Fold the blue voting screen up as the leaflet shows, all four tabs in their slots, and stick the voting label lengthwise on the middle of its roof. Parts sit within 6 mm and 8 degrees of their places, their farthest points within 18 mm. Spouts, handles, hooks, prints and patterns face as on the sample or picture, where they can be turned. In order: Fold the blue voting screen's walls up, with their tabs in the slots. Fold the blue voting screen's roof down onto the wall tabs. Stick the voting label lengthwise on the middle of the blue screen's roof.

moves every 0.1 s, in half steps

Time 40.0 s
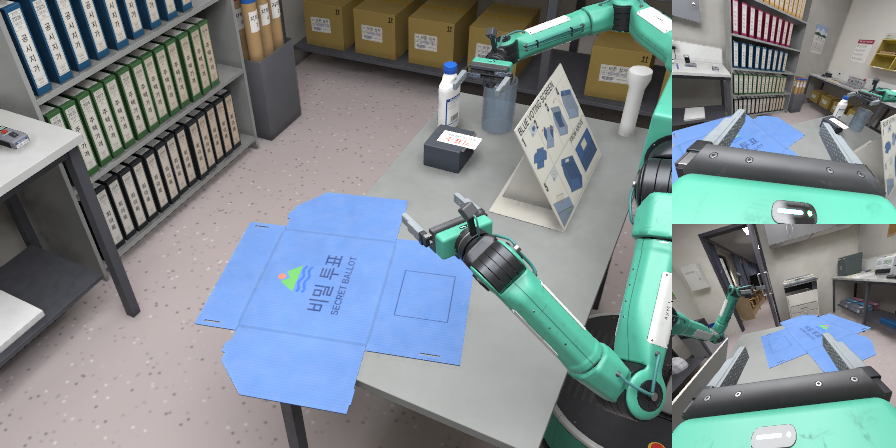C540 R580718645448507415415505552110e699699712 L534706507457507590590498543110e621766437

R502498500 L502498500
R502492500 L502492500
R502480500e498484499 L504478501e498480500
R504464501e498466500 L504462501e500464500
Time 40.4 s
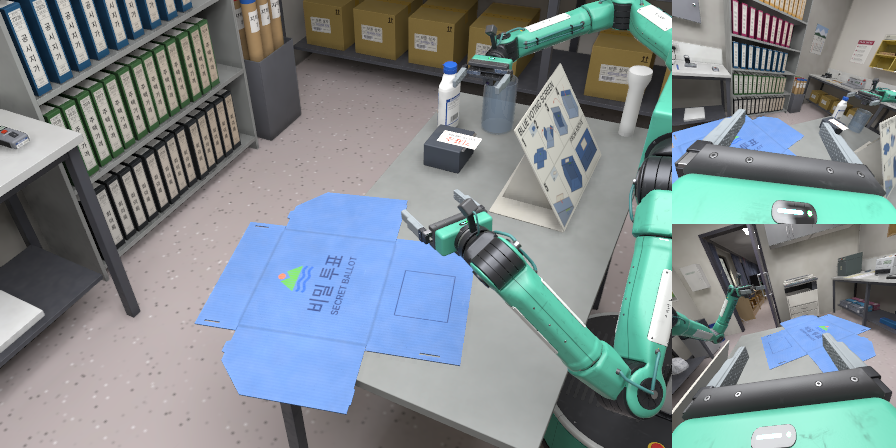C540 R580716645448507415415505552110e699697712 L534704508457507590590498543110e621764437

R504452501e498456500 L504452499e498454499
R504448499e498456499 L504448499e493452498
R502450500e498456499 L502450500e493454498
R502458501e498462499 L502458501e498460499
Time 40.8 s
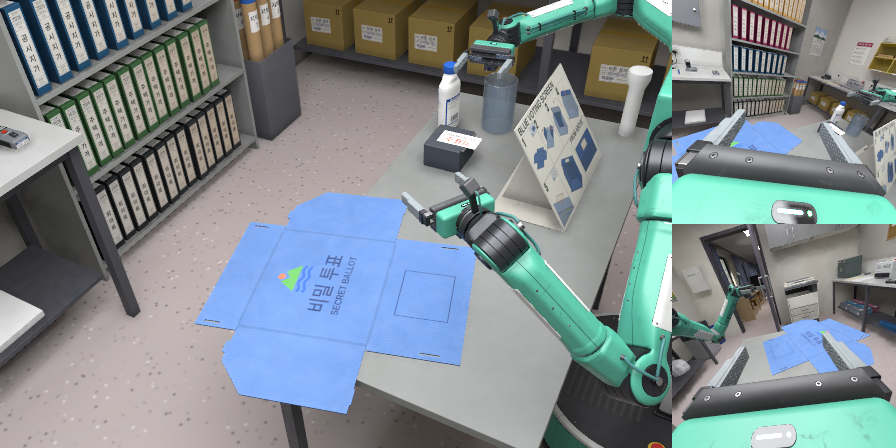C540 R580704645448507415415505552110e699687712 L534692507457508590590498543110e620754436

R502464501e496466499 L502464501e500464502
R502474500e496468499 L502474500e507468504
L504488499
hold
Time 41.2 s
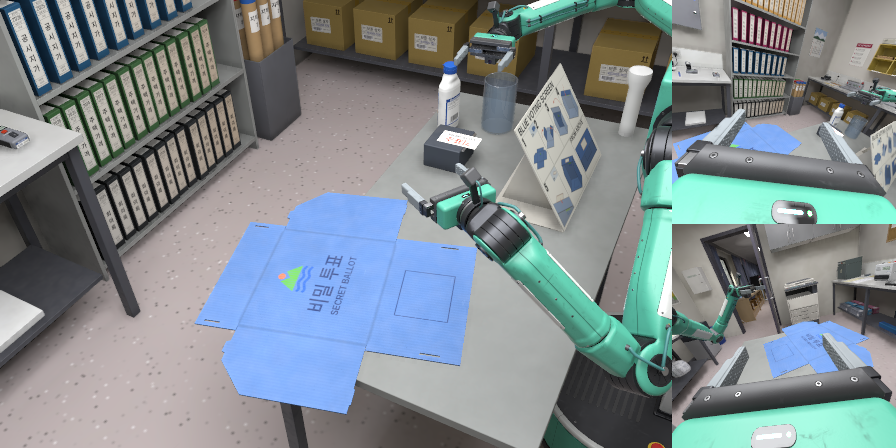C540 R580700645448507415415505552110e699681712 L534688507457507590590498543110e621748437

hold
hold
hold
B501501502
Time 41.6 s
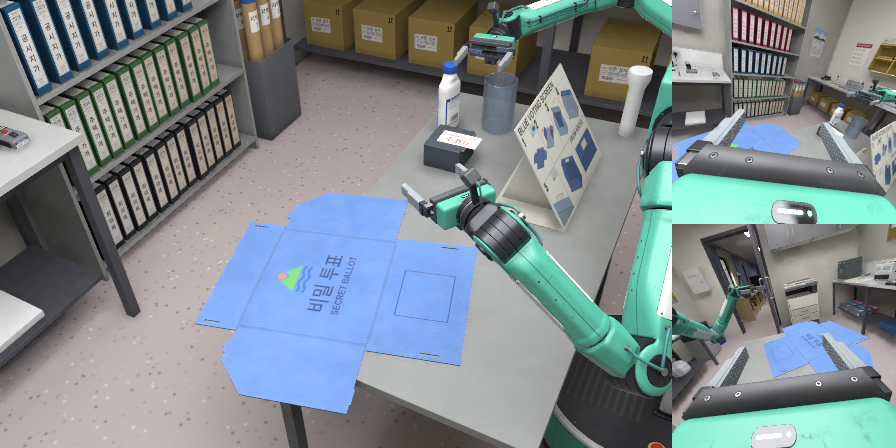C540 R580700645448507415415505552110e699681712 L534688507457507590590498543110e621748437

B507508510
R502498500 B515519524
B523530538
B530538549
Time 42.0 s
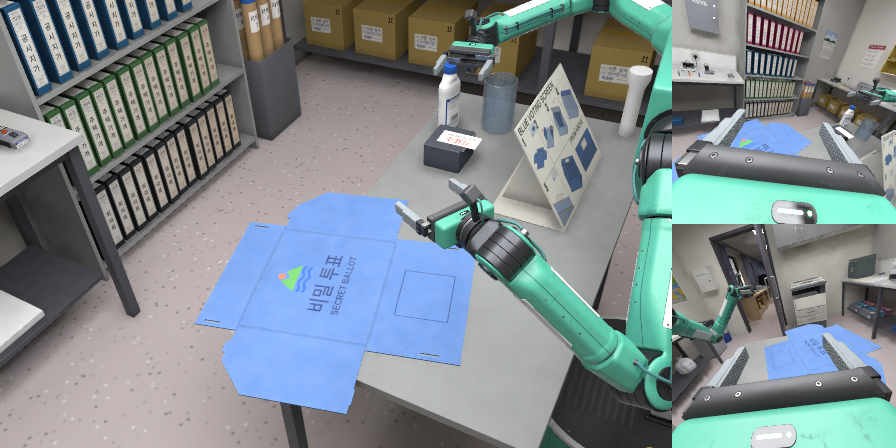C540 R561700630456506411411505545110e679681708 L527688489449508586586498551110e620748428

B534543556
B535545559
B533544557
B529538550
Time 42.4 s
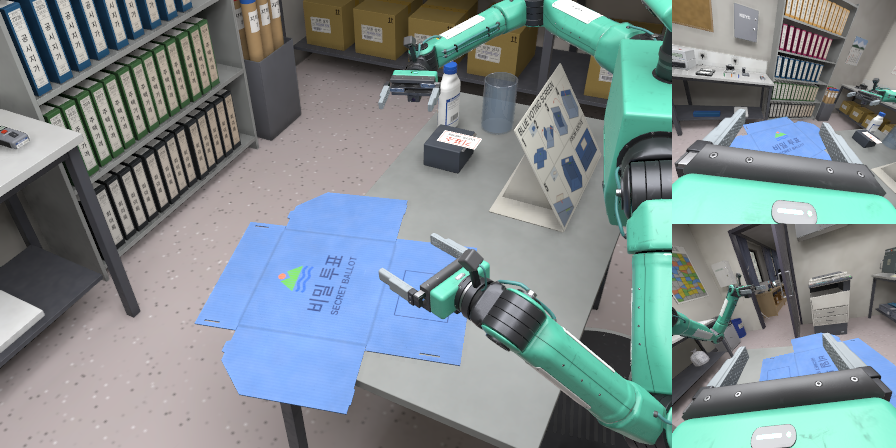C540 R526700594472507404404505528110e629681693 L517689449435508576576498565110e620748406

B524531540
B516520527
B507509512
hold
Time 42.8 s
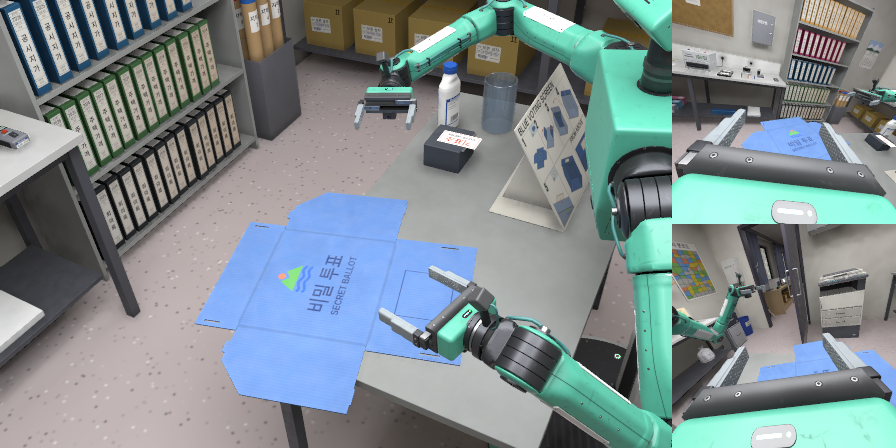C540 R515700579479507403403505522110e606681682 L516689433430507571571498570110e622748396

hold
hold
hold
hold
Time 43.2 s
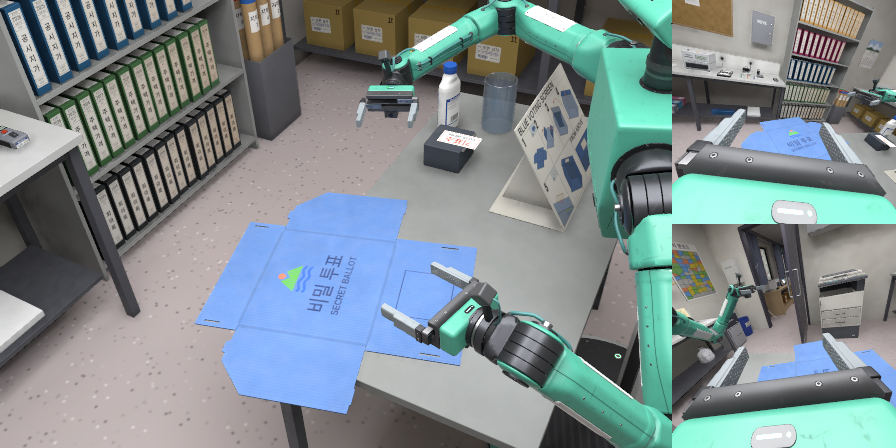C540 R515700579479507403403505522110e606681682 L516688434430508571571498570110e622748396

hold
hold
hold
hold
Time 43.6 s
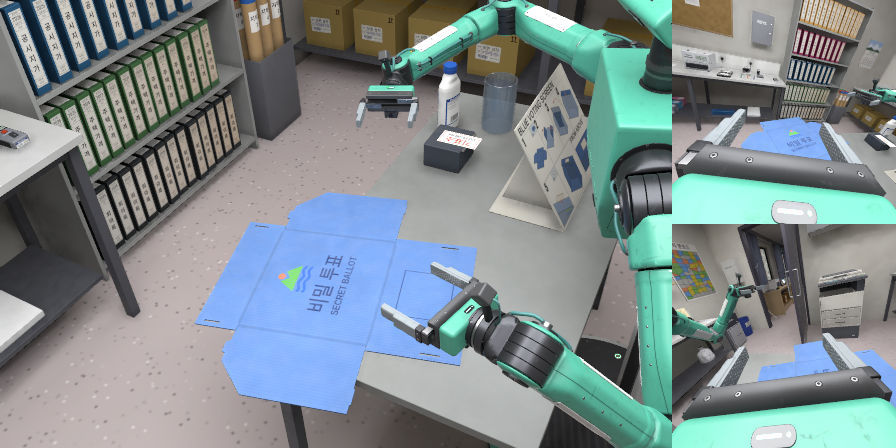C540 R516700580478507403403505522110e606681682 L516688434430507571571498570110e622748396

R498510502500508498500 L494516504498498500500
R492524501500518494500 L485536509498496498500
R488534503501526490500 L479552514498494496500
R486540505501530488500 L471562516496494494500
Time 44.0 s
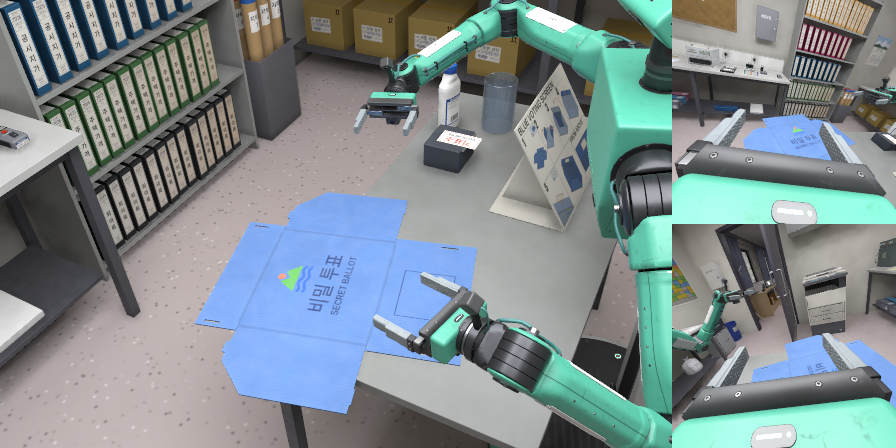C540 R513706580464509407407510536110e608683683 L512698437428510569569497572110e623750397

R485546507501532488500 L463570517493492491500
R485546509503534486500 L458572519493490489500
R485548513503534484500 L458570521493490487500
R483548513503534484500 L456568523493490485500
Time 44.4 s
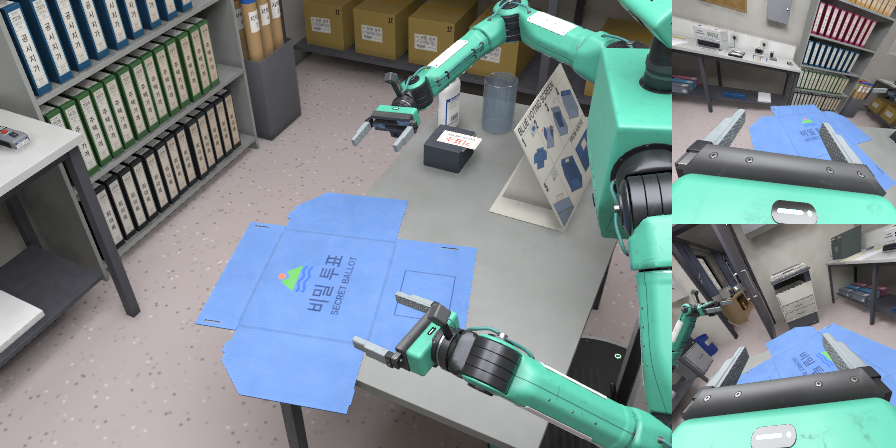C540 R509717582443516419421519559110e611687684 L502714441425520563563495577110e623750398

R483550515503532484500 L454566522493488483500
R485552517503532484500 L452568522491488481500
R484552521503532482500 L450566524491488481500
R484552523504530480500 L450562524491488481500
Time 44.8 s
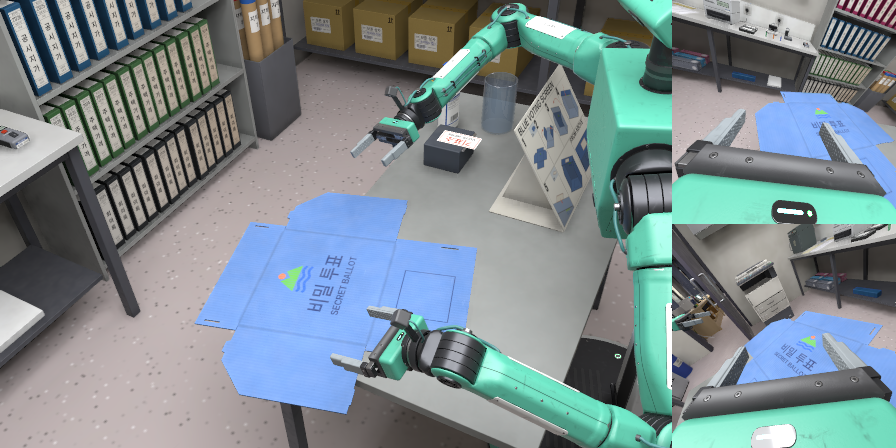C540 R505729586428526436441527576110e610691684 L491729446424534555555492583110e617746395

R484552525506530480500 L450562524492488479500e444488502
R482554529506530478500e483506491 L448562524492488477500
R481556533504528476500e479502488 L446560524492488477500
R483556535504528476500e473488486 L446558526492488477500
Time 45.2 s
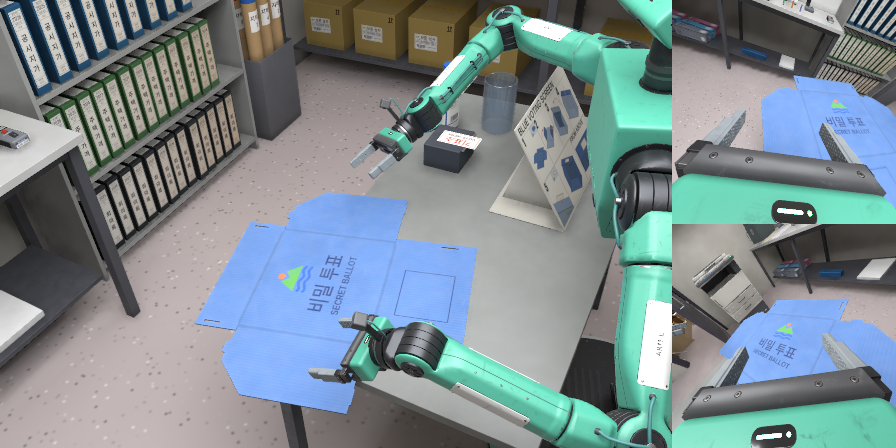C540 R500742592422542454465532588110e607692682 L478744451426550545546488588110e604744396

R485554539506526476500e473482486 L448558526492488477500
R485556543506524474500 L448558526492490475500
R484556547504524472500 L448556528492490473500
R484558549504522470500 L448556528492490473500
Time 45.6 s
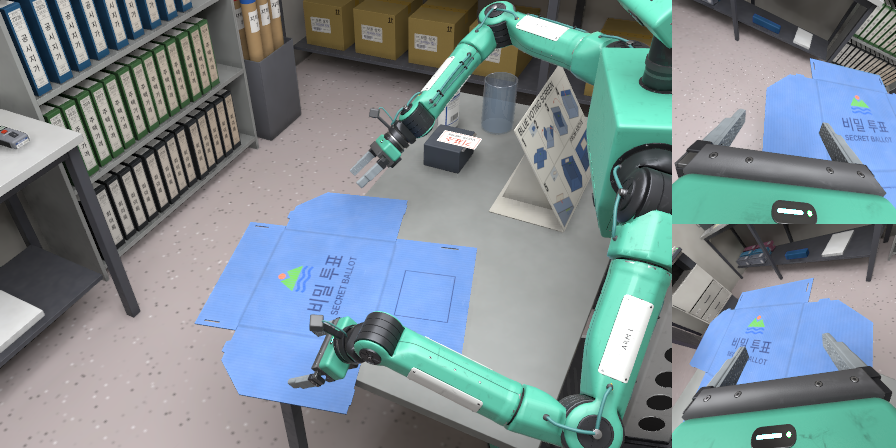C540 R496755602425559470489534594110e601688679 L466758457435567536536486592110e588745405

R484558553506520470500 L448556526494492475500
R484558555506518470500 L450556526494494475500
R483558559507518468500 L452554526494494473500
R485558563507518468500e461486467 L454552526496494474500e426496572
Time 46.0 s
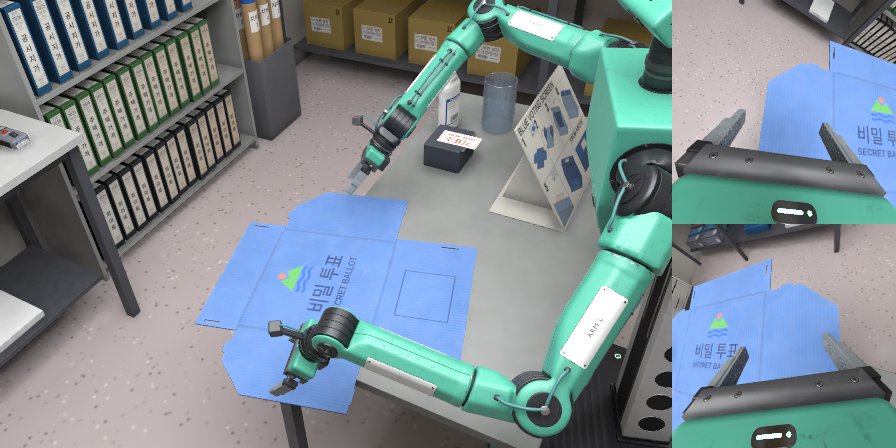C540 R491768615438576483510529595110e592679672 L454771463448580530528483594110e572745418

R487554559506516472500e470516476 L460548523498498478500
R492552552506514474500e477534482 L468540522497500482500
R495538538507512483500 L479528514499500486500
R500530526507510489500 L487520511501500490500
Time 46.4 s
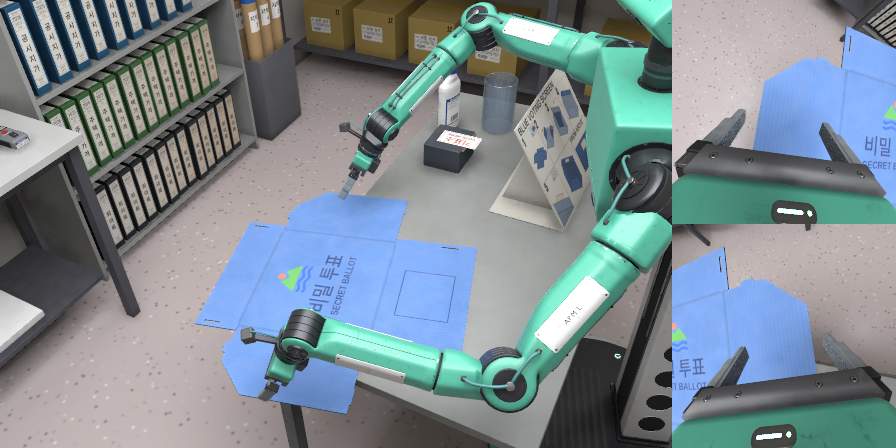C540 R489779624450586492523522595110e588684669 L448779467459586529526481595110e560743429

R501514512 L494510506500500494500
hold
R504498500500500500500
hold
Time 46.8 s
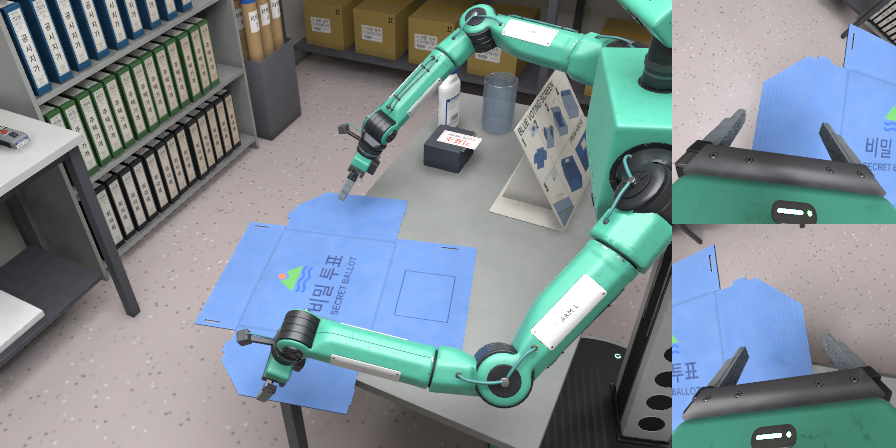C540 R489781626452587494525520595110e587685668 L447781468461587529525480595110e558742432

hold
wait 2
R502496498 L504496498
hold
hold
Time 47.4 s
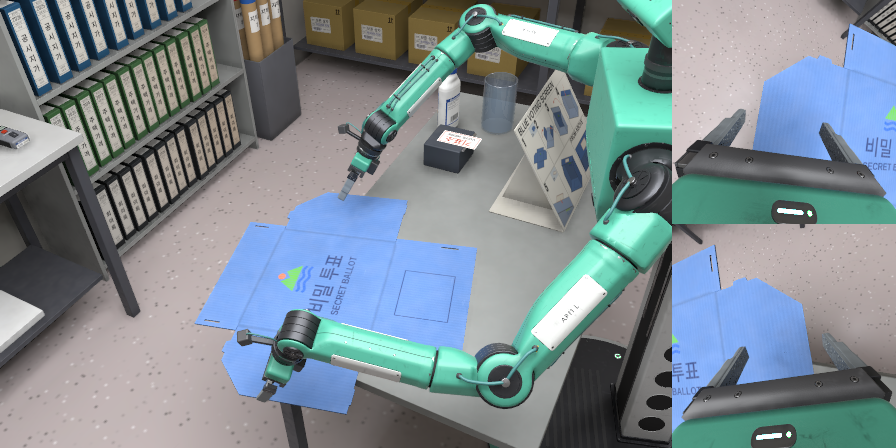C540 R489780626452587494525520595110e587684668 L447780467461587529525480595110e559742431

hold
R501512490 L507516507
R499528482498500500500 L511536511
R499534482 L509542513
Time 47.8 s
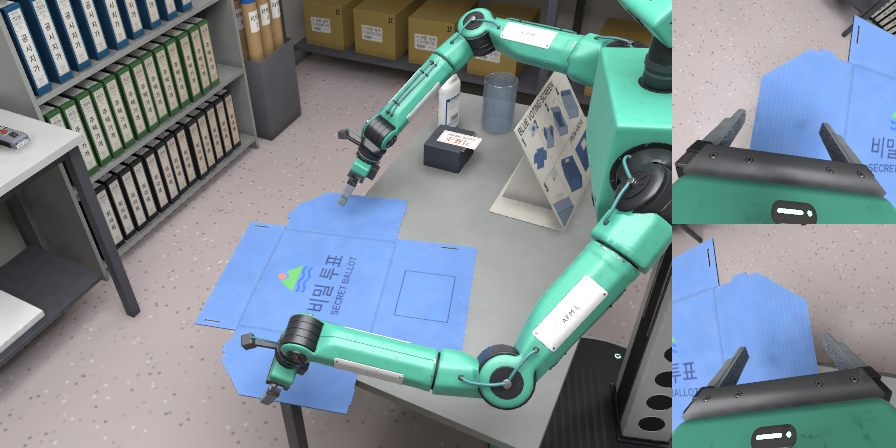C540 R489785623452587493525521594110e586687666 L448786469461587529525480595110e560744432

R499534486 L505536510
R501528492 L503528508
R502520496 L504518504
R502510500 L504510500
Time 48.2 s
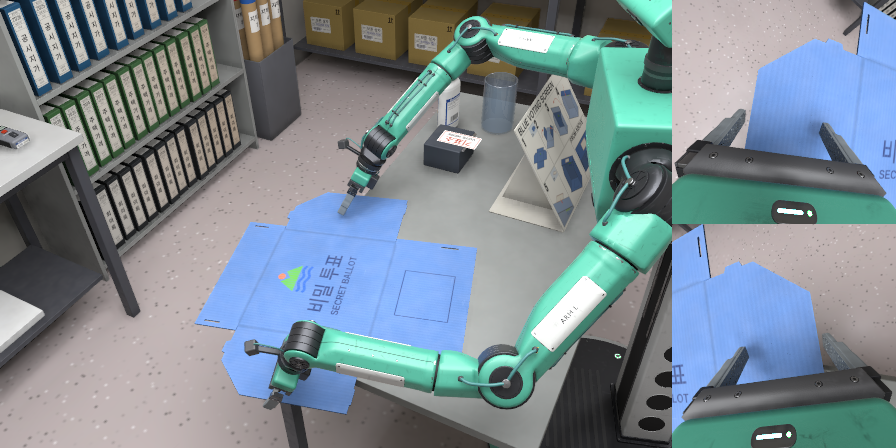C540 R488791622452587493525521594110e584691664 L448792470461587529525480595110e561746433

R502504500 L502504500
hold
L502498500
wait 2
R501500492 L503498508
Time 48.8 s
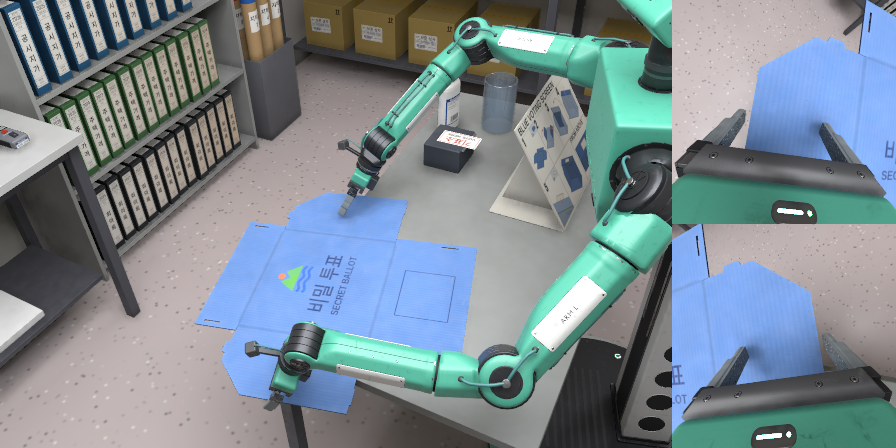C540 R488791622452587493525521594110e584691664 L448793470461587529525480595110e561746434

R499500486 L507498517
R499500488 L507498515
R500496494 L503496508
R502486494500500500500 L504486506
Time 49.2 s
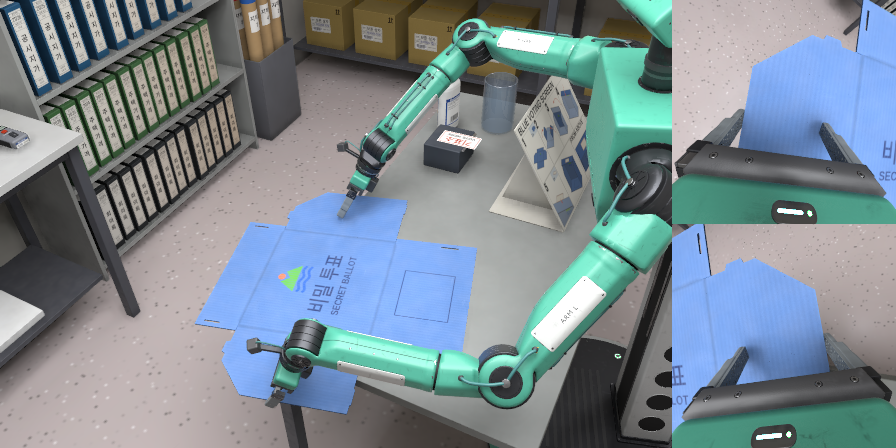C540 R488791620452588494526521594110e583692663 L449793472461587529525480595110e561747434

R500476494 L504474506
R500464494 L503462508e494498506
R501452492e500472502 L505454510
R499442486e498466500 L505444514
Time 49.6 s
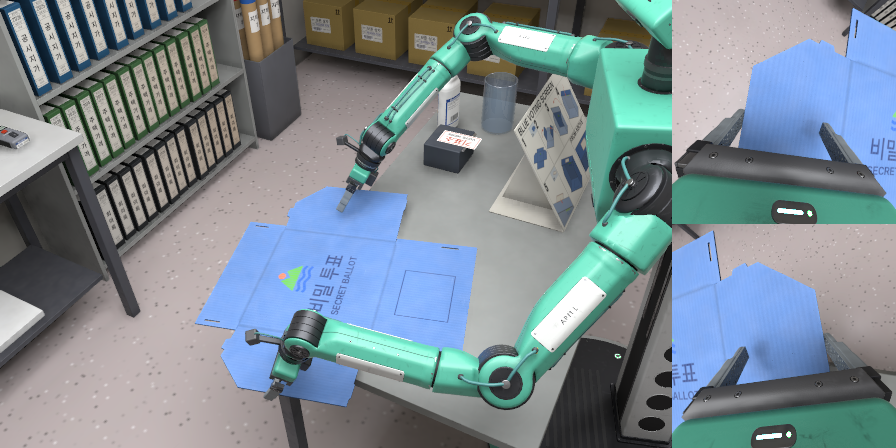C540 R488786620452588495526520594110e583687664 L449787473461588529525480595110e560746433

R496434480498498498500e496468498 L507436517500500498500
R494430473496498496500e493468493 L508430525500502496500e487480507
R495432467496498494500e489468487 L510430531498502494500e473478512
R493432461499498492500 L513432539497502492500e468476518
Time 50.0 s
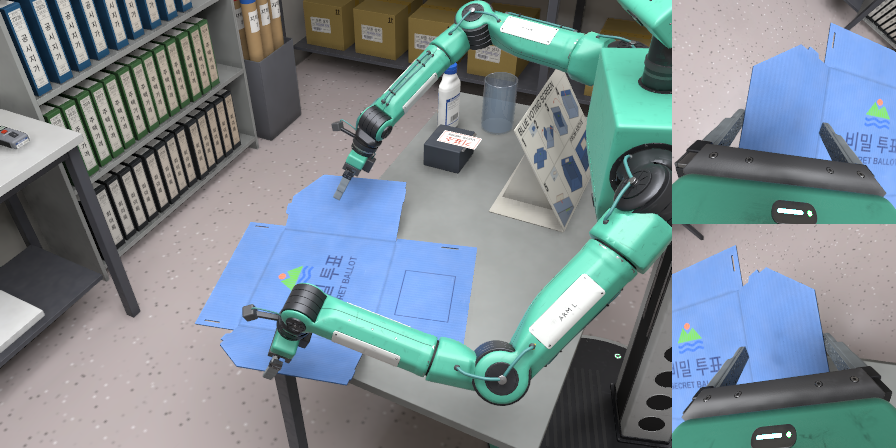C540 R487771615455589494526520594110e583679663 L450772477463589527525481595110e557742433

R488432453501498492500 L514432547495504492500
R487436443505498492500 L518436556492502495500
R483440434508498495500 L519440564490502499500
R484448430510498495500 L520450570490502499500
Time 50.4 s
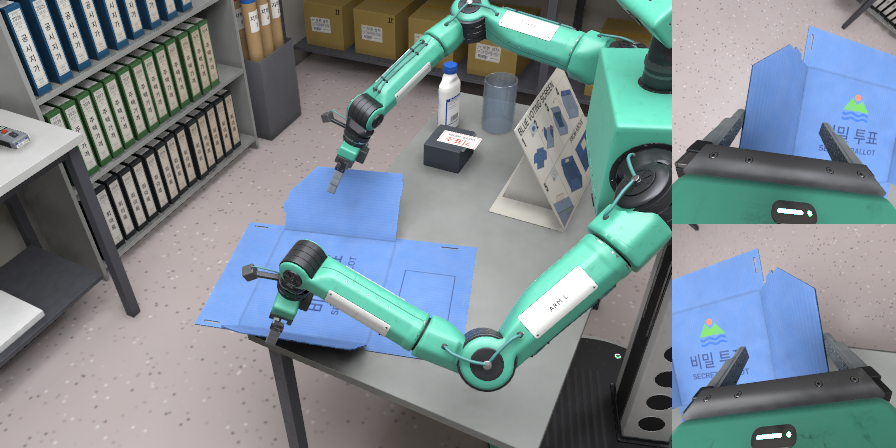C540 R484757604461592497526514596110e577672656 L453758488466592522525487596110e551737438

R482458430508500495500e459474435 L520458570490500499500
R485472441509500493500 L519472562488500497500
R490486453509498491473 L514486547488502495473
R493496467507498489500 L511496535489502493500
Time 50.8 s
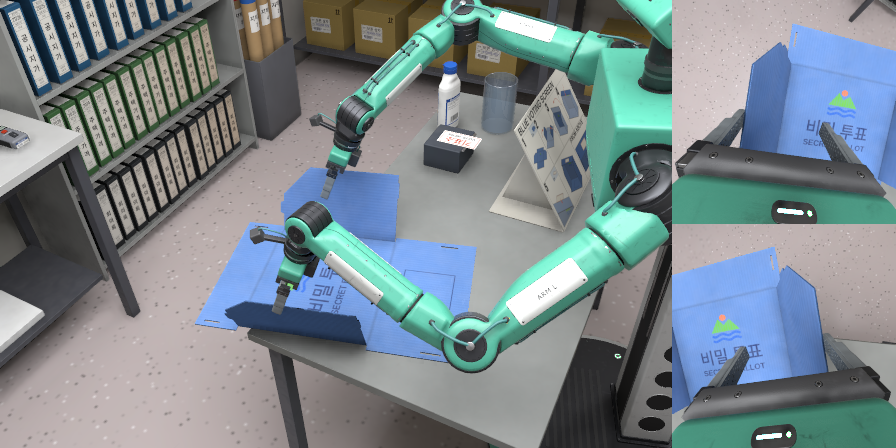C540 R480751592466594505526505596098e569667643 L457752501468594513525496597100e546734445

R496506480505500488460 L508504523489502493460
R499510490503500490472 L505508510493500493472
R502510496499500492465 L504508502496500494465
R504506500 L502506500498500494500
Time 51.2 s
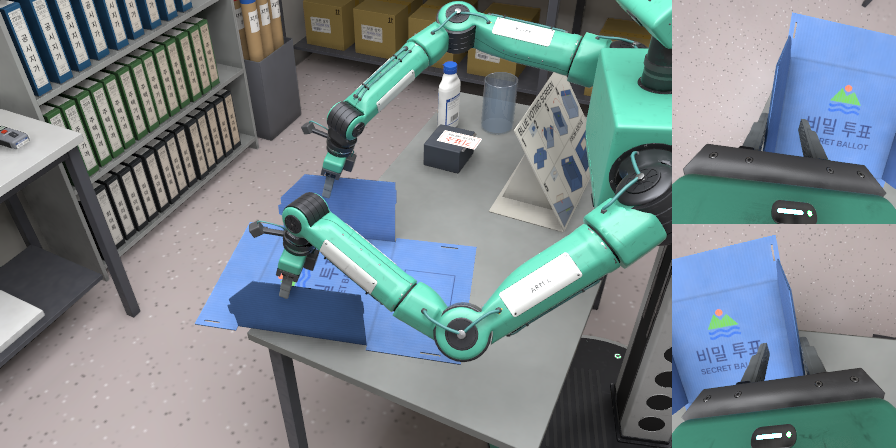C540 R479753589474596507526500597035e566670637 L457754503473596507526501597034e544732449

R502504502498500498500 L502506502
R502502500
hold
R502498500500500500473 L502498500500500500473
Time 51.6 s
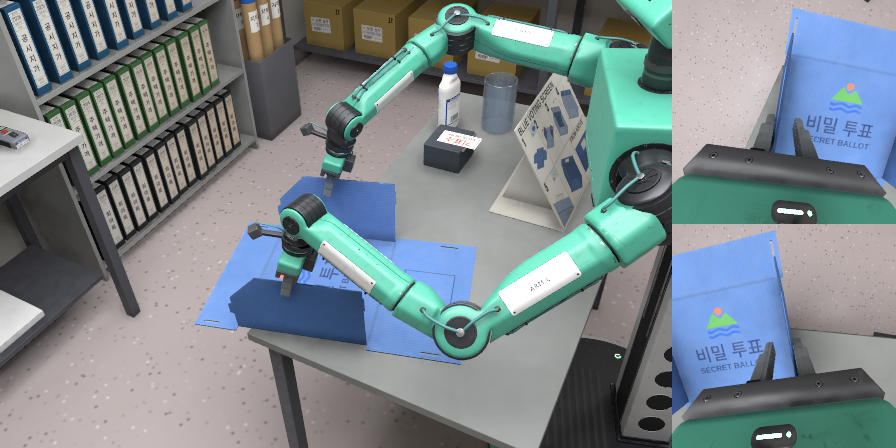C540 R479753589475597506526501597028e566670637 L457755504475597506526500597027e544732450

hold
hold
hold
hold
hold
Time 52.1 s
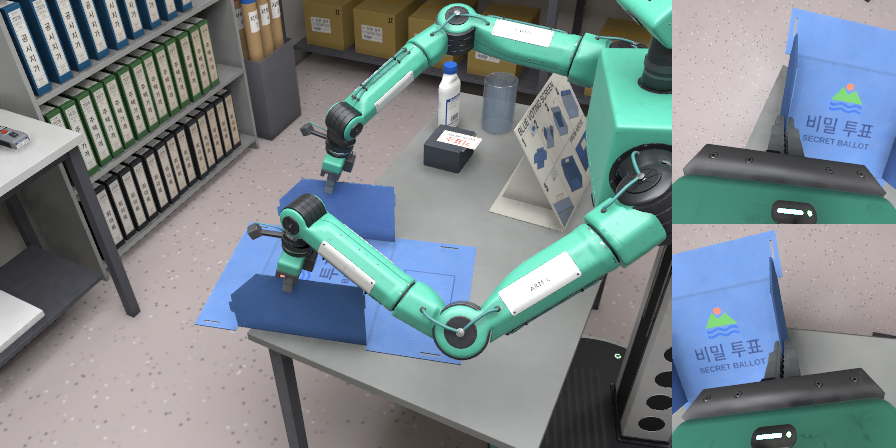C540 R479753589476597506526500597002e566670637 L457755503475597506525500597002e544732450

R518480501503504512500 L506478506503506510500
R534460503506508525500 L509458513506510523500
R546448502508510531500e528438526 L515446513510512529500
R552442500509512533500 L517442513512512531500
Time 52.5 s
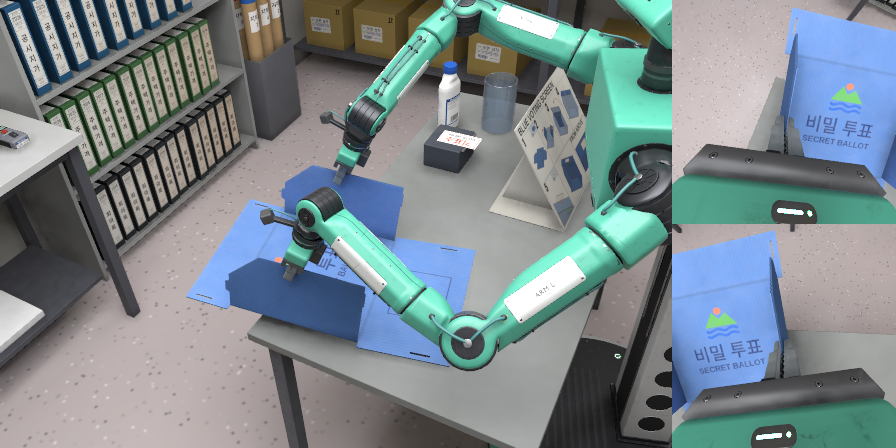C540 R486747589463592512531500595002e570661642 L459748506462592512531501595002e546734445

R555446494511512535500 L519446510513514533500
R555452490511512535500 L520452506515514533500
R557458487513512535500 L524458502515514535500
R558462481513510535500 L528462498515512535500
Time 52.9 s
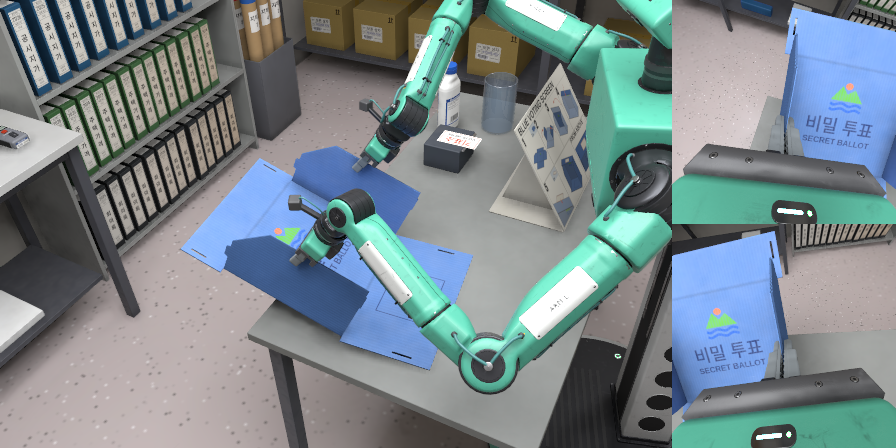C540 R500735587440576527541500591002e575649643 L464736507440575526541500591002e553738435

R560470477515508535500 L531470492517512535500
R560480475515508535500e483486457 L533478489517512535500
R561488471517508535500 L537486485519510534500
R561496467517506535500 L542492481519508534500
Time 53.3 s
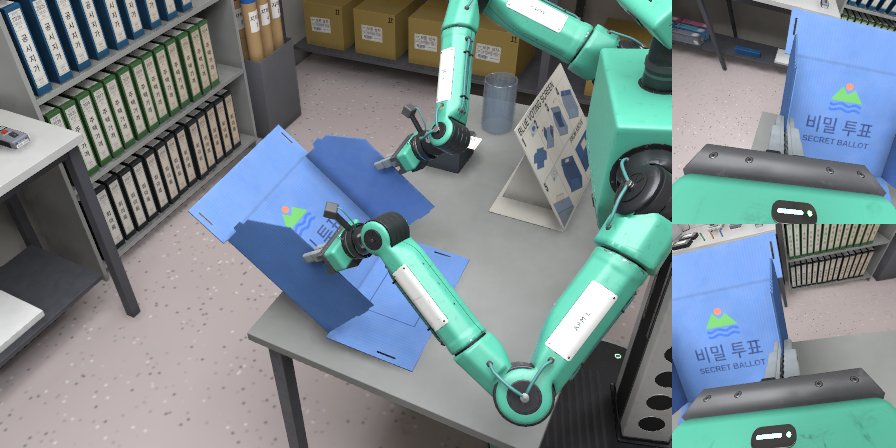C540 R513731582425554540547501588002e572645634 L471732503425553540547500588002e566745423

R559506465517504533500 L546502478519506534500
R557512466517504533500 L546510476517506533500
R553516470516502529500 L544512479516506529500
R542516475512500523500 L537512483512504523500
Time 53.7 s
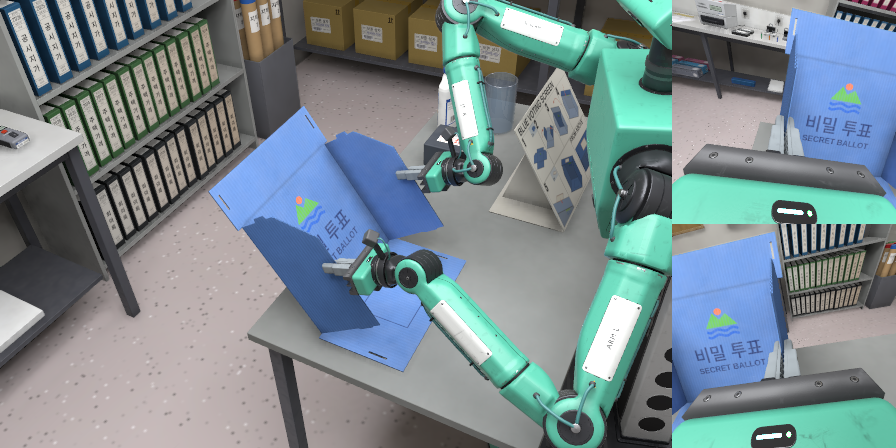C540 R525734575417530547550501587002e564651617 L481735498417530547550500587002e586752413

R525510486507498515500 L525508492507502513500
hold
hold
hold
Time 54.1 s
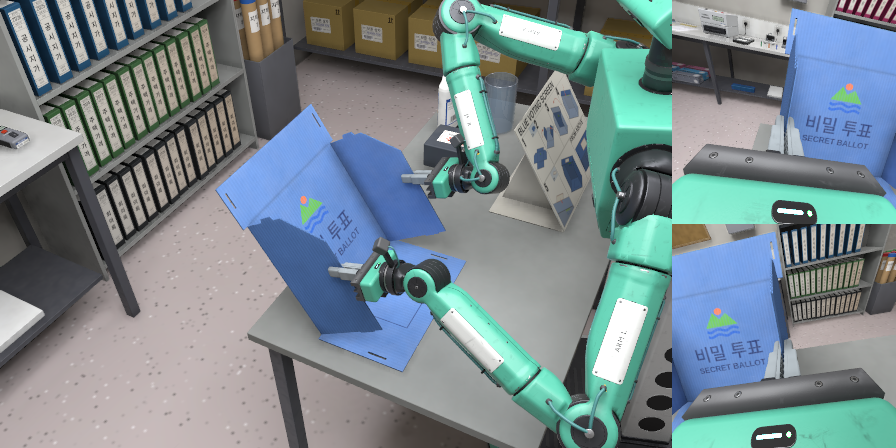C540 R526735574416527547549501587002e562654613 L483736497416526548550500587002e592755411

R519508489494498494507 L521508494497502492507
R540518477489498483500e498508502 L540516481491502483500e509468461
R550528472486498477500e498512506 L548524478486502477500e504456452
R548530472482498472500 L548528478484502471500
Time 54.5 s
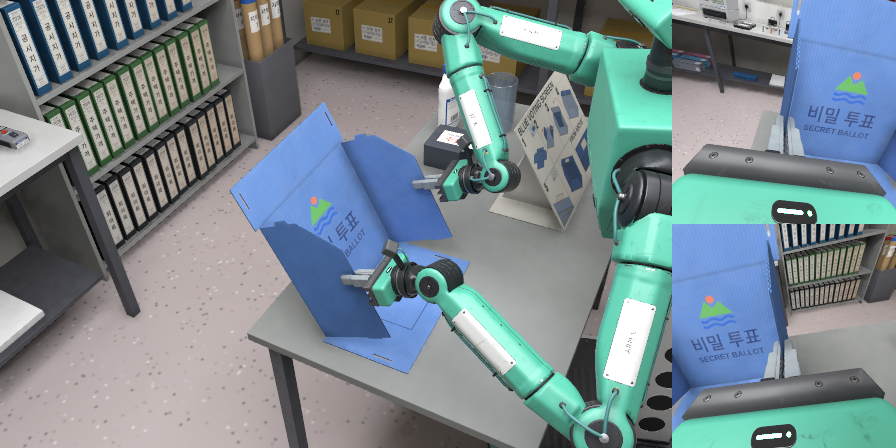C540 R533737570419536546549500587003e561655612 L489738493418535546549500587003e595750405

R546532474480500470500 L548532480482502468500
R546534474480500470500 L546534480482504468500
R546536474478498468500 L546536478481504466500
R546536474477498466500 L546536478481502464500
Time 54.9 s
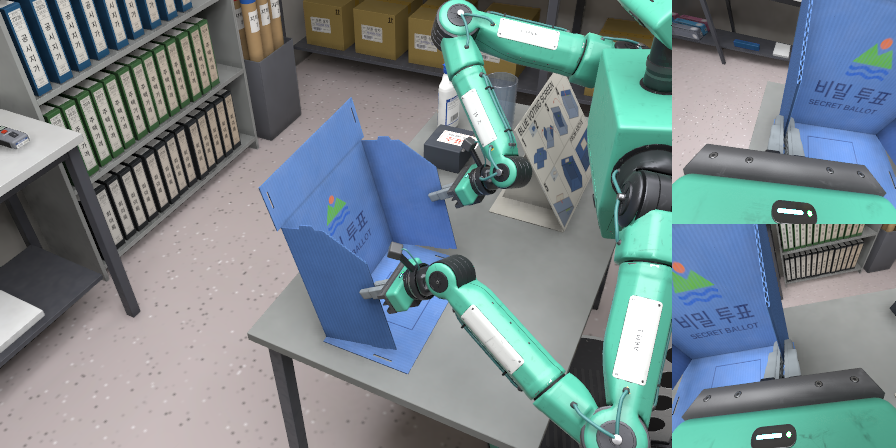C540 R544744564430559540550500587003e561660615 L500745487429558540549500587003e595742397

R546538476477498466500 L546538480481502464500
R542536477478498470500 L544536481481502466500
R527524484486498479500 L529524488488502475500
L512510497
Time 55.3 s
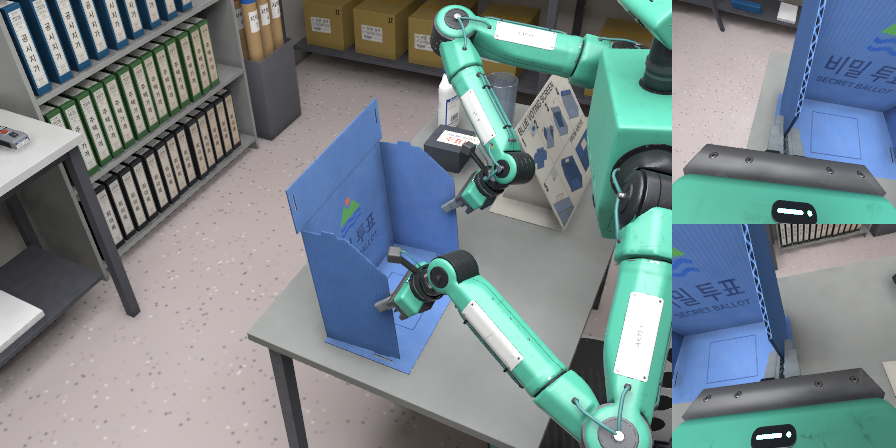C540 R550750560440573534550500587003e561664619 L506750483440572534549500587003e594736394

hold
R502502498
R504504498496500498490 L504504500498502496490
R510510497498498502500 L508512497500502500500
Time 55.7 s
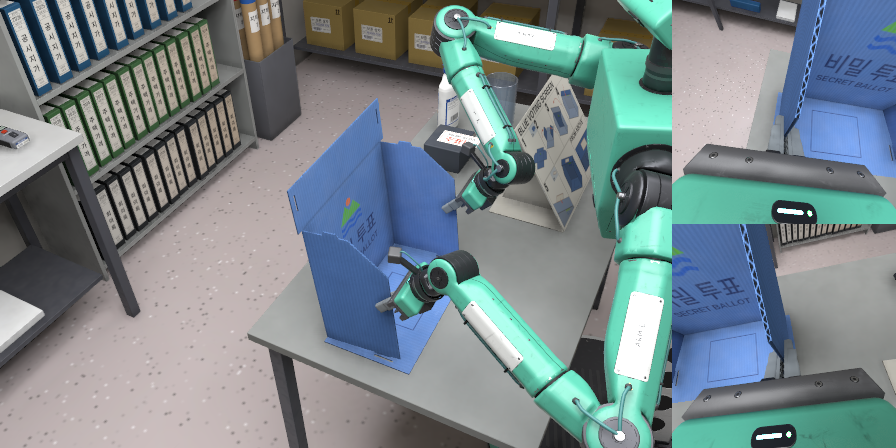C540 R551750560440573534550501587003e561665620 L507751483440572535550500587002e594735394

R516516495502496506500 L515518493504502504500
R517518493502498506500 L515520493504502504500
R513514493500498504500 L512518495502502502500
R510514495500498504500 L510516499502500500500
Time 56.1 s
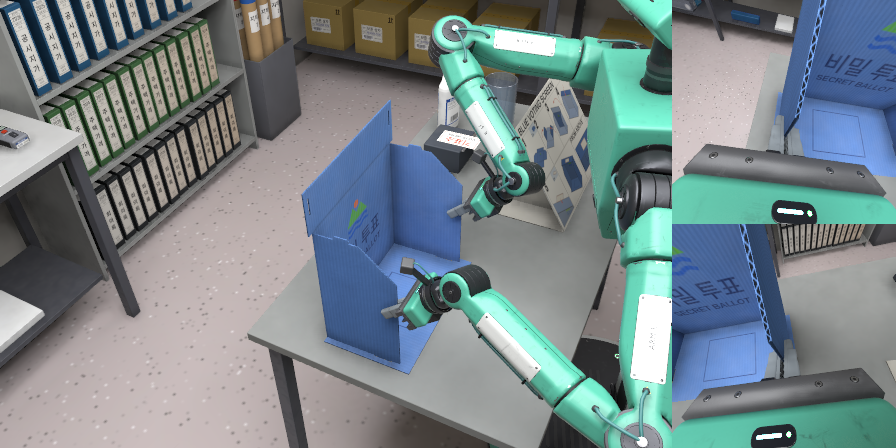C540 R553753559435567536549501587002e559668613 L509753481436567537550500587002e602735390

R510514495500498502500 L510518499502500500500e513494493
R508516497498498500500 L508518499500502498500e508494495
R504516498498498500500 L504518500e502500500
L502520502e500504502
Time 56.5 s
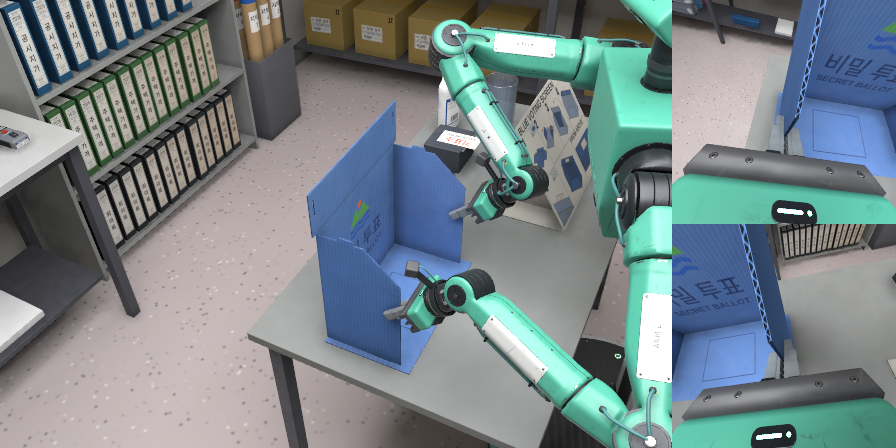C540 R555754558434566537549501587002e558669610 L511754481434565538550500587002e604734389

L502518502
R500508500496498496500 L498510504498502494500
R496500504494498494500 L496502506497502492500
R492492505493498491500 L491494507495502488500
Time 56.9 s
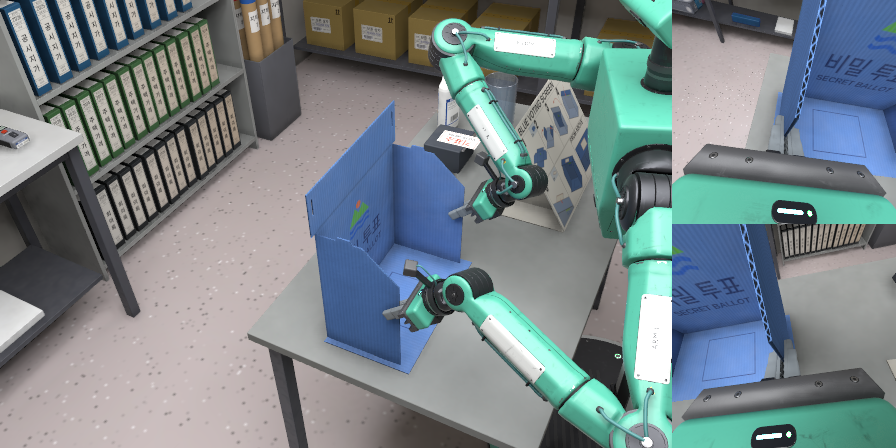C540 R554753558435567536549501587002e558669611 L510754481435566538550500587002e603734390

R487488507491498487500 L489490509493500485500
R492492505 L493494507
hold
L502502502498502496500
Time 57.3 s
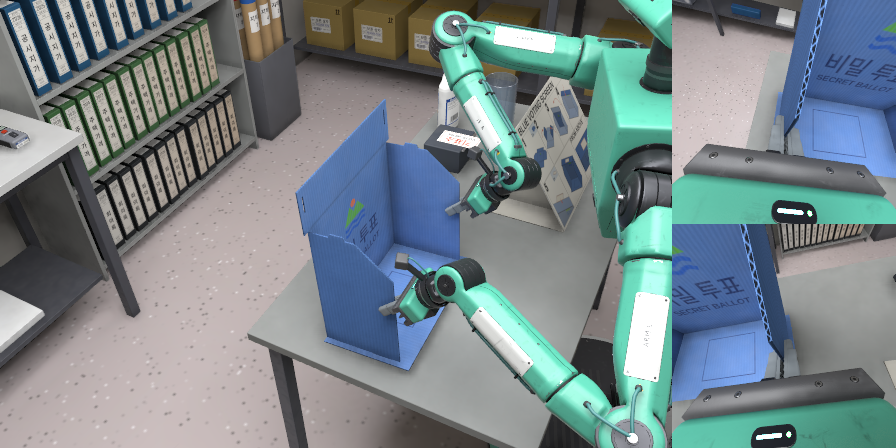C540 R552752559438570535549500587002e559666616 L508752482438570536550500587002e598734391

hold
hold
R506508496498498502540 L508510499500502500500
R512512495500498506540 L512514497502502502500
R512510495500498504540 L510512495502500502500
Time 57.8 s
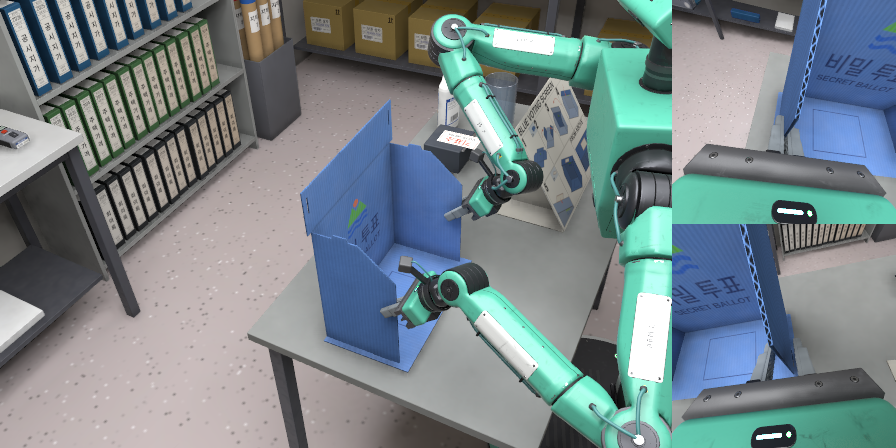C540 R553753559436568535549501587038e559668614 L509753482436567537550500587002e602734390

R508502497500500502540 L508508499
R510486499500500500540 L504504500
R514468495
R517442491e511438487
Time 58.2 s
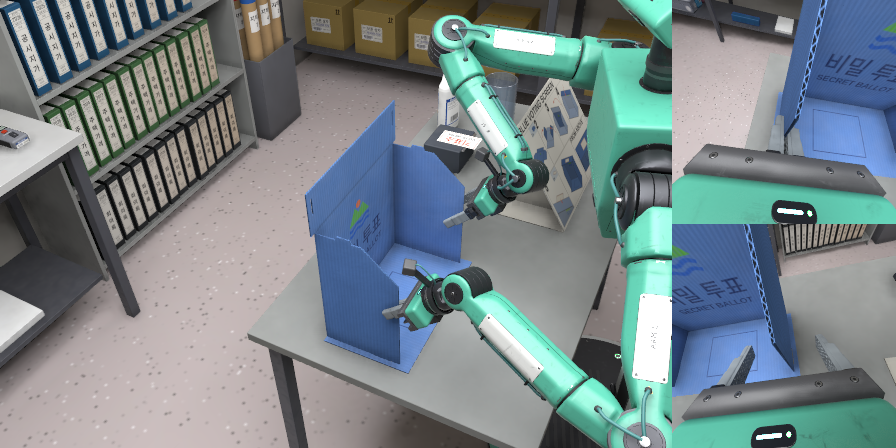C540 R556750557435568534548502588090e559667613 L510754481435566538550500587002e603734390

R513420491498500498500e521406494
R504406494498500496500e529412518
R492402501498500494500
R482402505496500494500 L502502502498500496500
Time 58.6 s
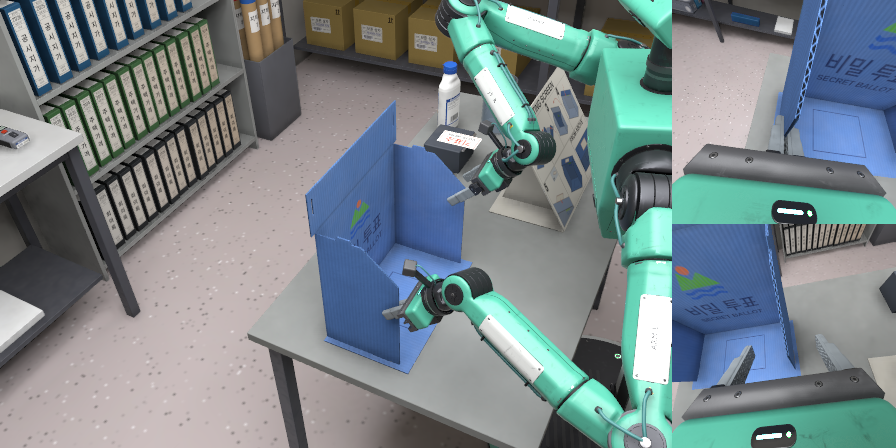C540 R557733556437570534548501588090e565648616 L510754481435566538550500587002e603734390

R474404504496502494500
R466406501496502494500
R460410497496500494500
R452412496496500496500
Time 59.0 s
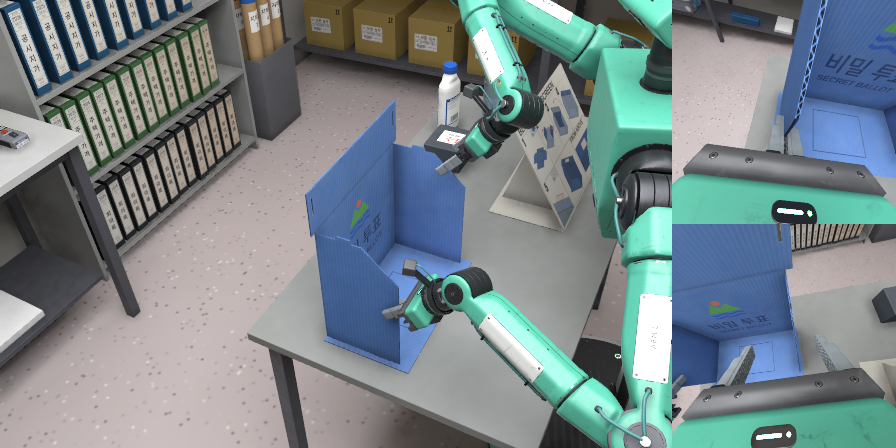C540 R548710556441575532549501587090e573638626 L510754481435566538550500587002e603734390

R448418494498500496500
R441424491498500494500
R435426489496500494500
R429434486496500496500
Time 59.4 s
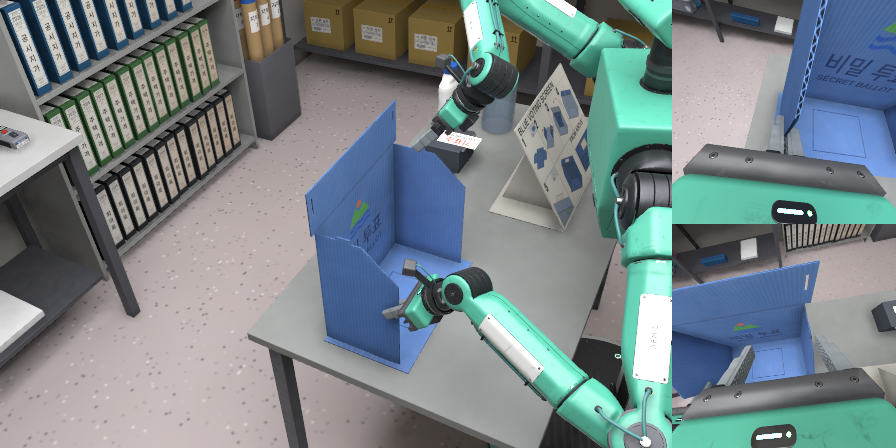C540 R535692553445578530549500587090e576634628 L510754481435566538550500587002e603734390

R425442486496500496500e497492482
R419448487496500496500e494496475
R414456491498500496500e488504471
R410470497498500498500e482512470
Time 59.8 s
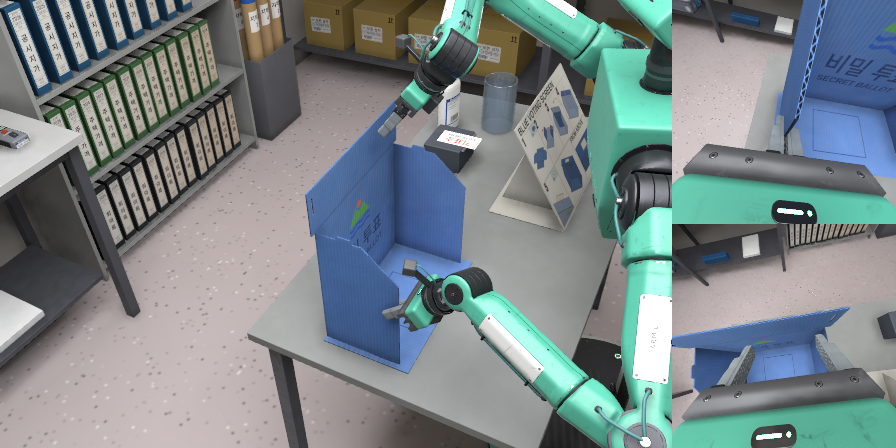C540 R516681550449581529549500587090e575633623 L510754481435566538550500587002e603735390

R408482501498500498500e478518468 L502502500
R411506503e474526470
R422530502e474534472
R458548499e479532482
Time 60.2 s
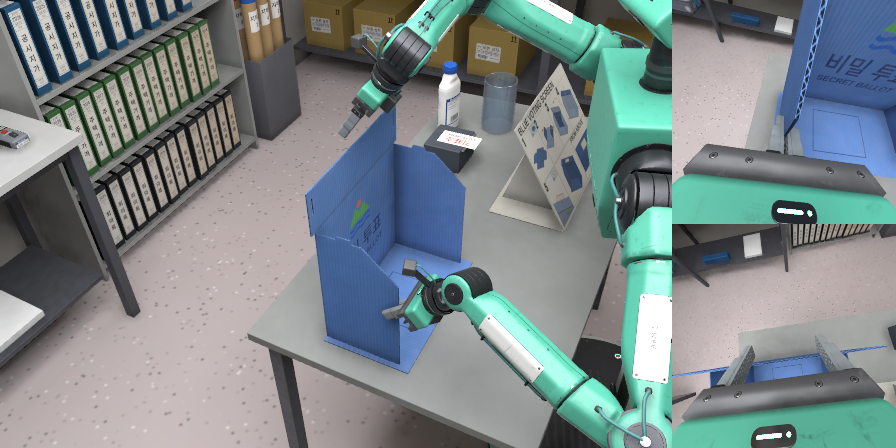C540 R497682550451583528549500587090e570638616 L510754481435566538550500587002e603734390

R499554490e485526493
R536538479e492512495
R557518470e499498492
R565518463e499496488
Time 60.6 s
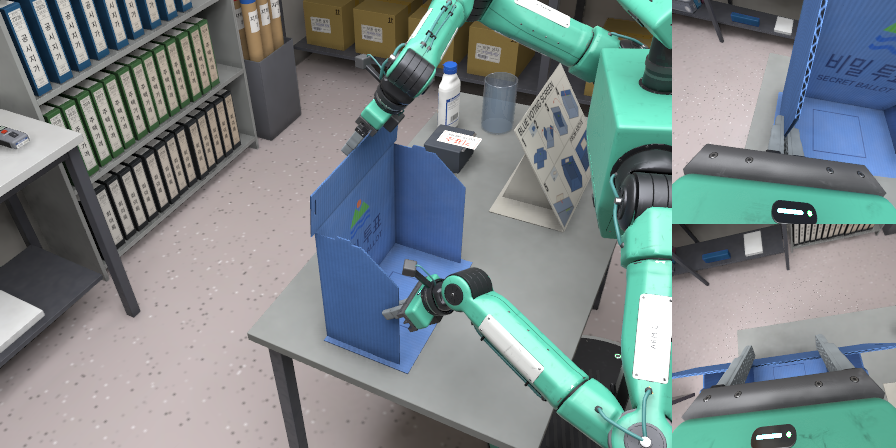C540 R501690546450582528549500587090e568640615 L510754481435566538550500586002e603734390

R565530463e495502486 L502502500
R559542467500498498500e491510481
R548552472e489516483
R538558481e487520485
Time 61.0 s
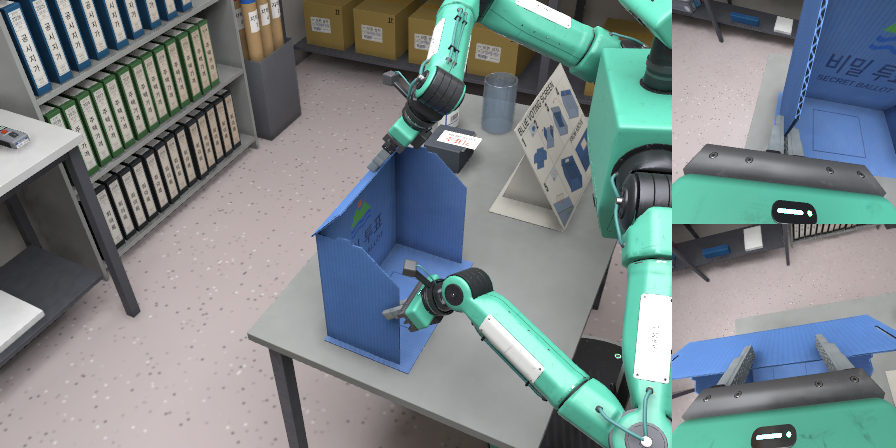C540 R513697539450582528549501587090e567641613 L510754481435566538551499586002e603734389

R529558486
R521554492
R512546497
R508540501
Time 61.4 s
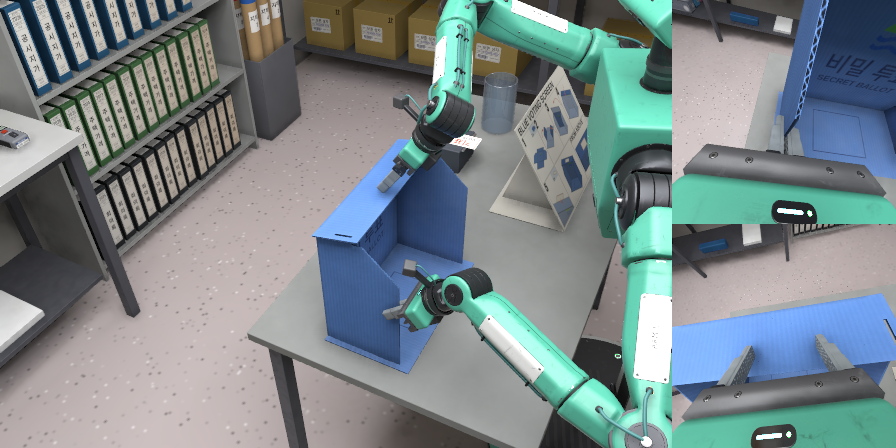C540 R517707536450582528549501587090e565645611 L510754481435566538551499586002e603734389

R506534500
R504528502
R504528502
R504530502
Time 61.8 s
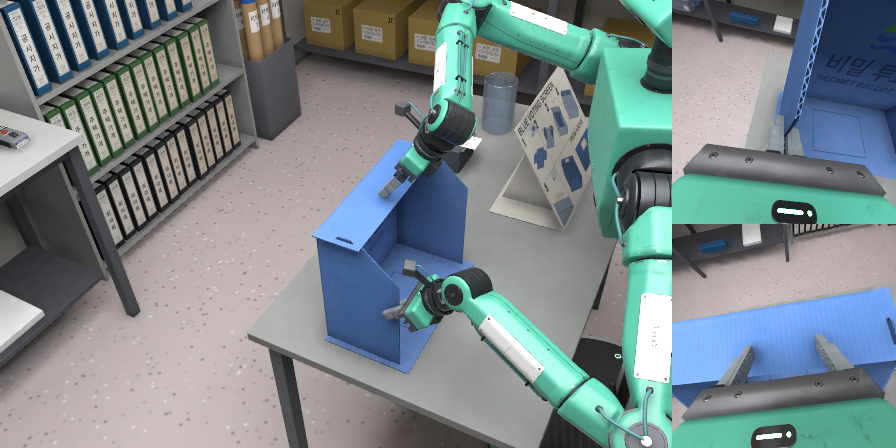C540 R518711536449581528549500587090e564647610 L510754481435566538551499586002e603734390

hold
hold
R504506502
R505484508496502496500
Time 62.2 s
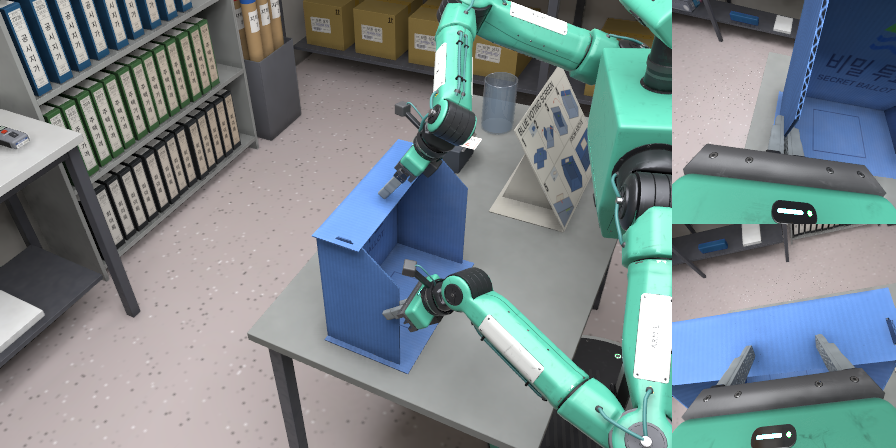C540 R518711536449582528549500587090e564647610 L510754481436566538551499586002e603734390

R517464533494508498500e517478535
R533452563490516501500
R543460584488520503500
R545474594488522503500
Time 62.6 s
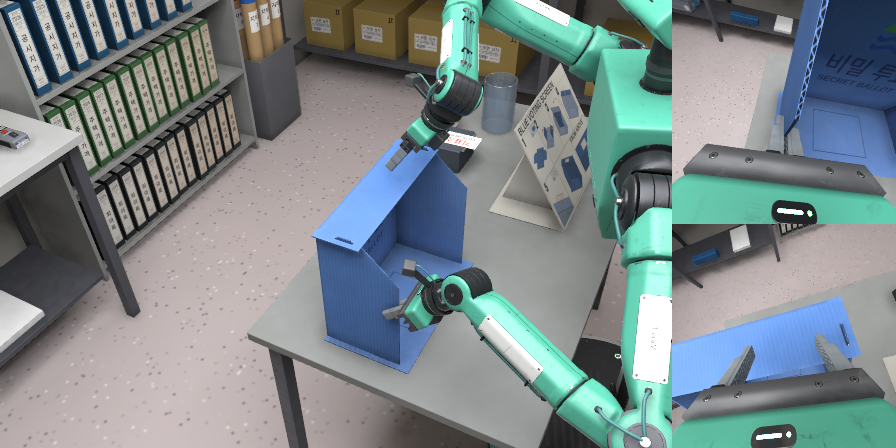C540 R524702551452583528559507580090e570642623 L510754481435566538550499586002e603734390

R544486596488524503500
R544490596486528503482e543498590
R544494596486528503500e549502590
R546498598486528503500e553512591
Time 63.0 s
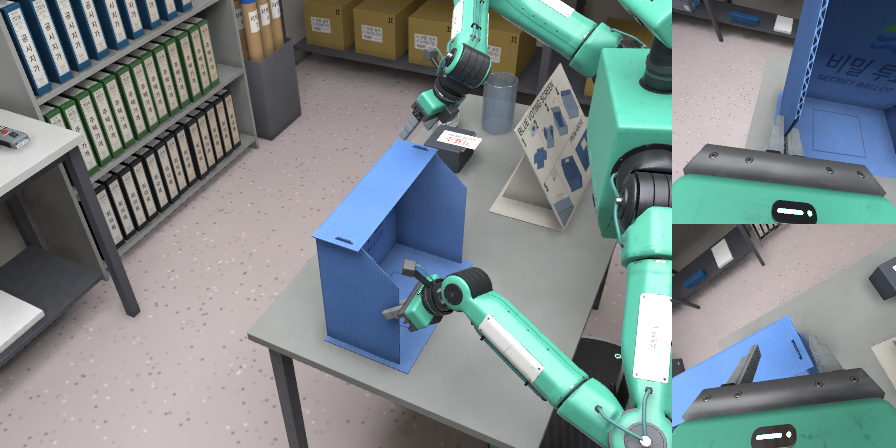C540 R534700572455585528573517566072e579642644 L510754481435566538550499586002e603734389

R546502598486530503500e559516591
R544504598484530503500e565520588
R544508596484530505500e569526584
R544510596484532505500e576530582
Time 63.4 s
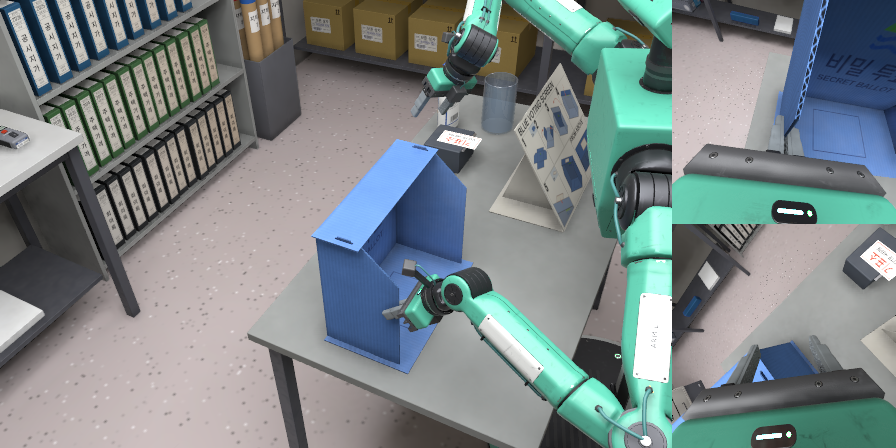C540 R542701591458587527584526547072e594646664 L510754481435566538550499586002e603734389

R545512594484532503500e580534577
R544514596484532503500e588538573
R545516594486530505500
R545518594486530505500
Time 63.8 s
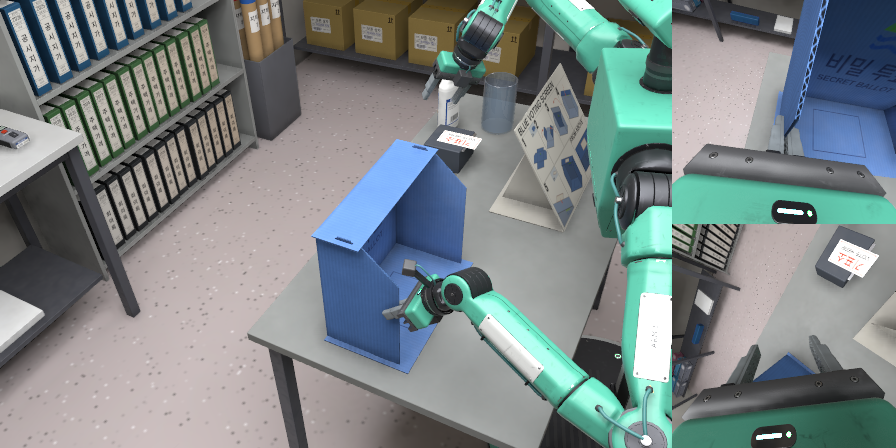C540 R553705615462589526592534519072e615655681 L510754481435566538550499586002e603734389

R543522592484530503500
R543526592484532503500
R543532590486530505500
R541538588486528505500
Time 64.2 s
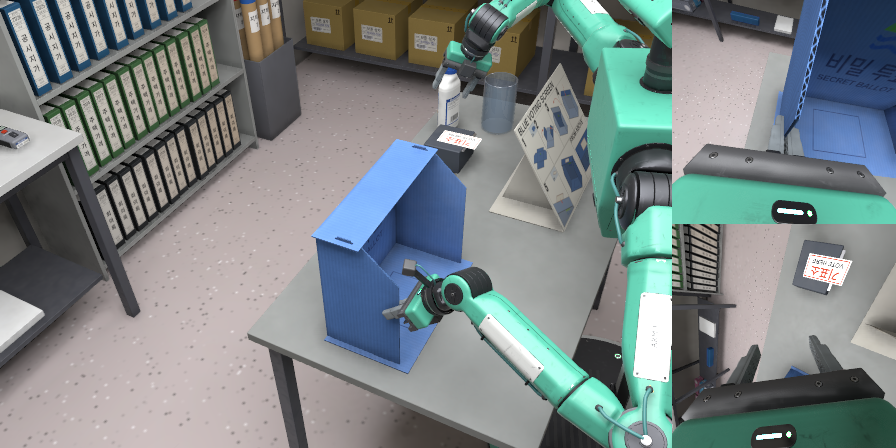C540 R561711632465591523593537496072e639668692 L510754481435566538550499586002e603734390

R541542586486528503500
R540546581488528503500
R538556575488526503500
R538564571488526503500
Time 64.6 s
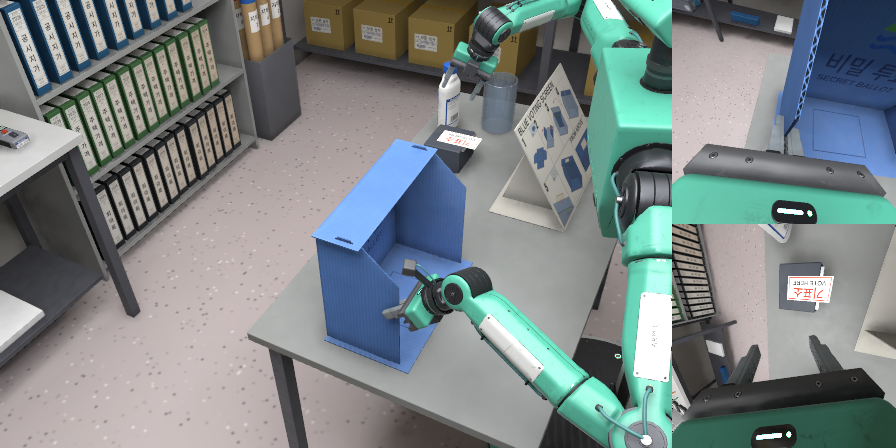C540 R570724653467592520587538469072e663680694 L510754481435566538550500586002e603734390

R537570563488524505500
R538576553490520503500
R537584541492516501500
R536586529496510502500e549520486
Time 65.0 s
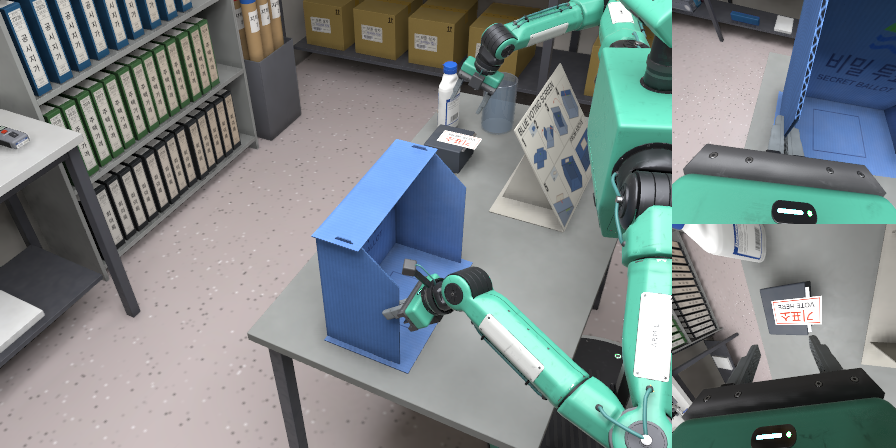C540 R578742664468593517581537454072e680686692 L510754481435566538550500586002e603734390

R533582517e539516487
R530572502e525508492
R525556494e512502495
R519540493
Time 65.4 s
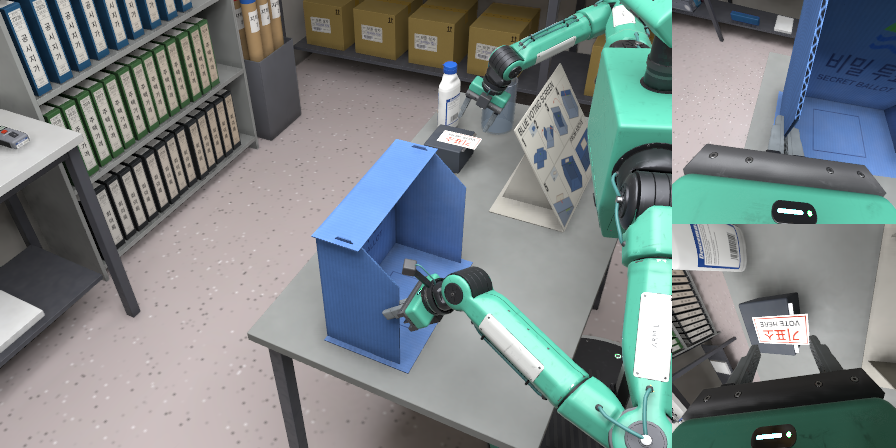C540 R584756665468593518581537454072e687688690 L510754482435566538550500586002e603734390

R508520495
hold
hold
hold
hold
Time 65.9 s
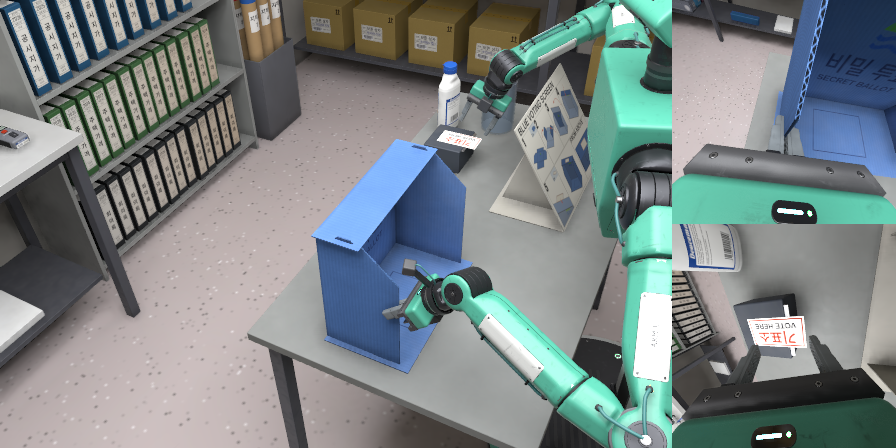C540 R585759665468593518581537454072e687688690 L510754482435566538550500586002e603734390

R494516500500502500500
R488536501
R488550501500502500500
R494554502
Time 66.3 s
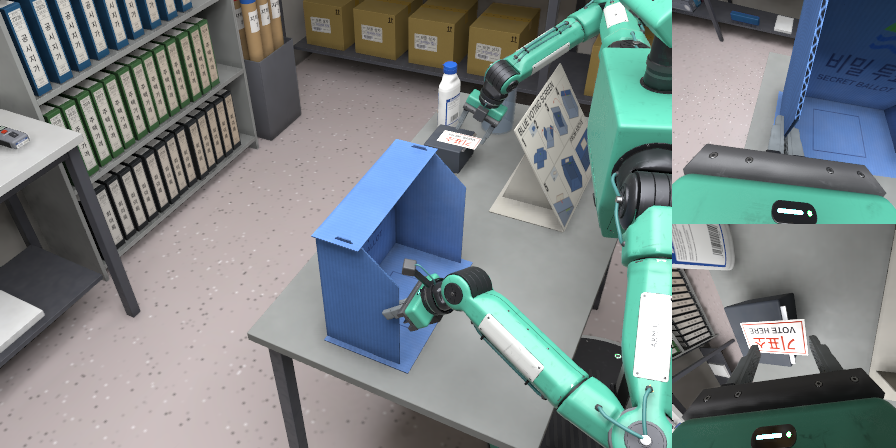C540 R582767665468593518580537452072e681687691 L510754482435566538550500586002e603734390

R496544504
R496528504
R494512504
R494498502
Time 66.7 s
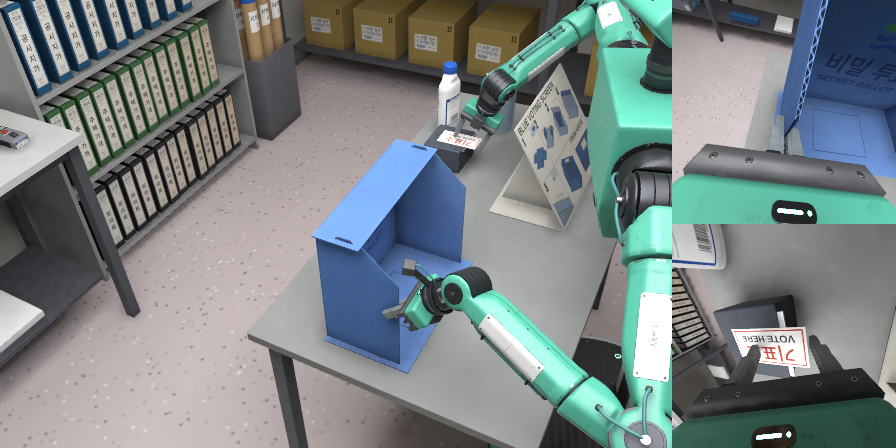C540 R581773666468593518580537452072e677687692 L510754482435566538550500586002e603734390

R496486502
R498478502
R498474502
R494474504
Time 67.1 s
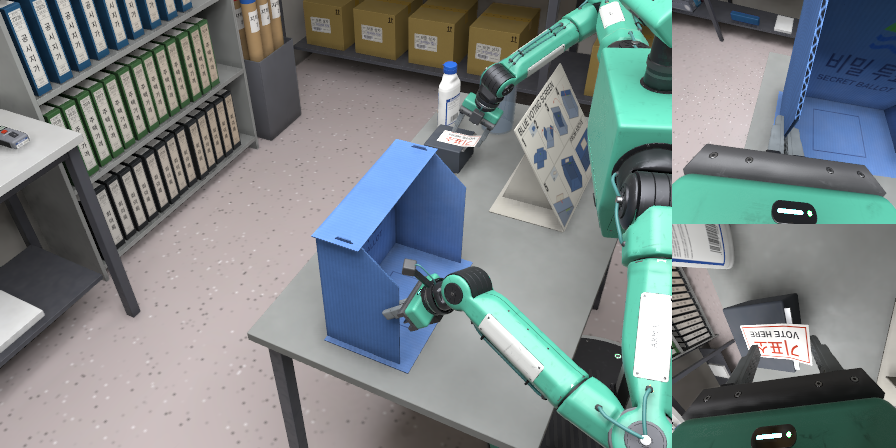C540 R580768667468593518580537452073e678687692 L510754482435566538550500586002e603734390

R490478505
R490482505500500500460
R496488504500500500460
R500494500500500500460
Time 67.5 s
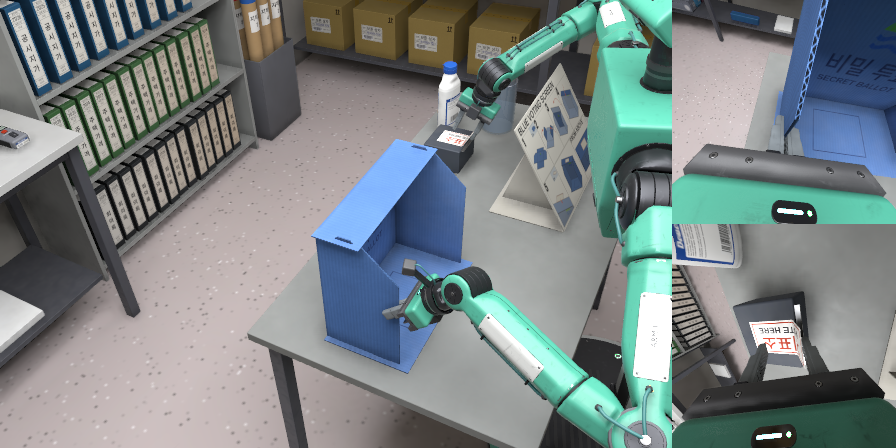C540 R578765668468593518580536452039e678687692 L510754482435566538550500586002e603734390

R502496498500500500460
R504498496500500500469
R510498495
R508498497502500502500
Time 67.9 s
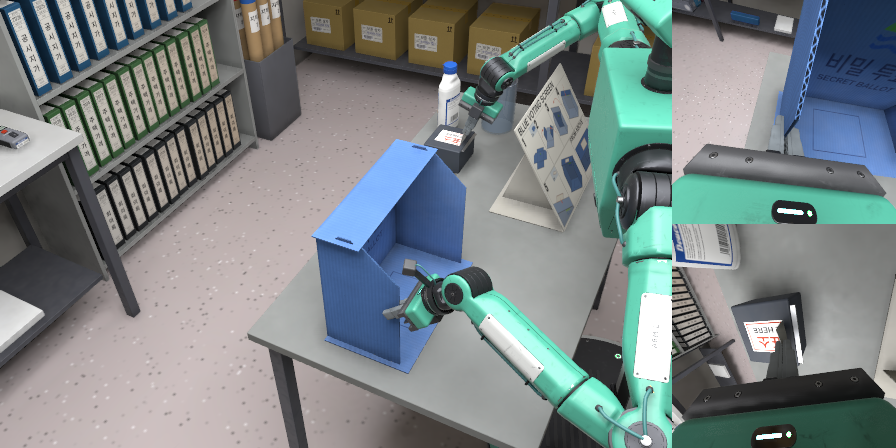C540 R580765667469593518580536452000e679687692 L510754481435566538550500586002e603734390

R509502493
R511502491
R511498493
R504492496
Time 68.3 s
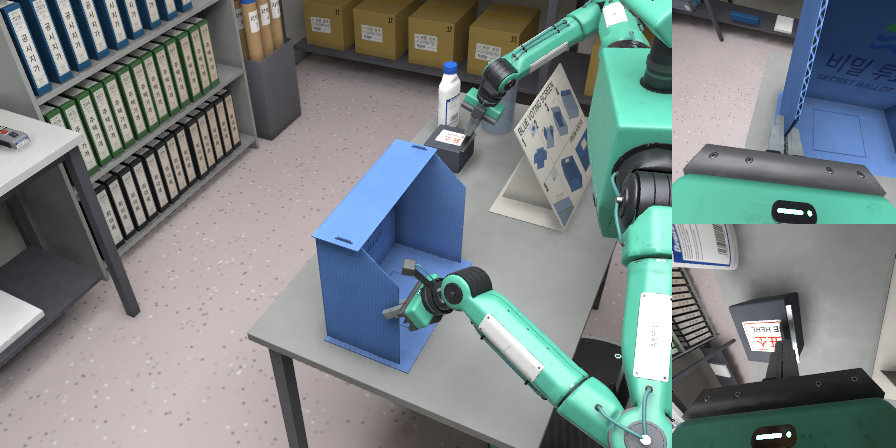C540 R581765666468593518580537453000e680687692 L510754482435566538550500586002e603734390

R500492500
R500490500
R500490500
R500496500
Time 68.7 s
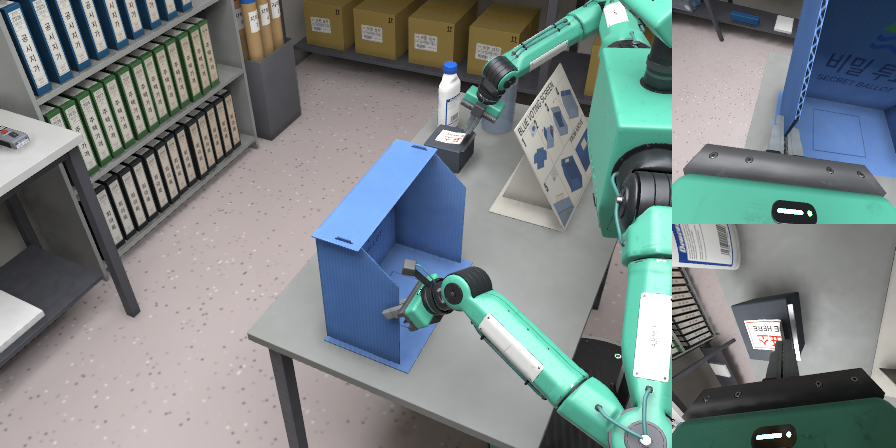C540 R581763666468593518580537453000e681687691 L510754481435566538550500586002e603734390

R500498500
hold
hold
R496480502
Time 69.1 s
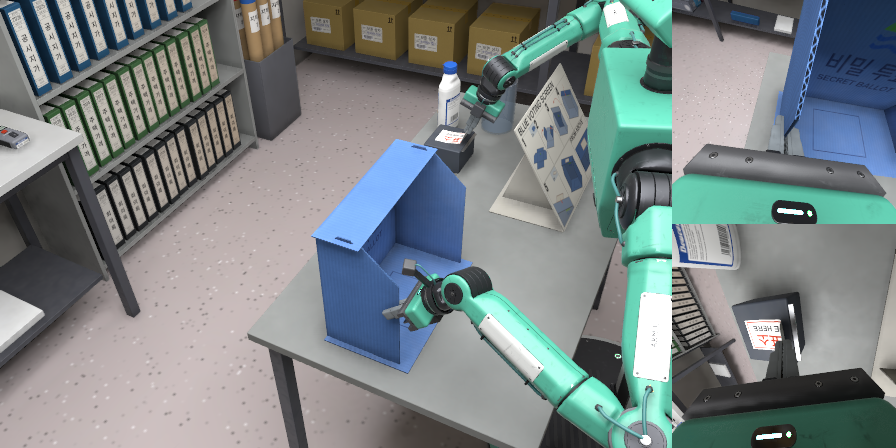C540 R580763666468593518580536453000e681687692 L510754482435566538550500586002e603734390

R490460505
R481436507
R477416506
R474402500
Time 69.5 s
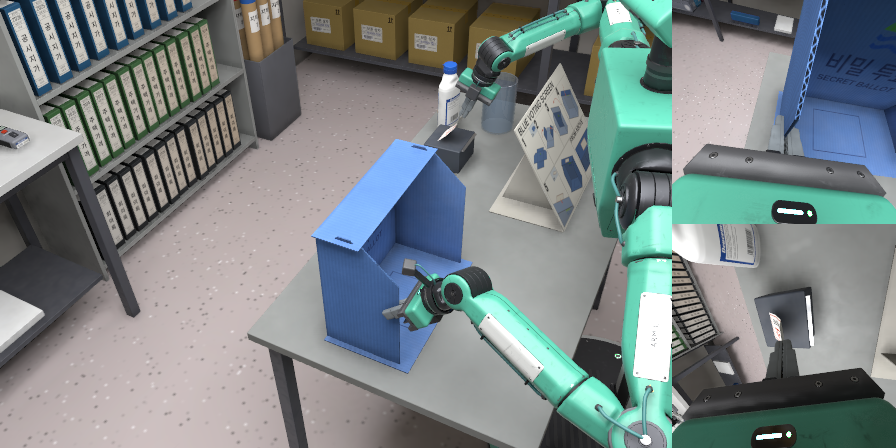C540 R576747668468593518580537453000e680687692 L510754482435566538550500586002e603734390

R474396494
R475394488
R475396482500502500500
R476398474500510500500
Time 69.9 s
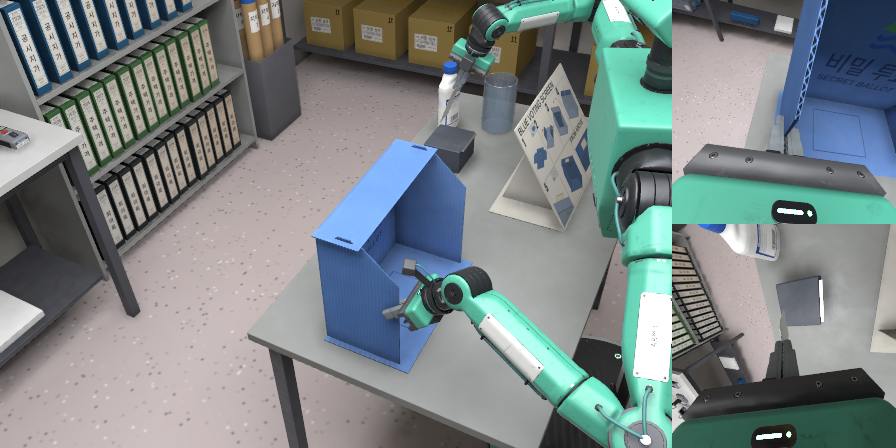C540 R571727665468593518580537452000e673684693 L510754482435566538550500586002e603734390

R477402466498520500500e435464507
R475404458498524500500e427454506
R474406450498526500500e418446501
R473414442498528500500e408438493
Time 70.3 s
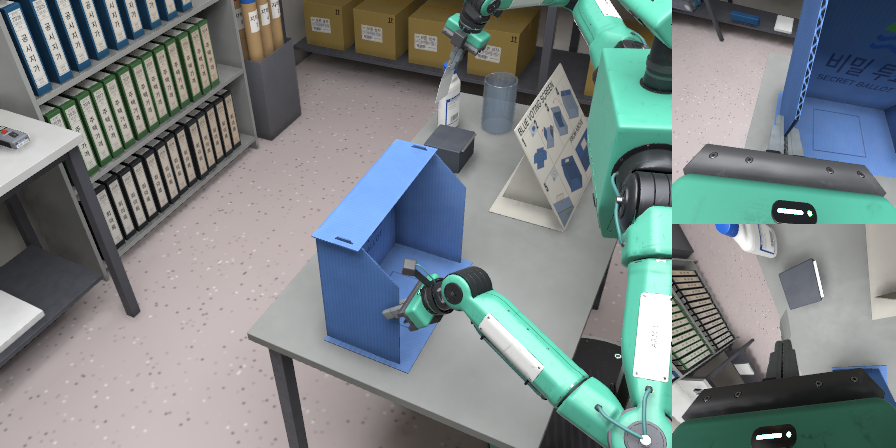C540 R565703655472593522569536437000e657674694 L510754482435566538550500586002e603734390

R471422433496530500500e407434486
R470430427496530500500e404428476
R468438421498530500500e400430468
R467446415498532500500e399434460
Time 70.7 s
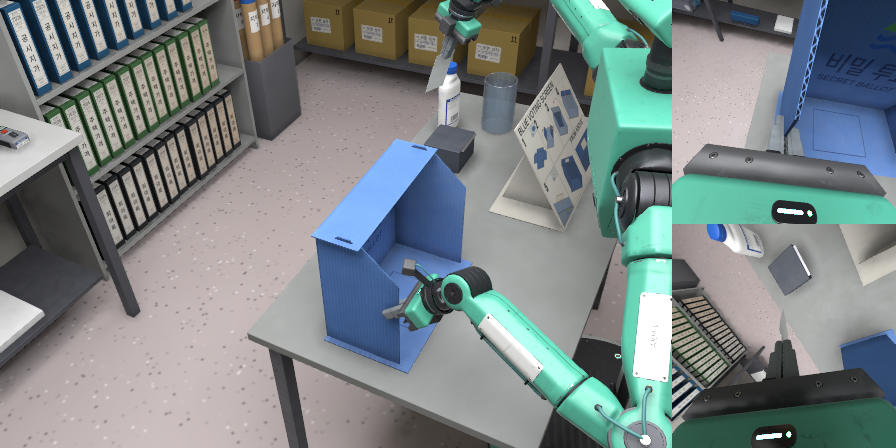C540 R558688638479594526552534422000e636659689 L510754482435566538550500586002e603734390

R465454409496534500500e402432450
R463462407496534500500e415418439
R464468405496534500500e419418429
R464474403496534500500e430416422
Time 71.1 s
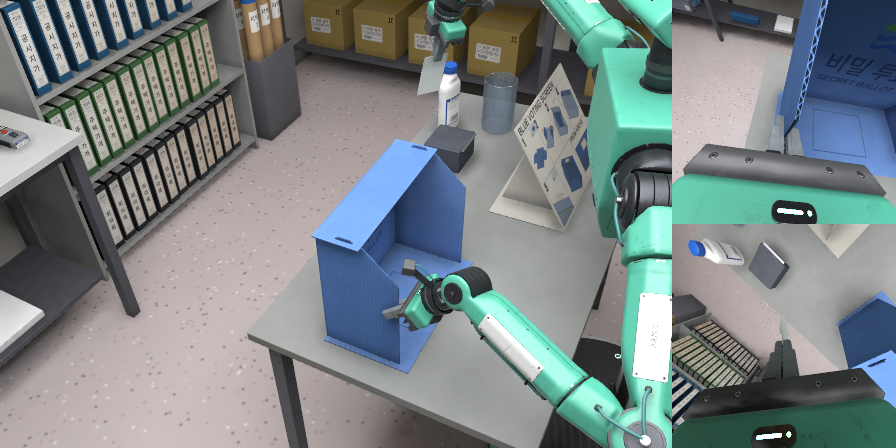C540 R549680617487595529530531410000e616642676 L510754481435566538550500586002e603734390

R462480405496534500500e432428416
R462482405496534500500e428450416
R462488403496534500500e426466416
R460492404496534502500e431474414
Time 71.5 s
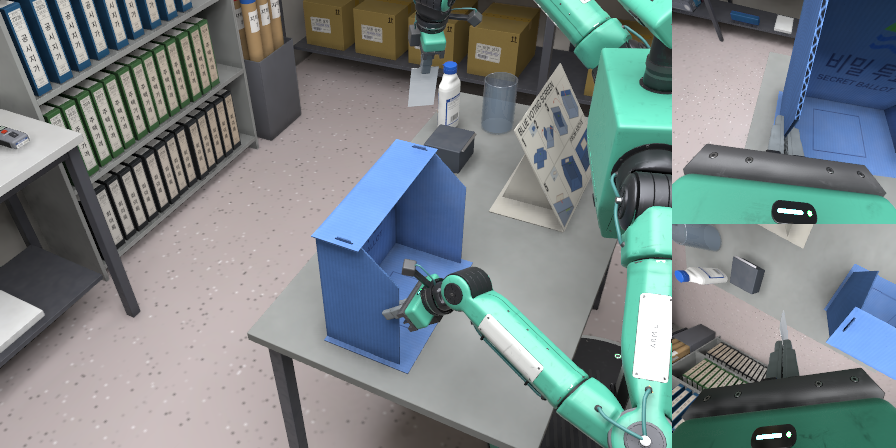C540 R541677598495596529508529405000e600629657 L510754481435566538550500586002e603734390

R460494404496532502500e435480412
R460496404496532500500e439486409
R460500402496532500500e441492405
R458502404496530500500e445500405
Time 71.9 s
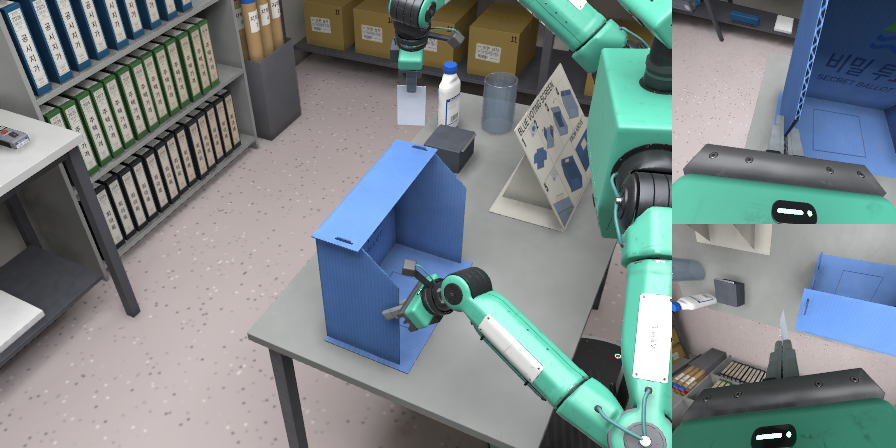C540 R530677573503596527481527406000e586625636 L510754481435566538550500586002e603734390

R455502406496530502500e450504404
R455506406496528502500e454510402
R457508406496526500500e456516400
R459506414496522500500e462522405
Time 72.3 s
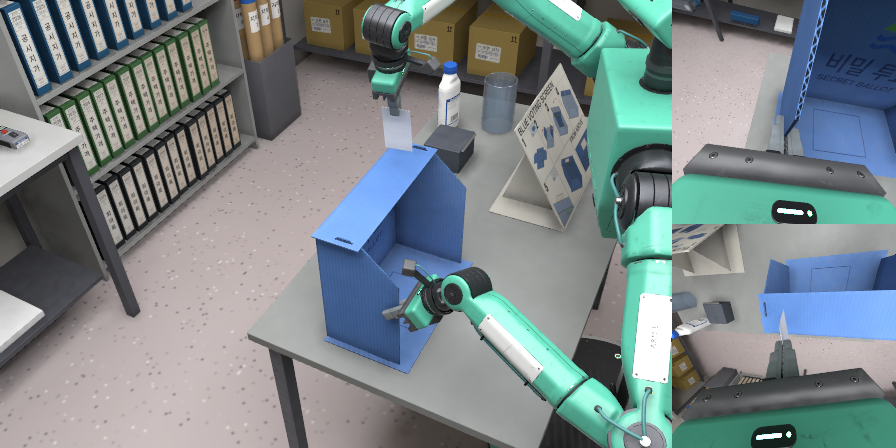C540 R520678551509597523461525411000e576627614 L510754481435566538550500586002e603734390

R464506427498520502500e471524415
R472506446498514502500e477522432
R481508462498510502500e482518448
R488518479
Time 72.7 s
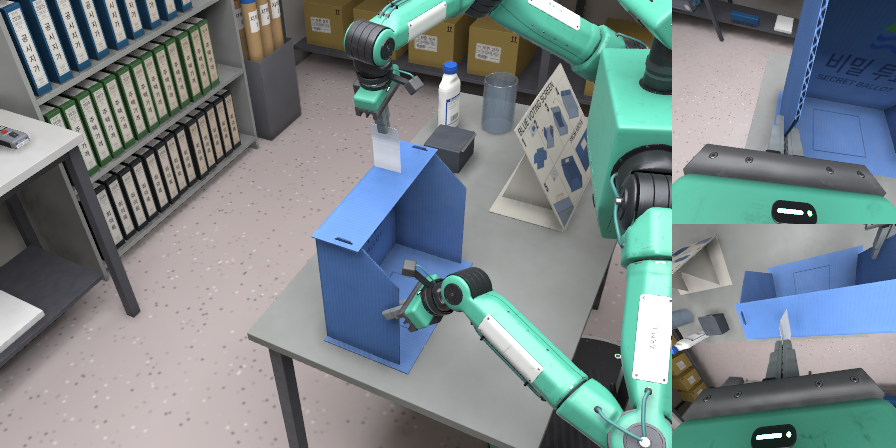C540 R514681539511597521452524416000e571631598 L510754481435566538550500586002e603734390

R495528490
R495530488
R489530481
R486528475
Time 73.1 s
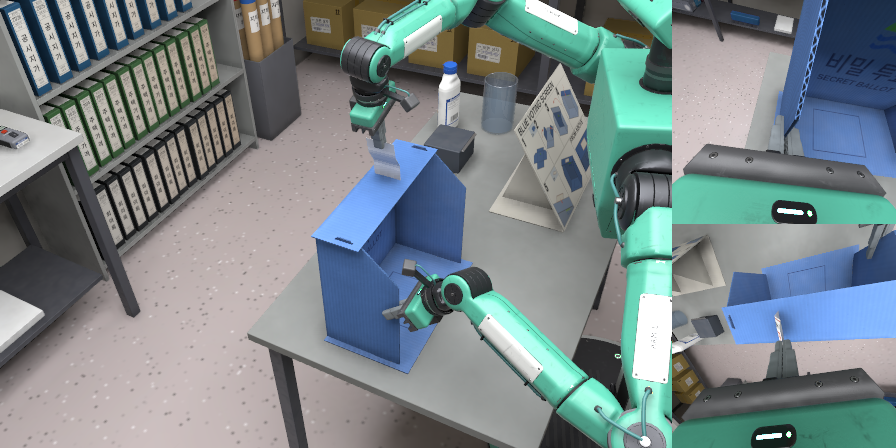C540 R512688535511597521452523416000e568635595 L510754481435566538550500586002e603734390

R484528471
R486526475
R489524481
R497514492
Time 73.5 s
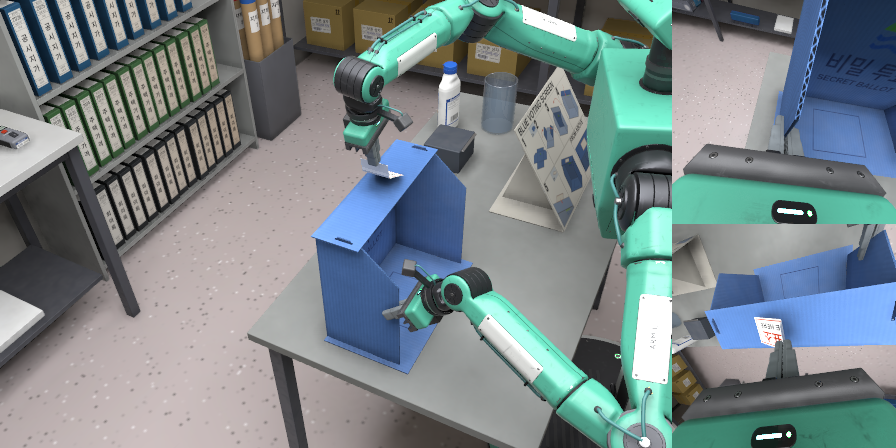C540 R508693530511597521452523416000e566640588 L510754481435566538550500586002e603734390

hold
hold
hold
hold
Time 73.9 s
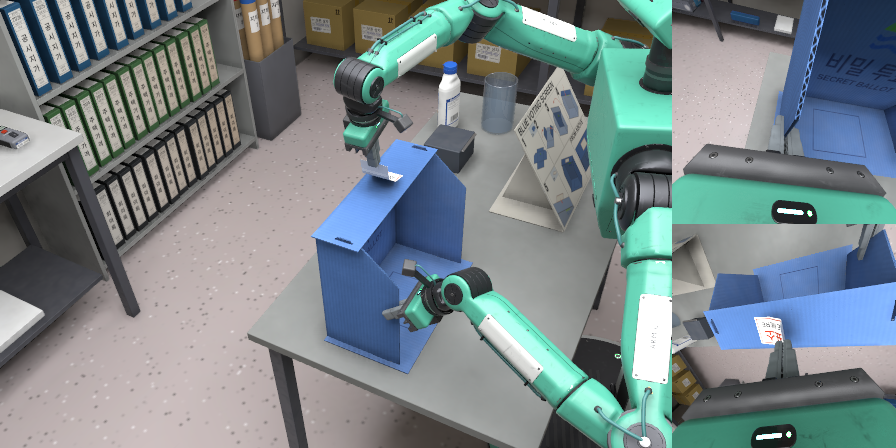C540 R508693530510597521452523416000e566640588 L510754481435566538550500586002e603734390

hold
hold
R504500504
hold
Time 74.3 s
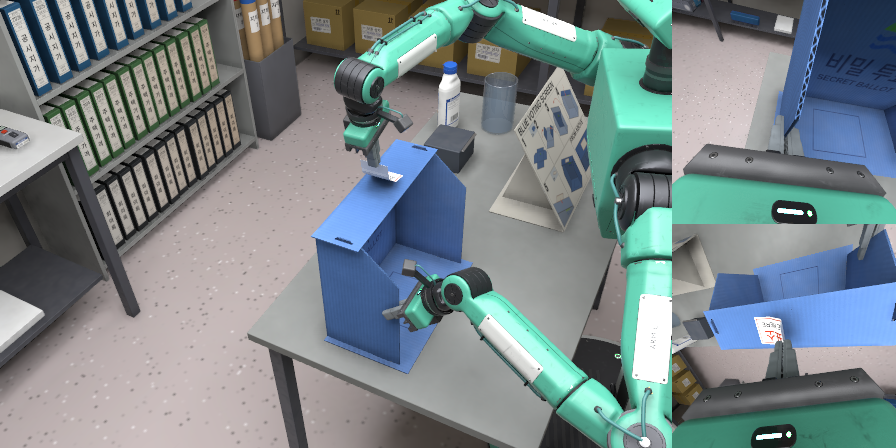C540 R508694530510597521452523415000e566640588 L510754481435566538550500586002e603734390

R502498502
hold
R502498498
R504496494e501498484
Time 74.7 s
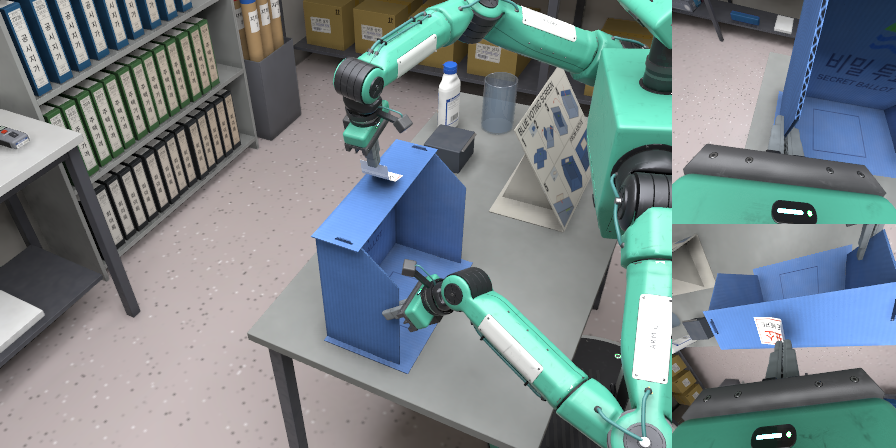C540 R508694530511597521452523416000e566640588 L510754481435566538550500586002e603734390

R505496492
R504498494
R502500496
hold
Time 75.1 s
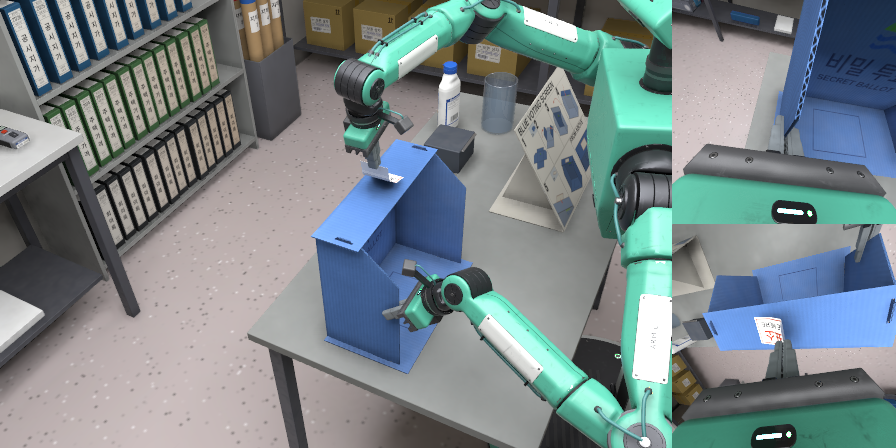C540 R508693528510597521452523416000e566640586 L510754481435566538550500586002e603734390

hold
hold
R502506502
R500514498
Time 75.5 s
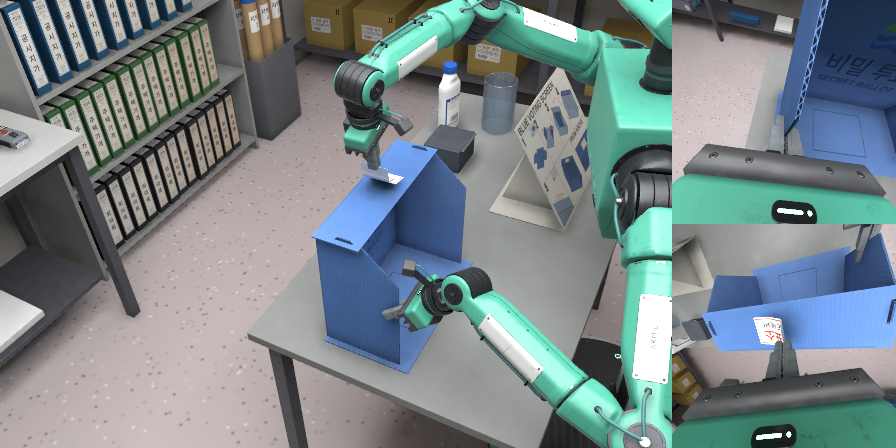C540 R508695528510597521452523416000e566640586 L510754481435566538550500586002e603734390

R500518496
R500520496
R498522496
R498520496
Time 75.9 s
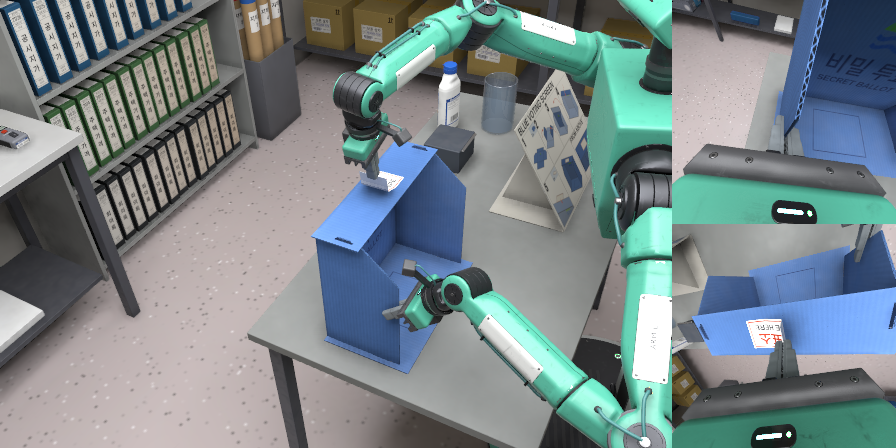C540 R507699527511597521452523415000e565643585 L510754481435566538550500586002e603734390

R500516498
R502510500
hold
R502502502
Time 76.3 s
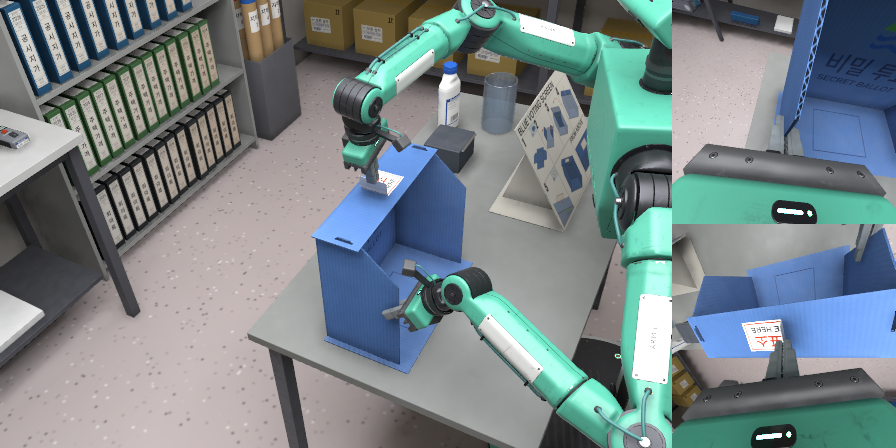C540 R507701526510597521452523416000e564644585 L510754481435566538550500586002e603734390

hold
hold
hold
R502498498
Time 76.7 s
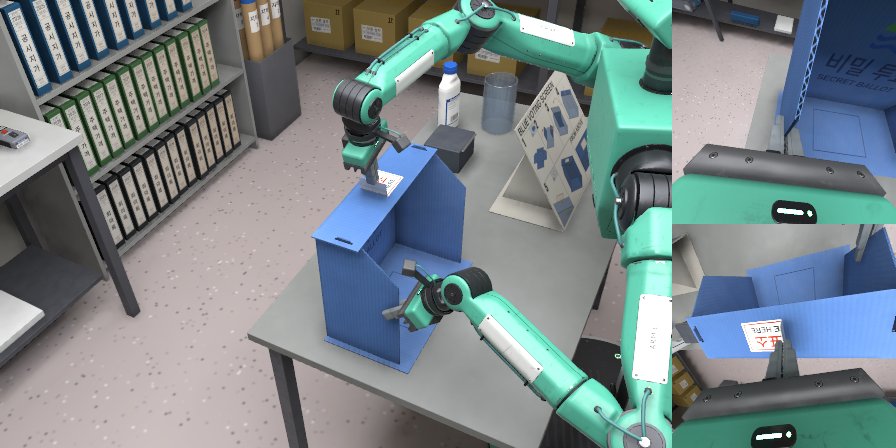C540 R507702526510597521452523415000e564645585 L510754481435566538550499586002e603734390

R502500496500500500540
R504500498500500500540
R504498500500500500540
R504496502500500500536
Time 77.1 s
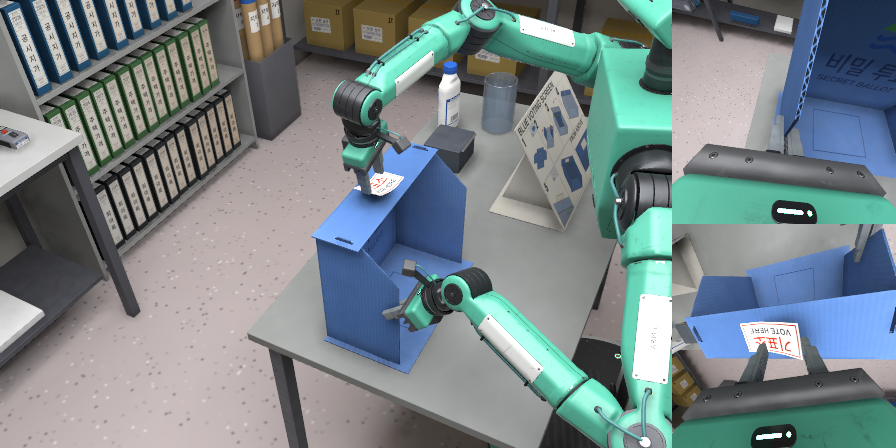C540 R507702525511597521452523416059e564645584 L510754481435566538550500586002e603734390

hold
hold
R502500502
hold
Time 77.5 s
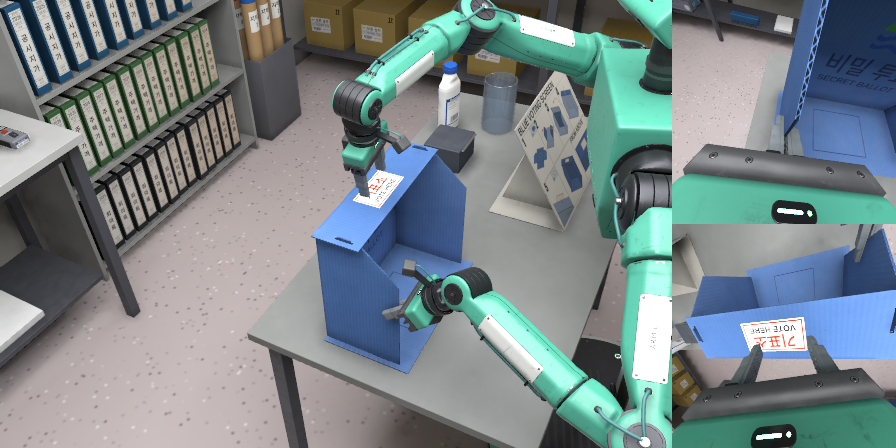C540 R507702526511597521452523416066e564645584 L510754481435566538550500586002e603734390

R502498502
R502494502
R504492500
R504490500
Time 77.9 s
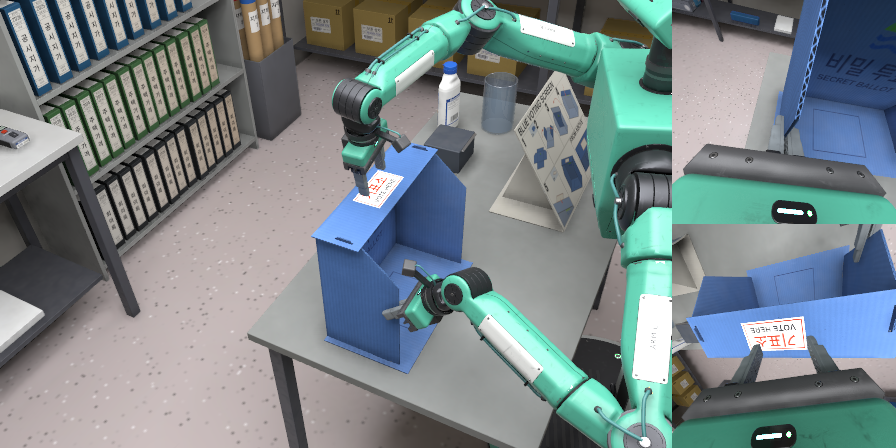C540 R507701525511597521452523416066e564645584 L510754481435566538550500586002e603734390

R504490502
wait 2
R502498502
hold
R504500502500500502500
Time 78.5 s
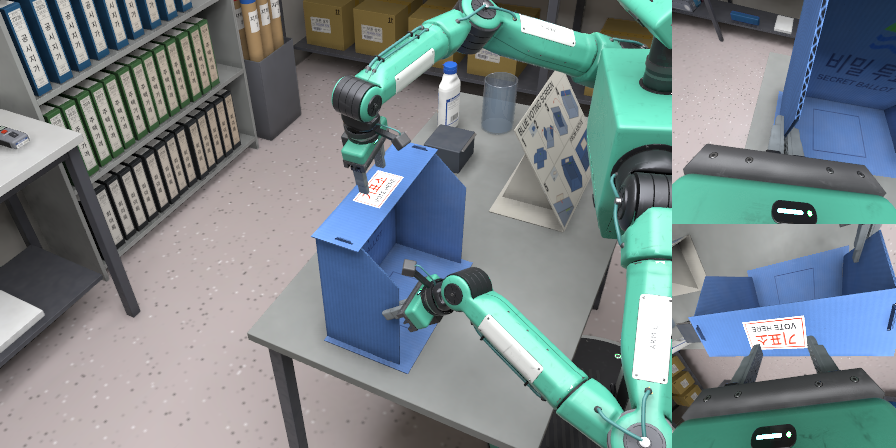C540 R507700526511597521452523416066e564644584 L510754481435566538550500586002e603734390

R503510510501498512500e507484517
R503518518500498524500
R504518522499498532500
R504518520499498534500
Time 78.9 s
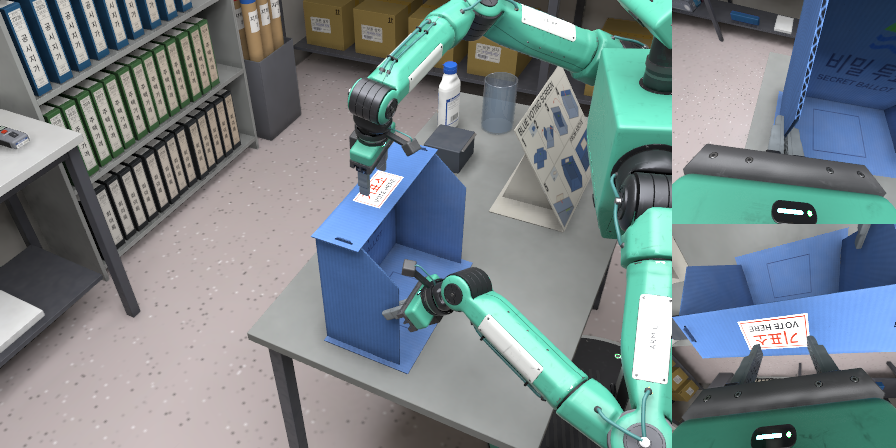C540 R507704529495598521450516415066e566639592 L510754481435566538550500586002e603734390

R503518518501496532500
R503518518501496532500
R505516518500498530500e518470522
R505518518500498526500
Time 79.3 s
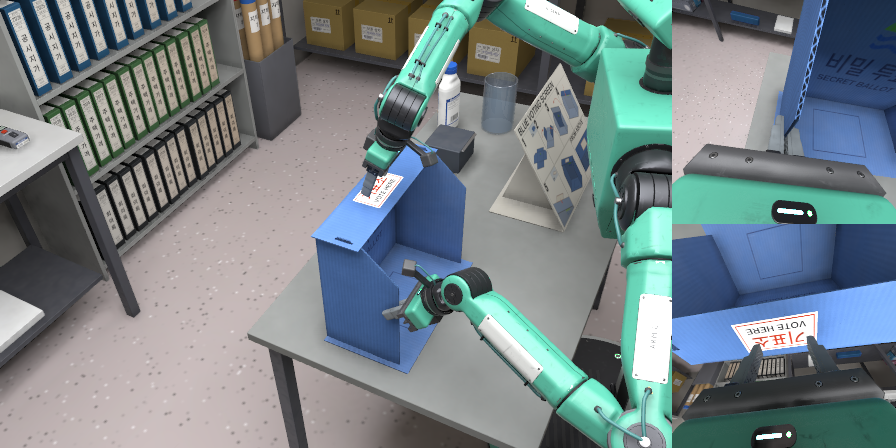C540 R508708532470593521449504414066e570632598 L510754481435566538550500586002e603734390

R503518512501498516500
R504516504
R502512502
R502510502
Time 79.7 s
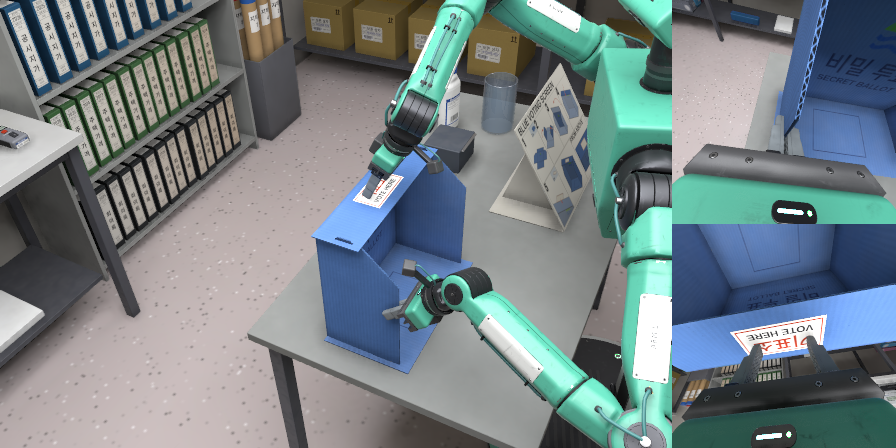C540 R508711534463591521450500413066e571631600 L510754481435566538550500586002e603734390

hold
hold
R502500502
R502492502500500498460
R502486502500500500460
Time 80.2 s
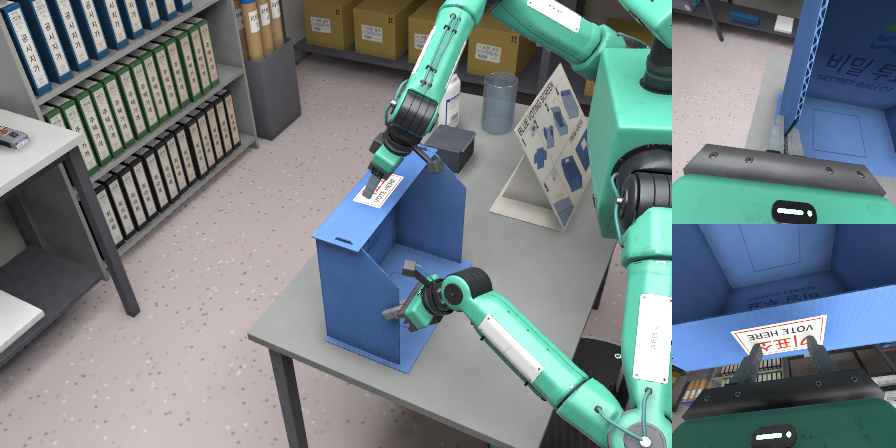C540 R508711534464591521450500413058e571631600 L510754481435566538550500586002e603734390

R502486502500500500460
R504492500500500500477
R502498500
R502504502
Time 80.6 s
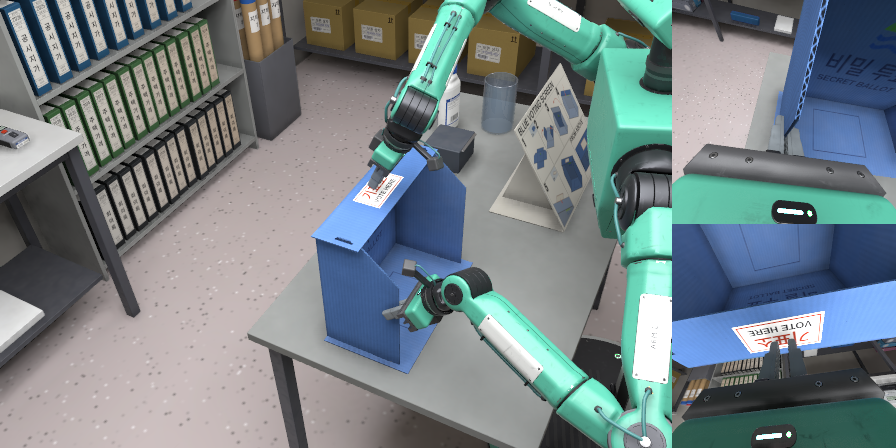C540 R508709534463591521450500413013e572630600 L510754481435566538550500586002e603734390

R502508502
R502508502
R502510502
R504510502
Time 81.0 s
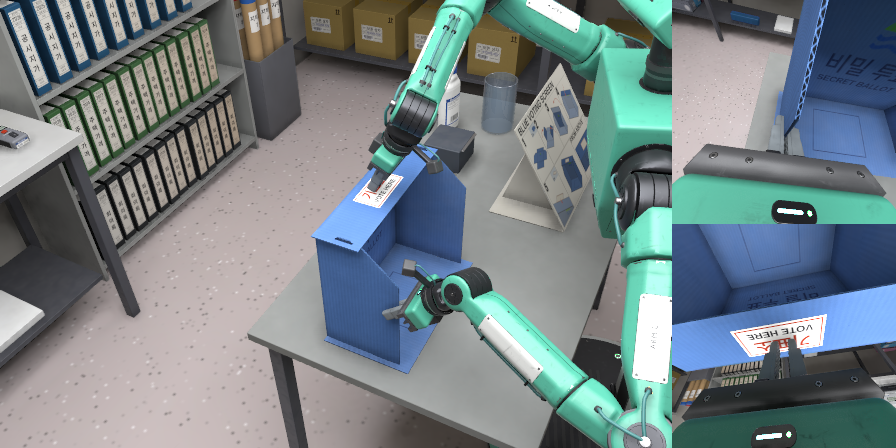C540 R508711534464591521450500413013e571631600 L510754481435566538550500586002e603734390

R504510502
hold
hold
R502496502 L502502502498500496540
R504478500500500498540e506490496 L502502500498500496540
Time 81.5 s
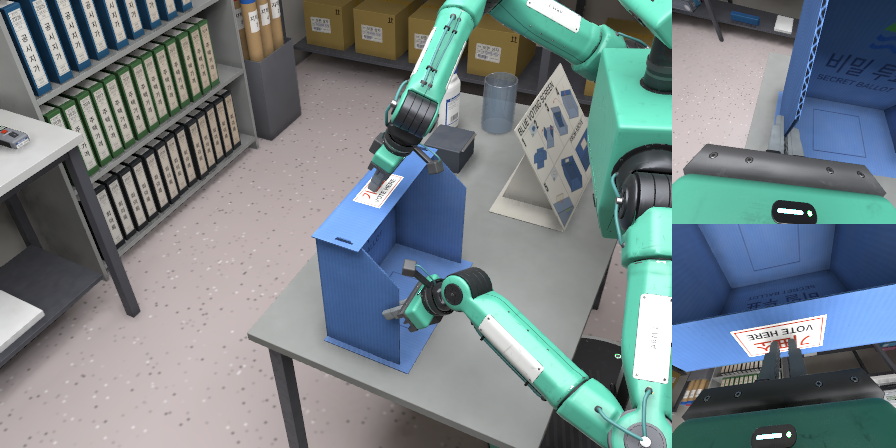C540 R508711534463590521450500413013e571631600 L510754481435566538550500586002e603734390

R506452500498500500540e512480497 L502498500498500498540
R512436497498500500540e516476499 L508490499
R519432493500500500526 L521484494
R525438490 L531480486
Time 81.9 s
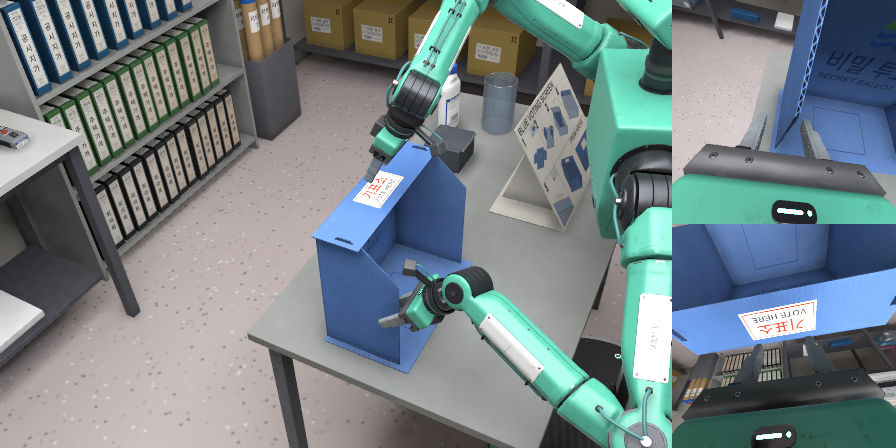C540 R509701533464591521450500413060e575625600 L511754481436567537550500586050e604732388

R531446484 L540474477
R535456483 L548468472e535428459
R535466483 L548468474e539430461
R533476485 L544472479e538452475
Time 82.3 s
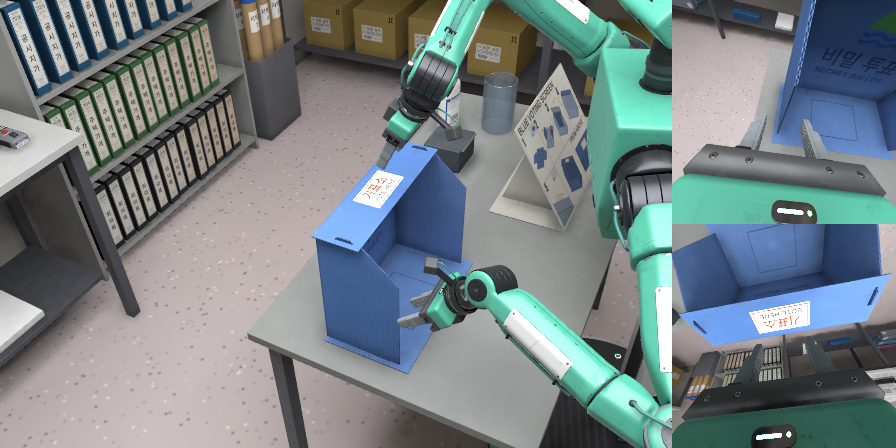C540 R516689529464591521450500413060e579620599 L521747474436567537550499586050e612718380

R523486490 L533480487e533478487
R515492493 L523486490e525492494
L510492495e512498497
R504498500 Le502498498
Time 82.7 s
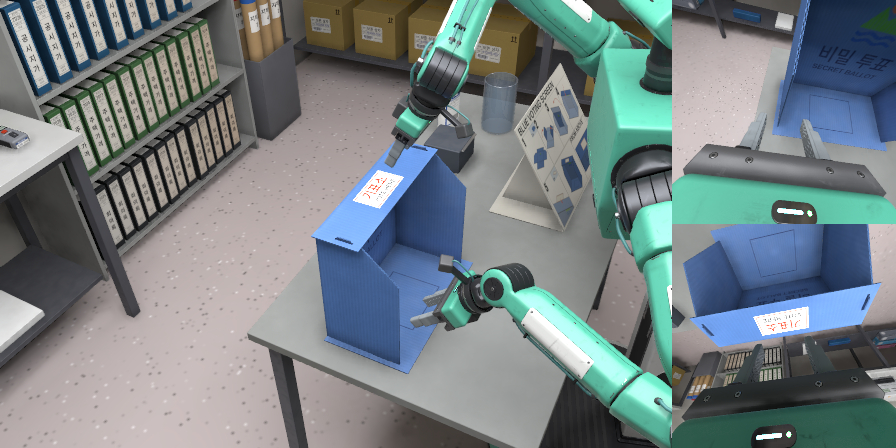C540 R520687527464591521450500413060e580619598 L526744472436568537550499586050e617716378

R504498502
hold
hold
hold
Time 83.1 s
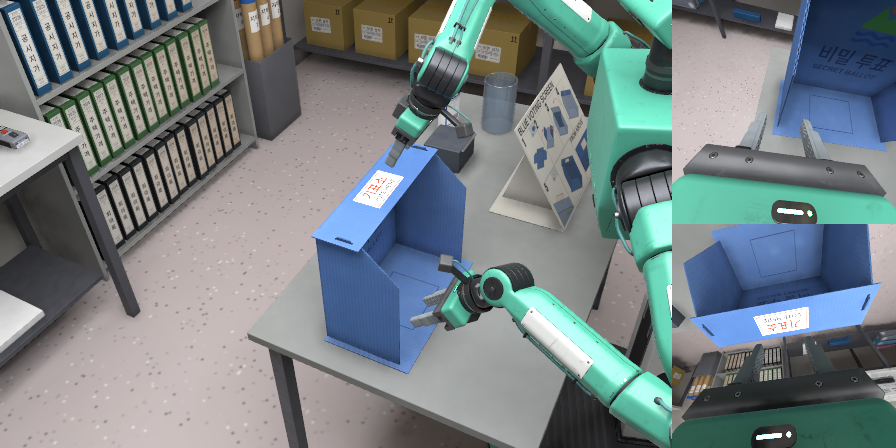C540 R520687527464591521450500413060e580619598 L526744472436568537550499586050e617715378

hold
L504498502
hold
hold
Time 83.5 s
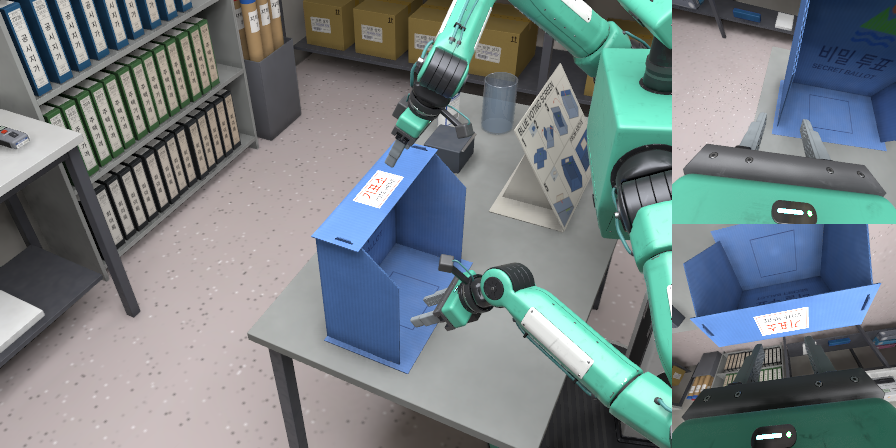C540 R520687527464591521450500413060e580619598 L526744472436568537550499586050e617715378

L502498502
hold
hold
hold
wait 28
done
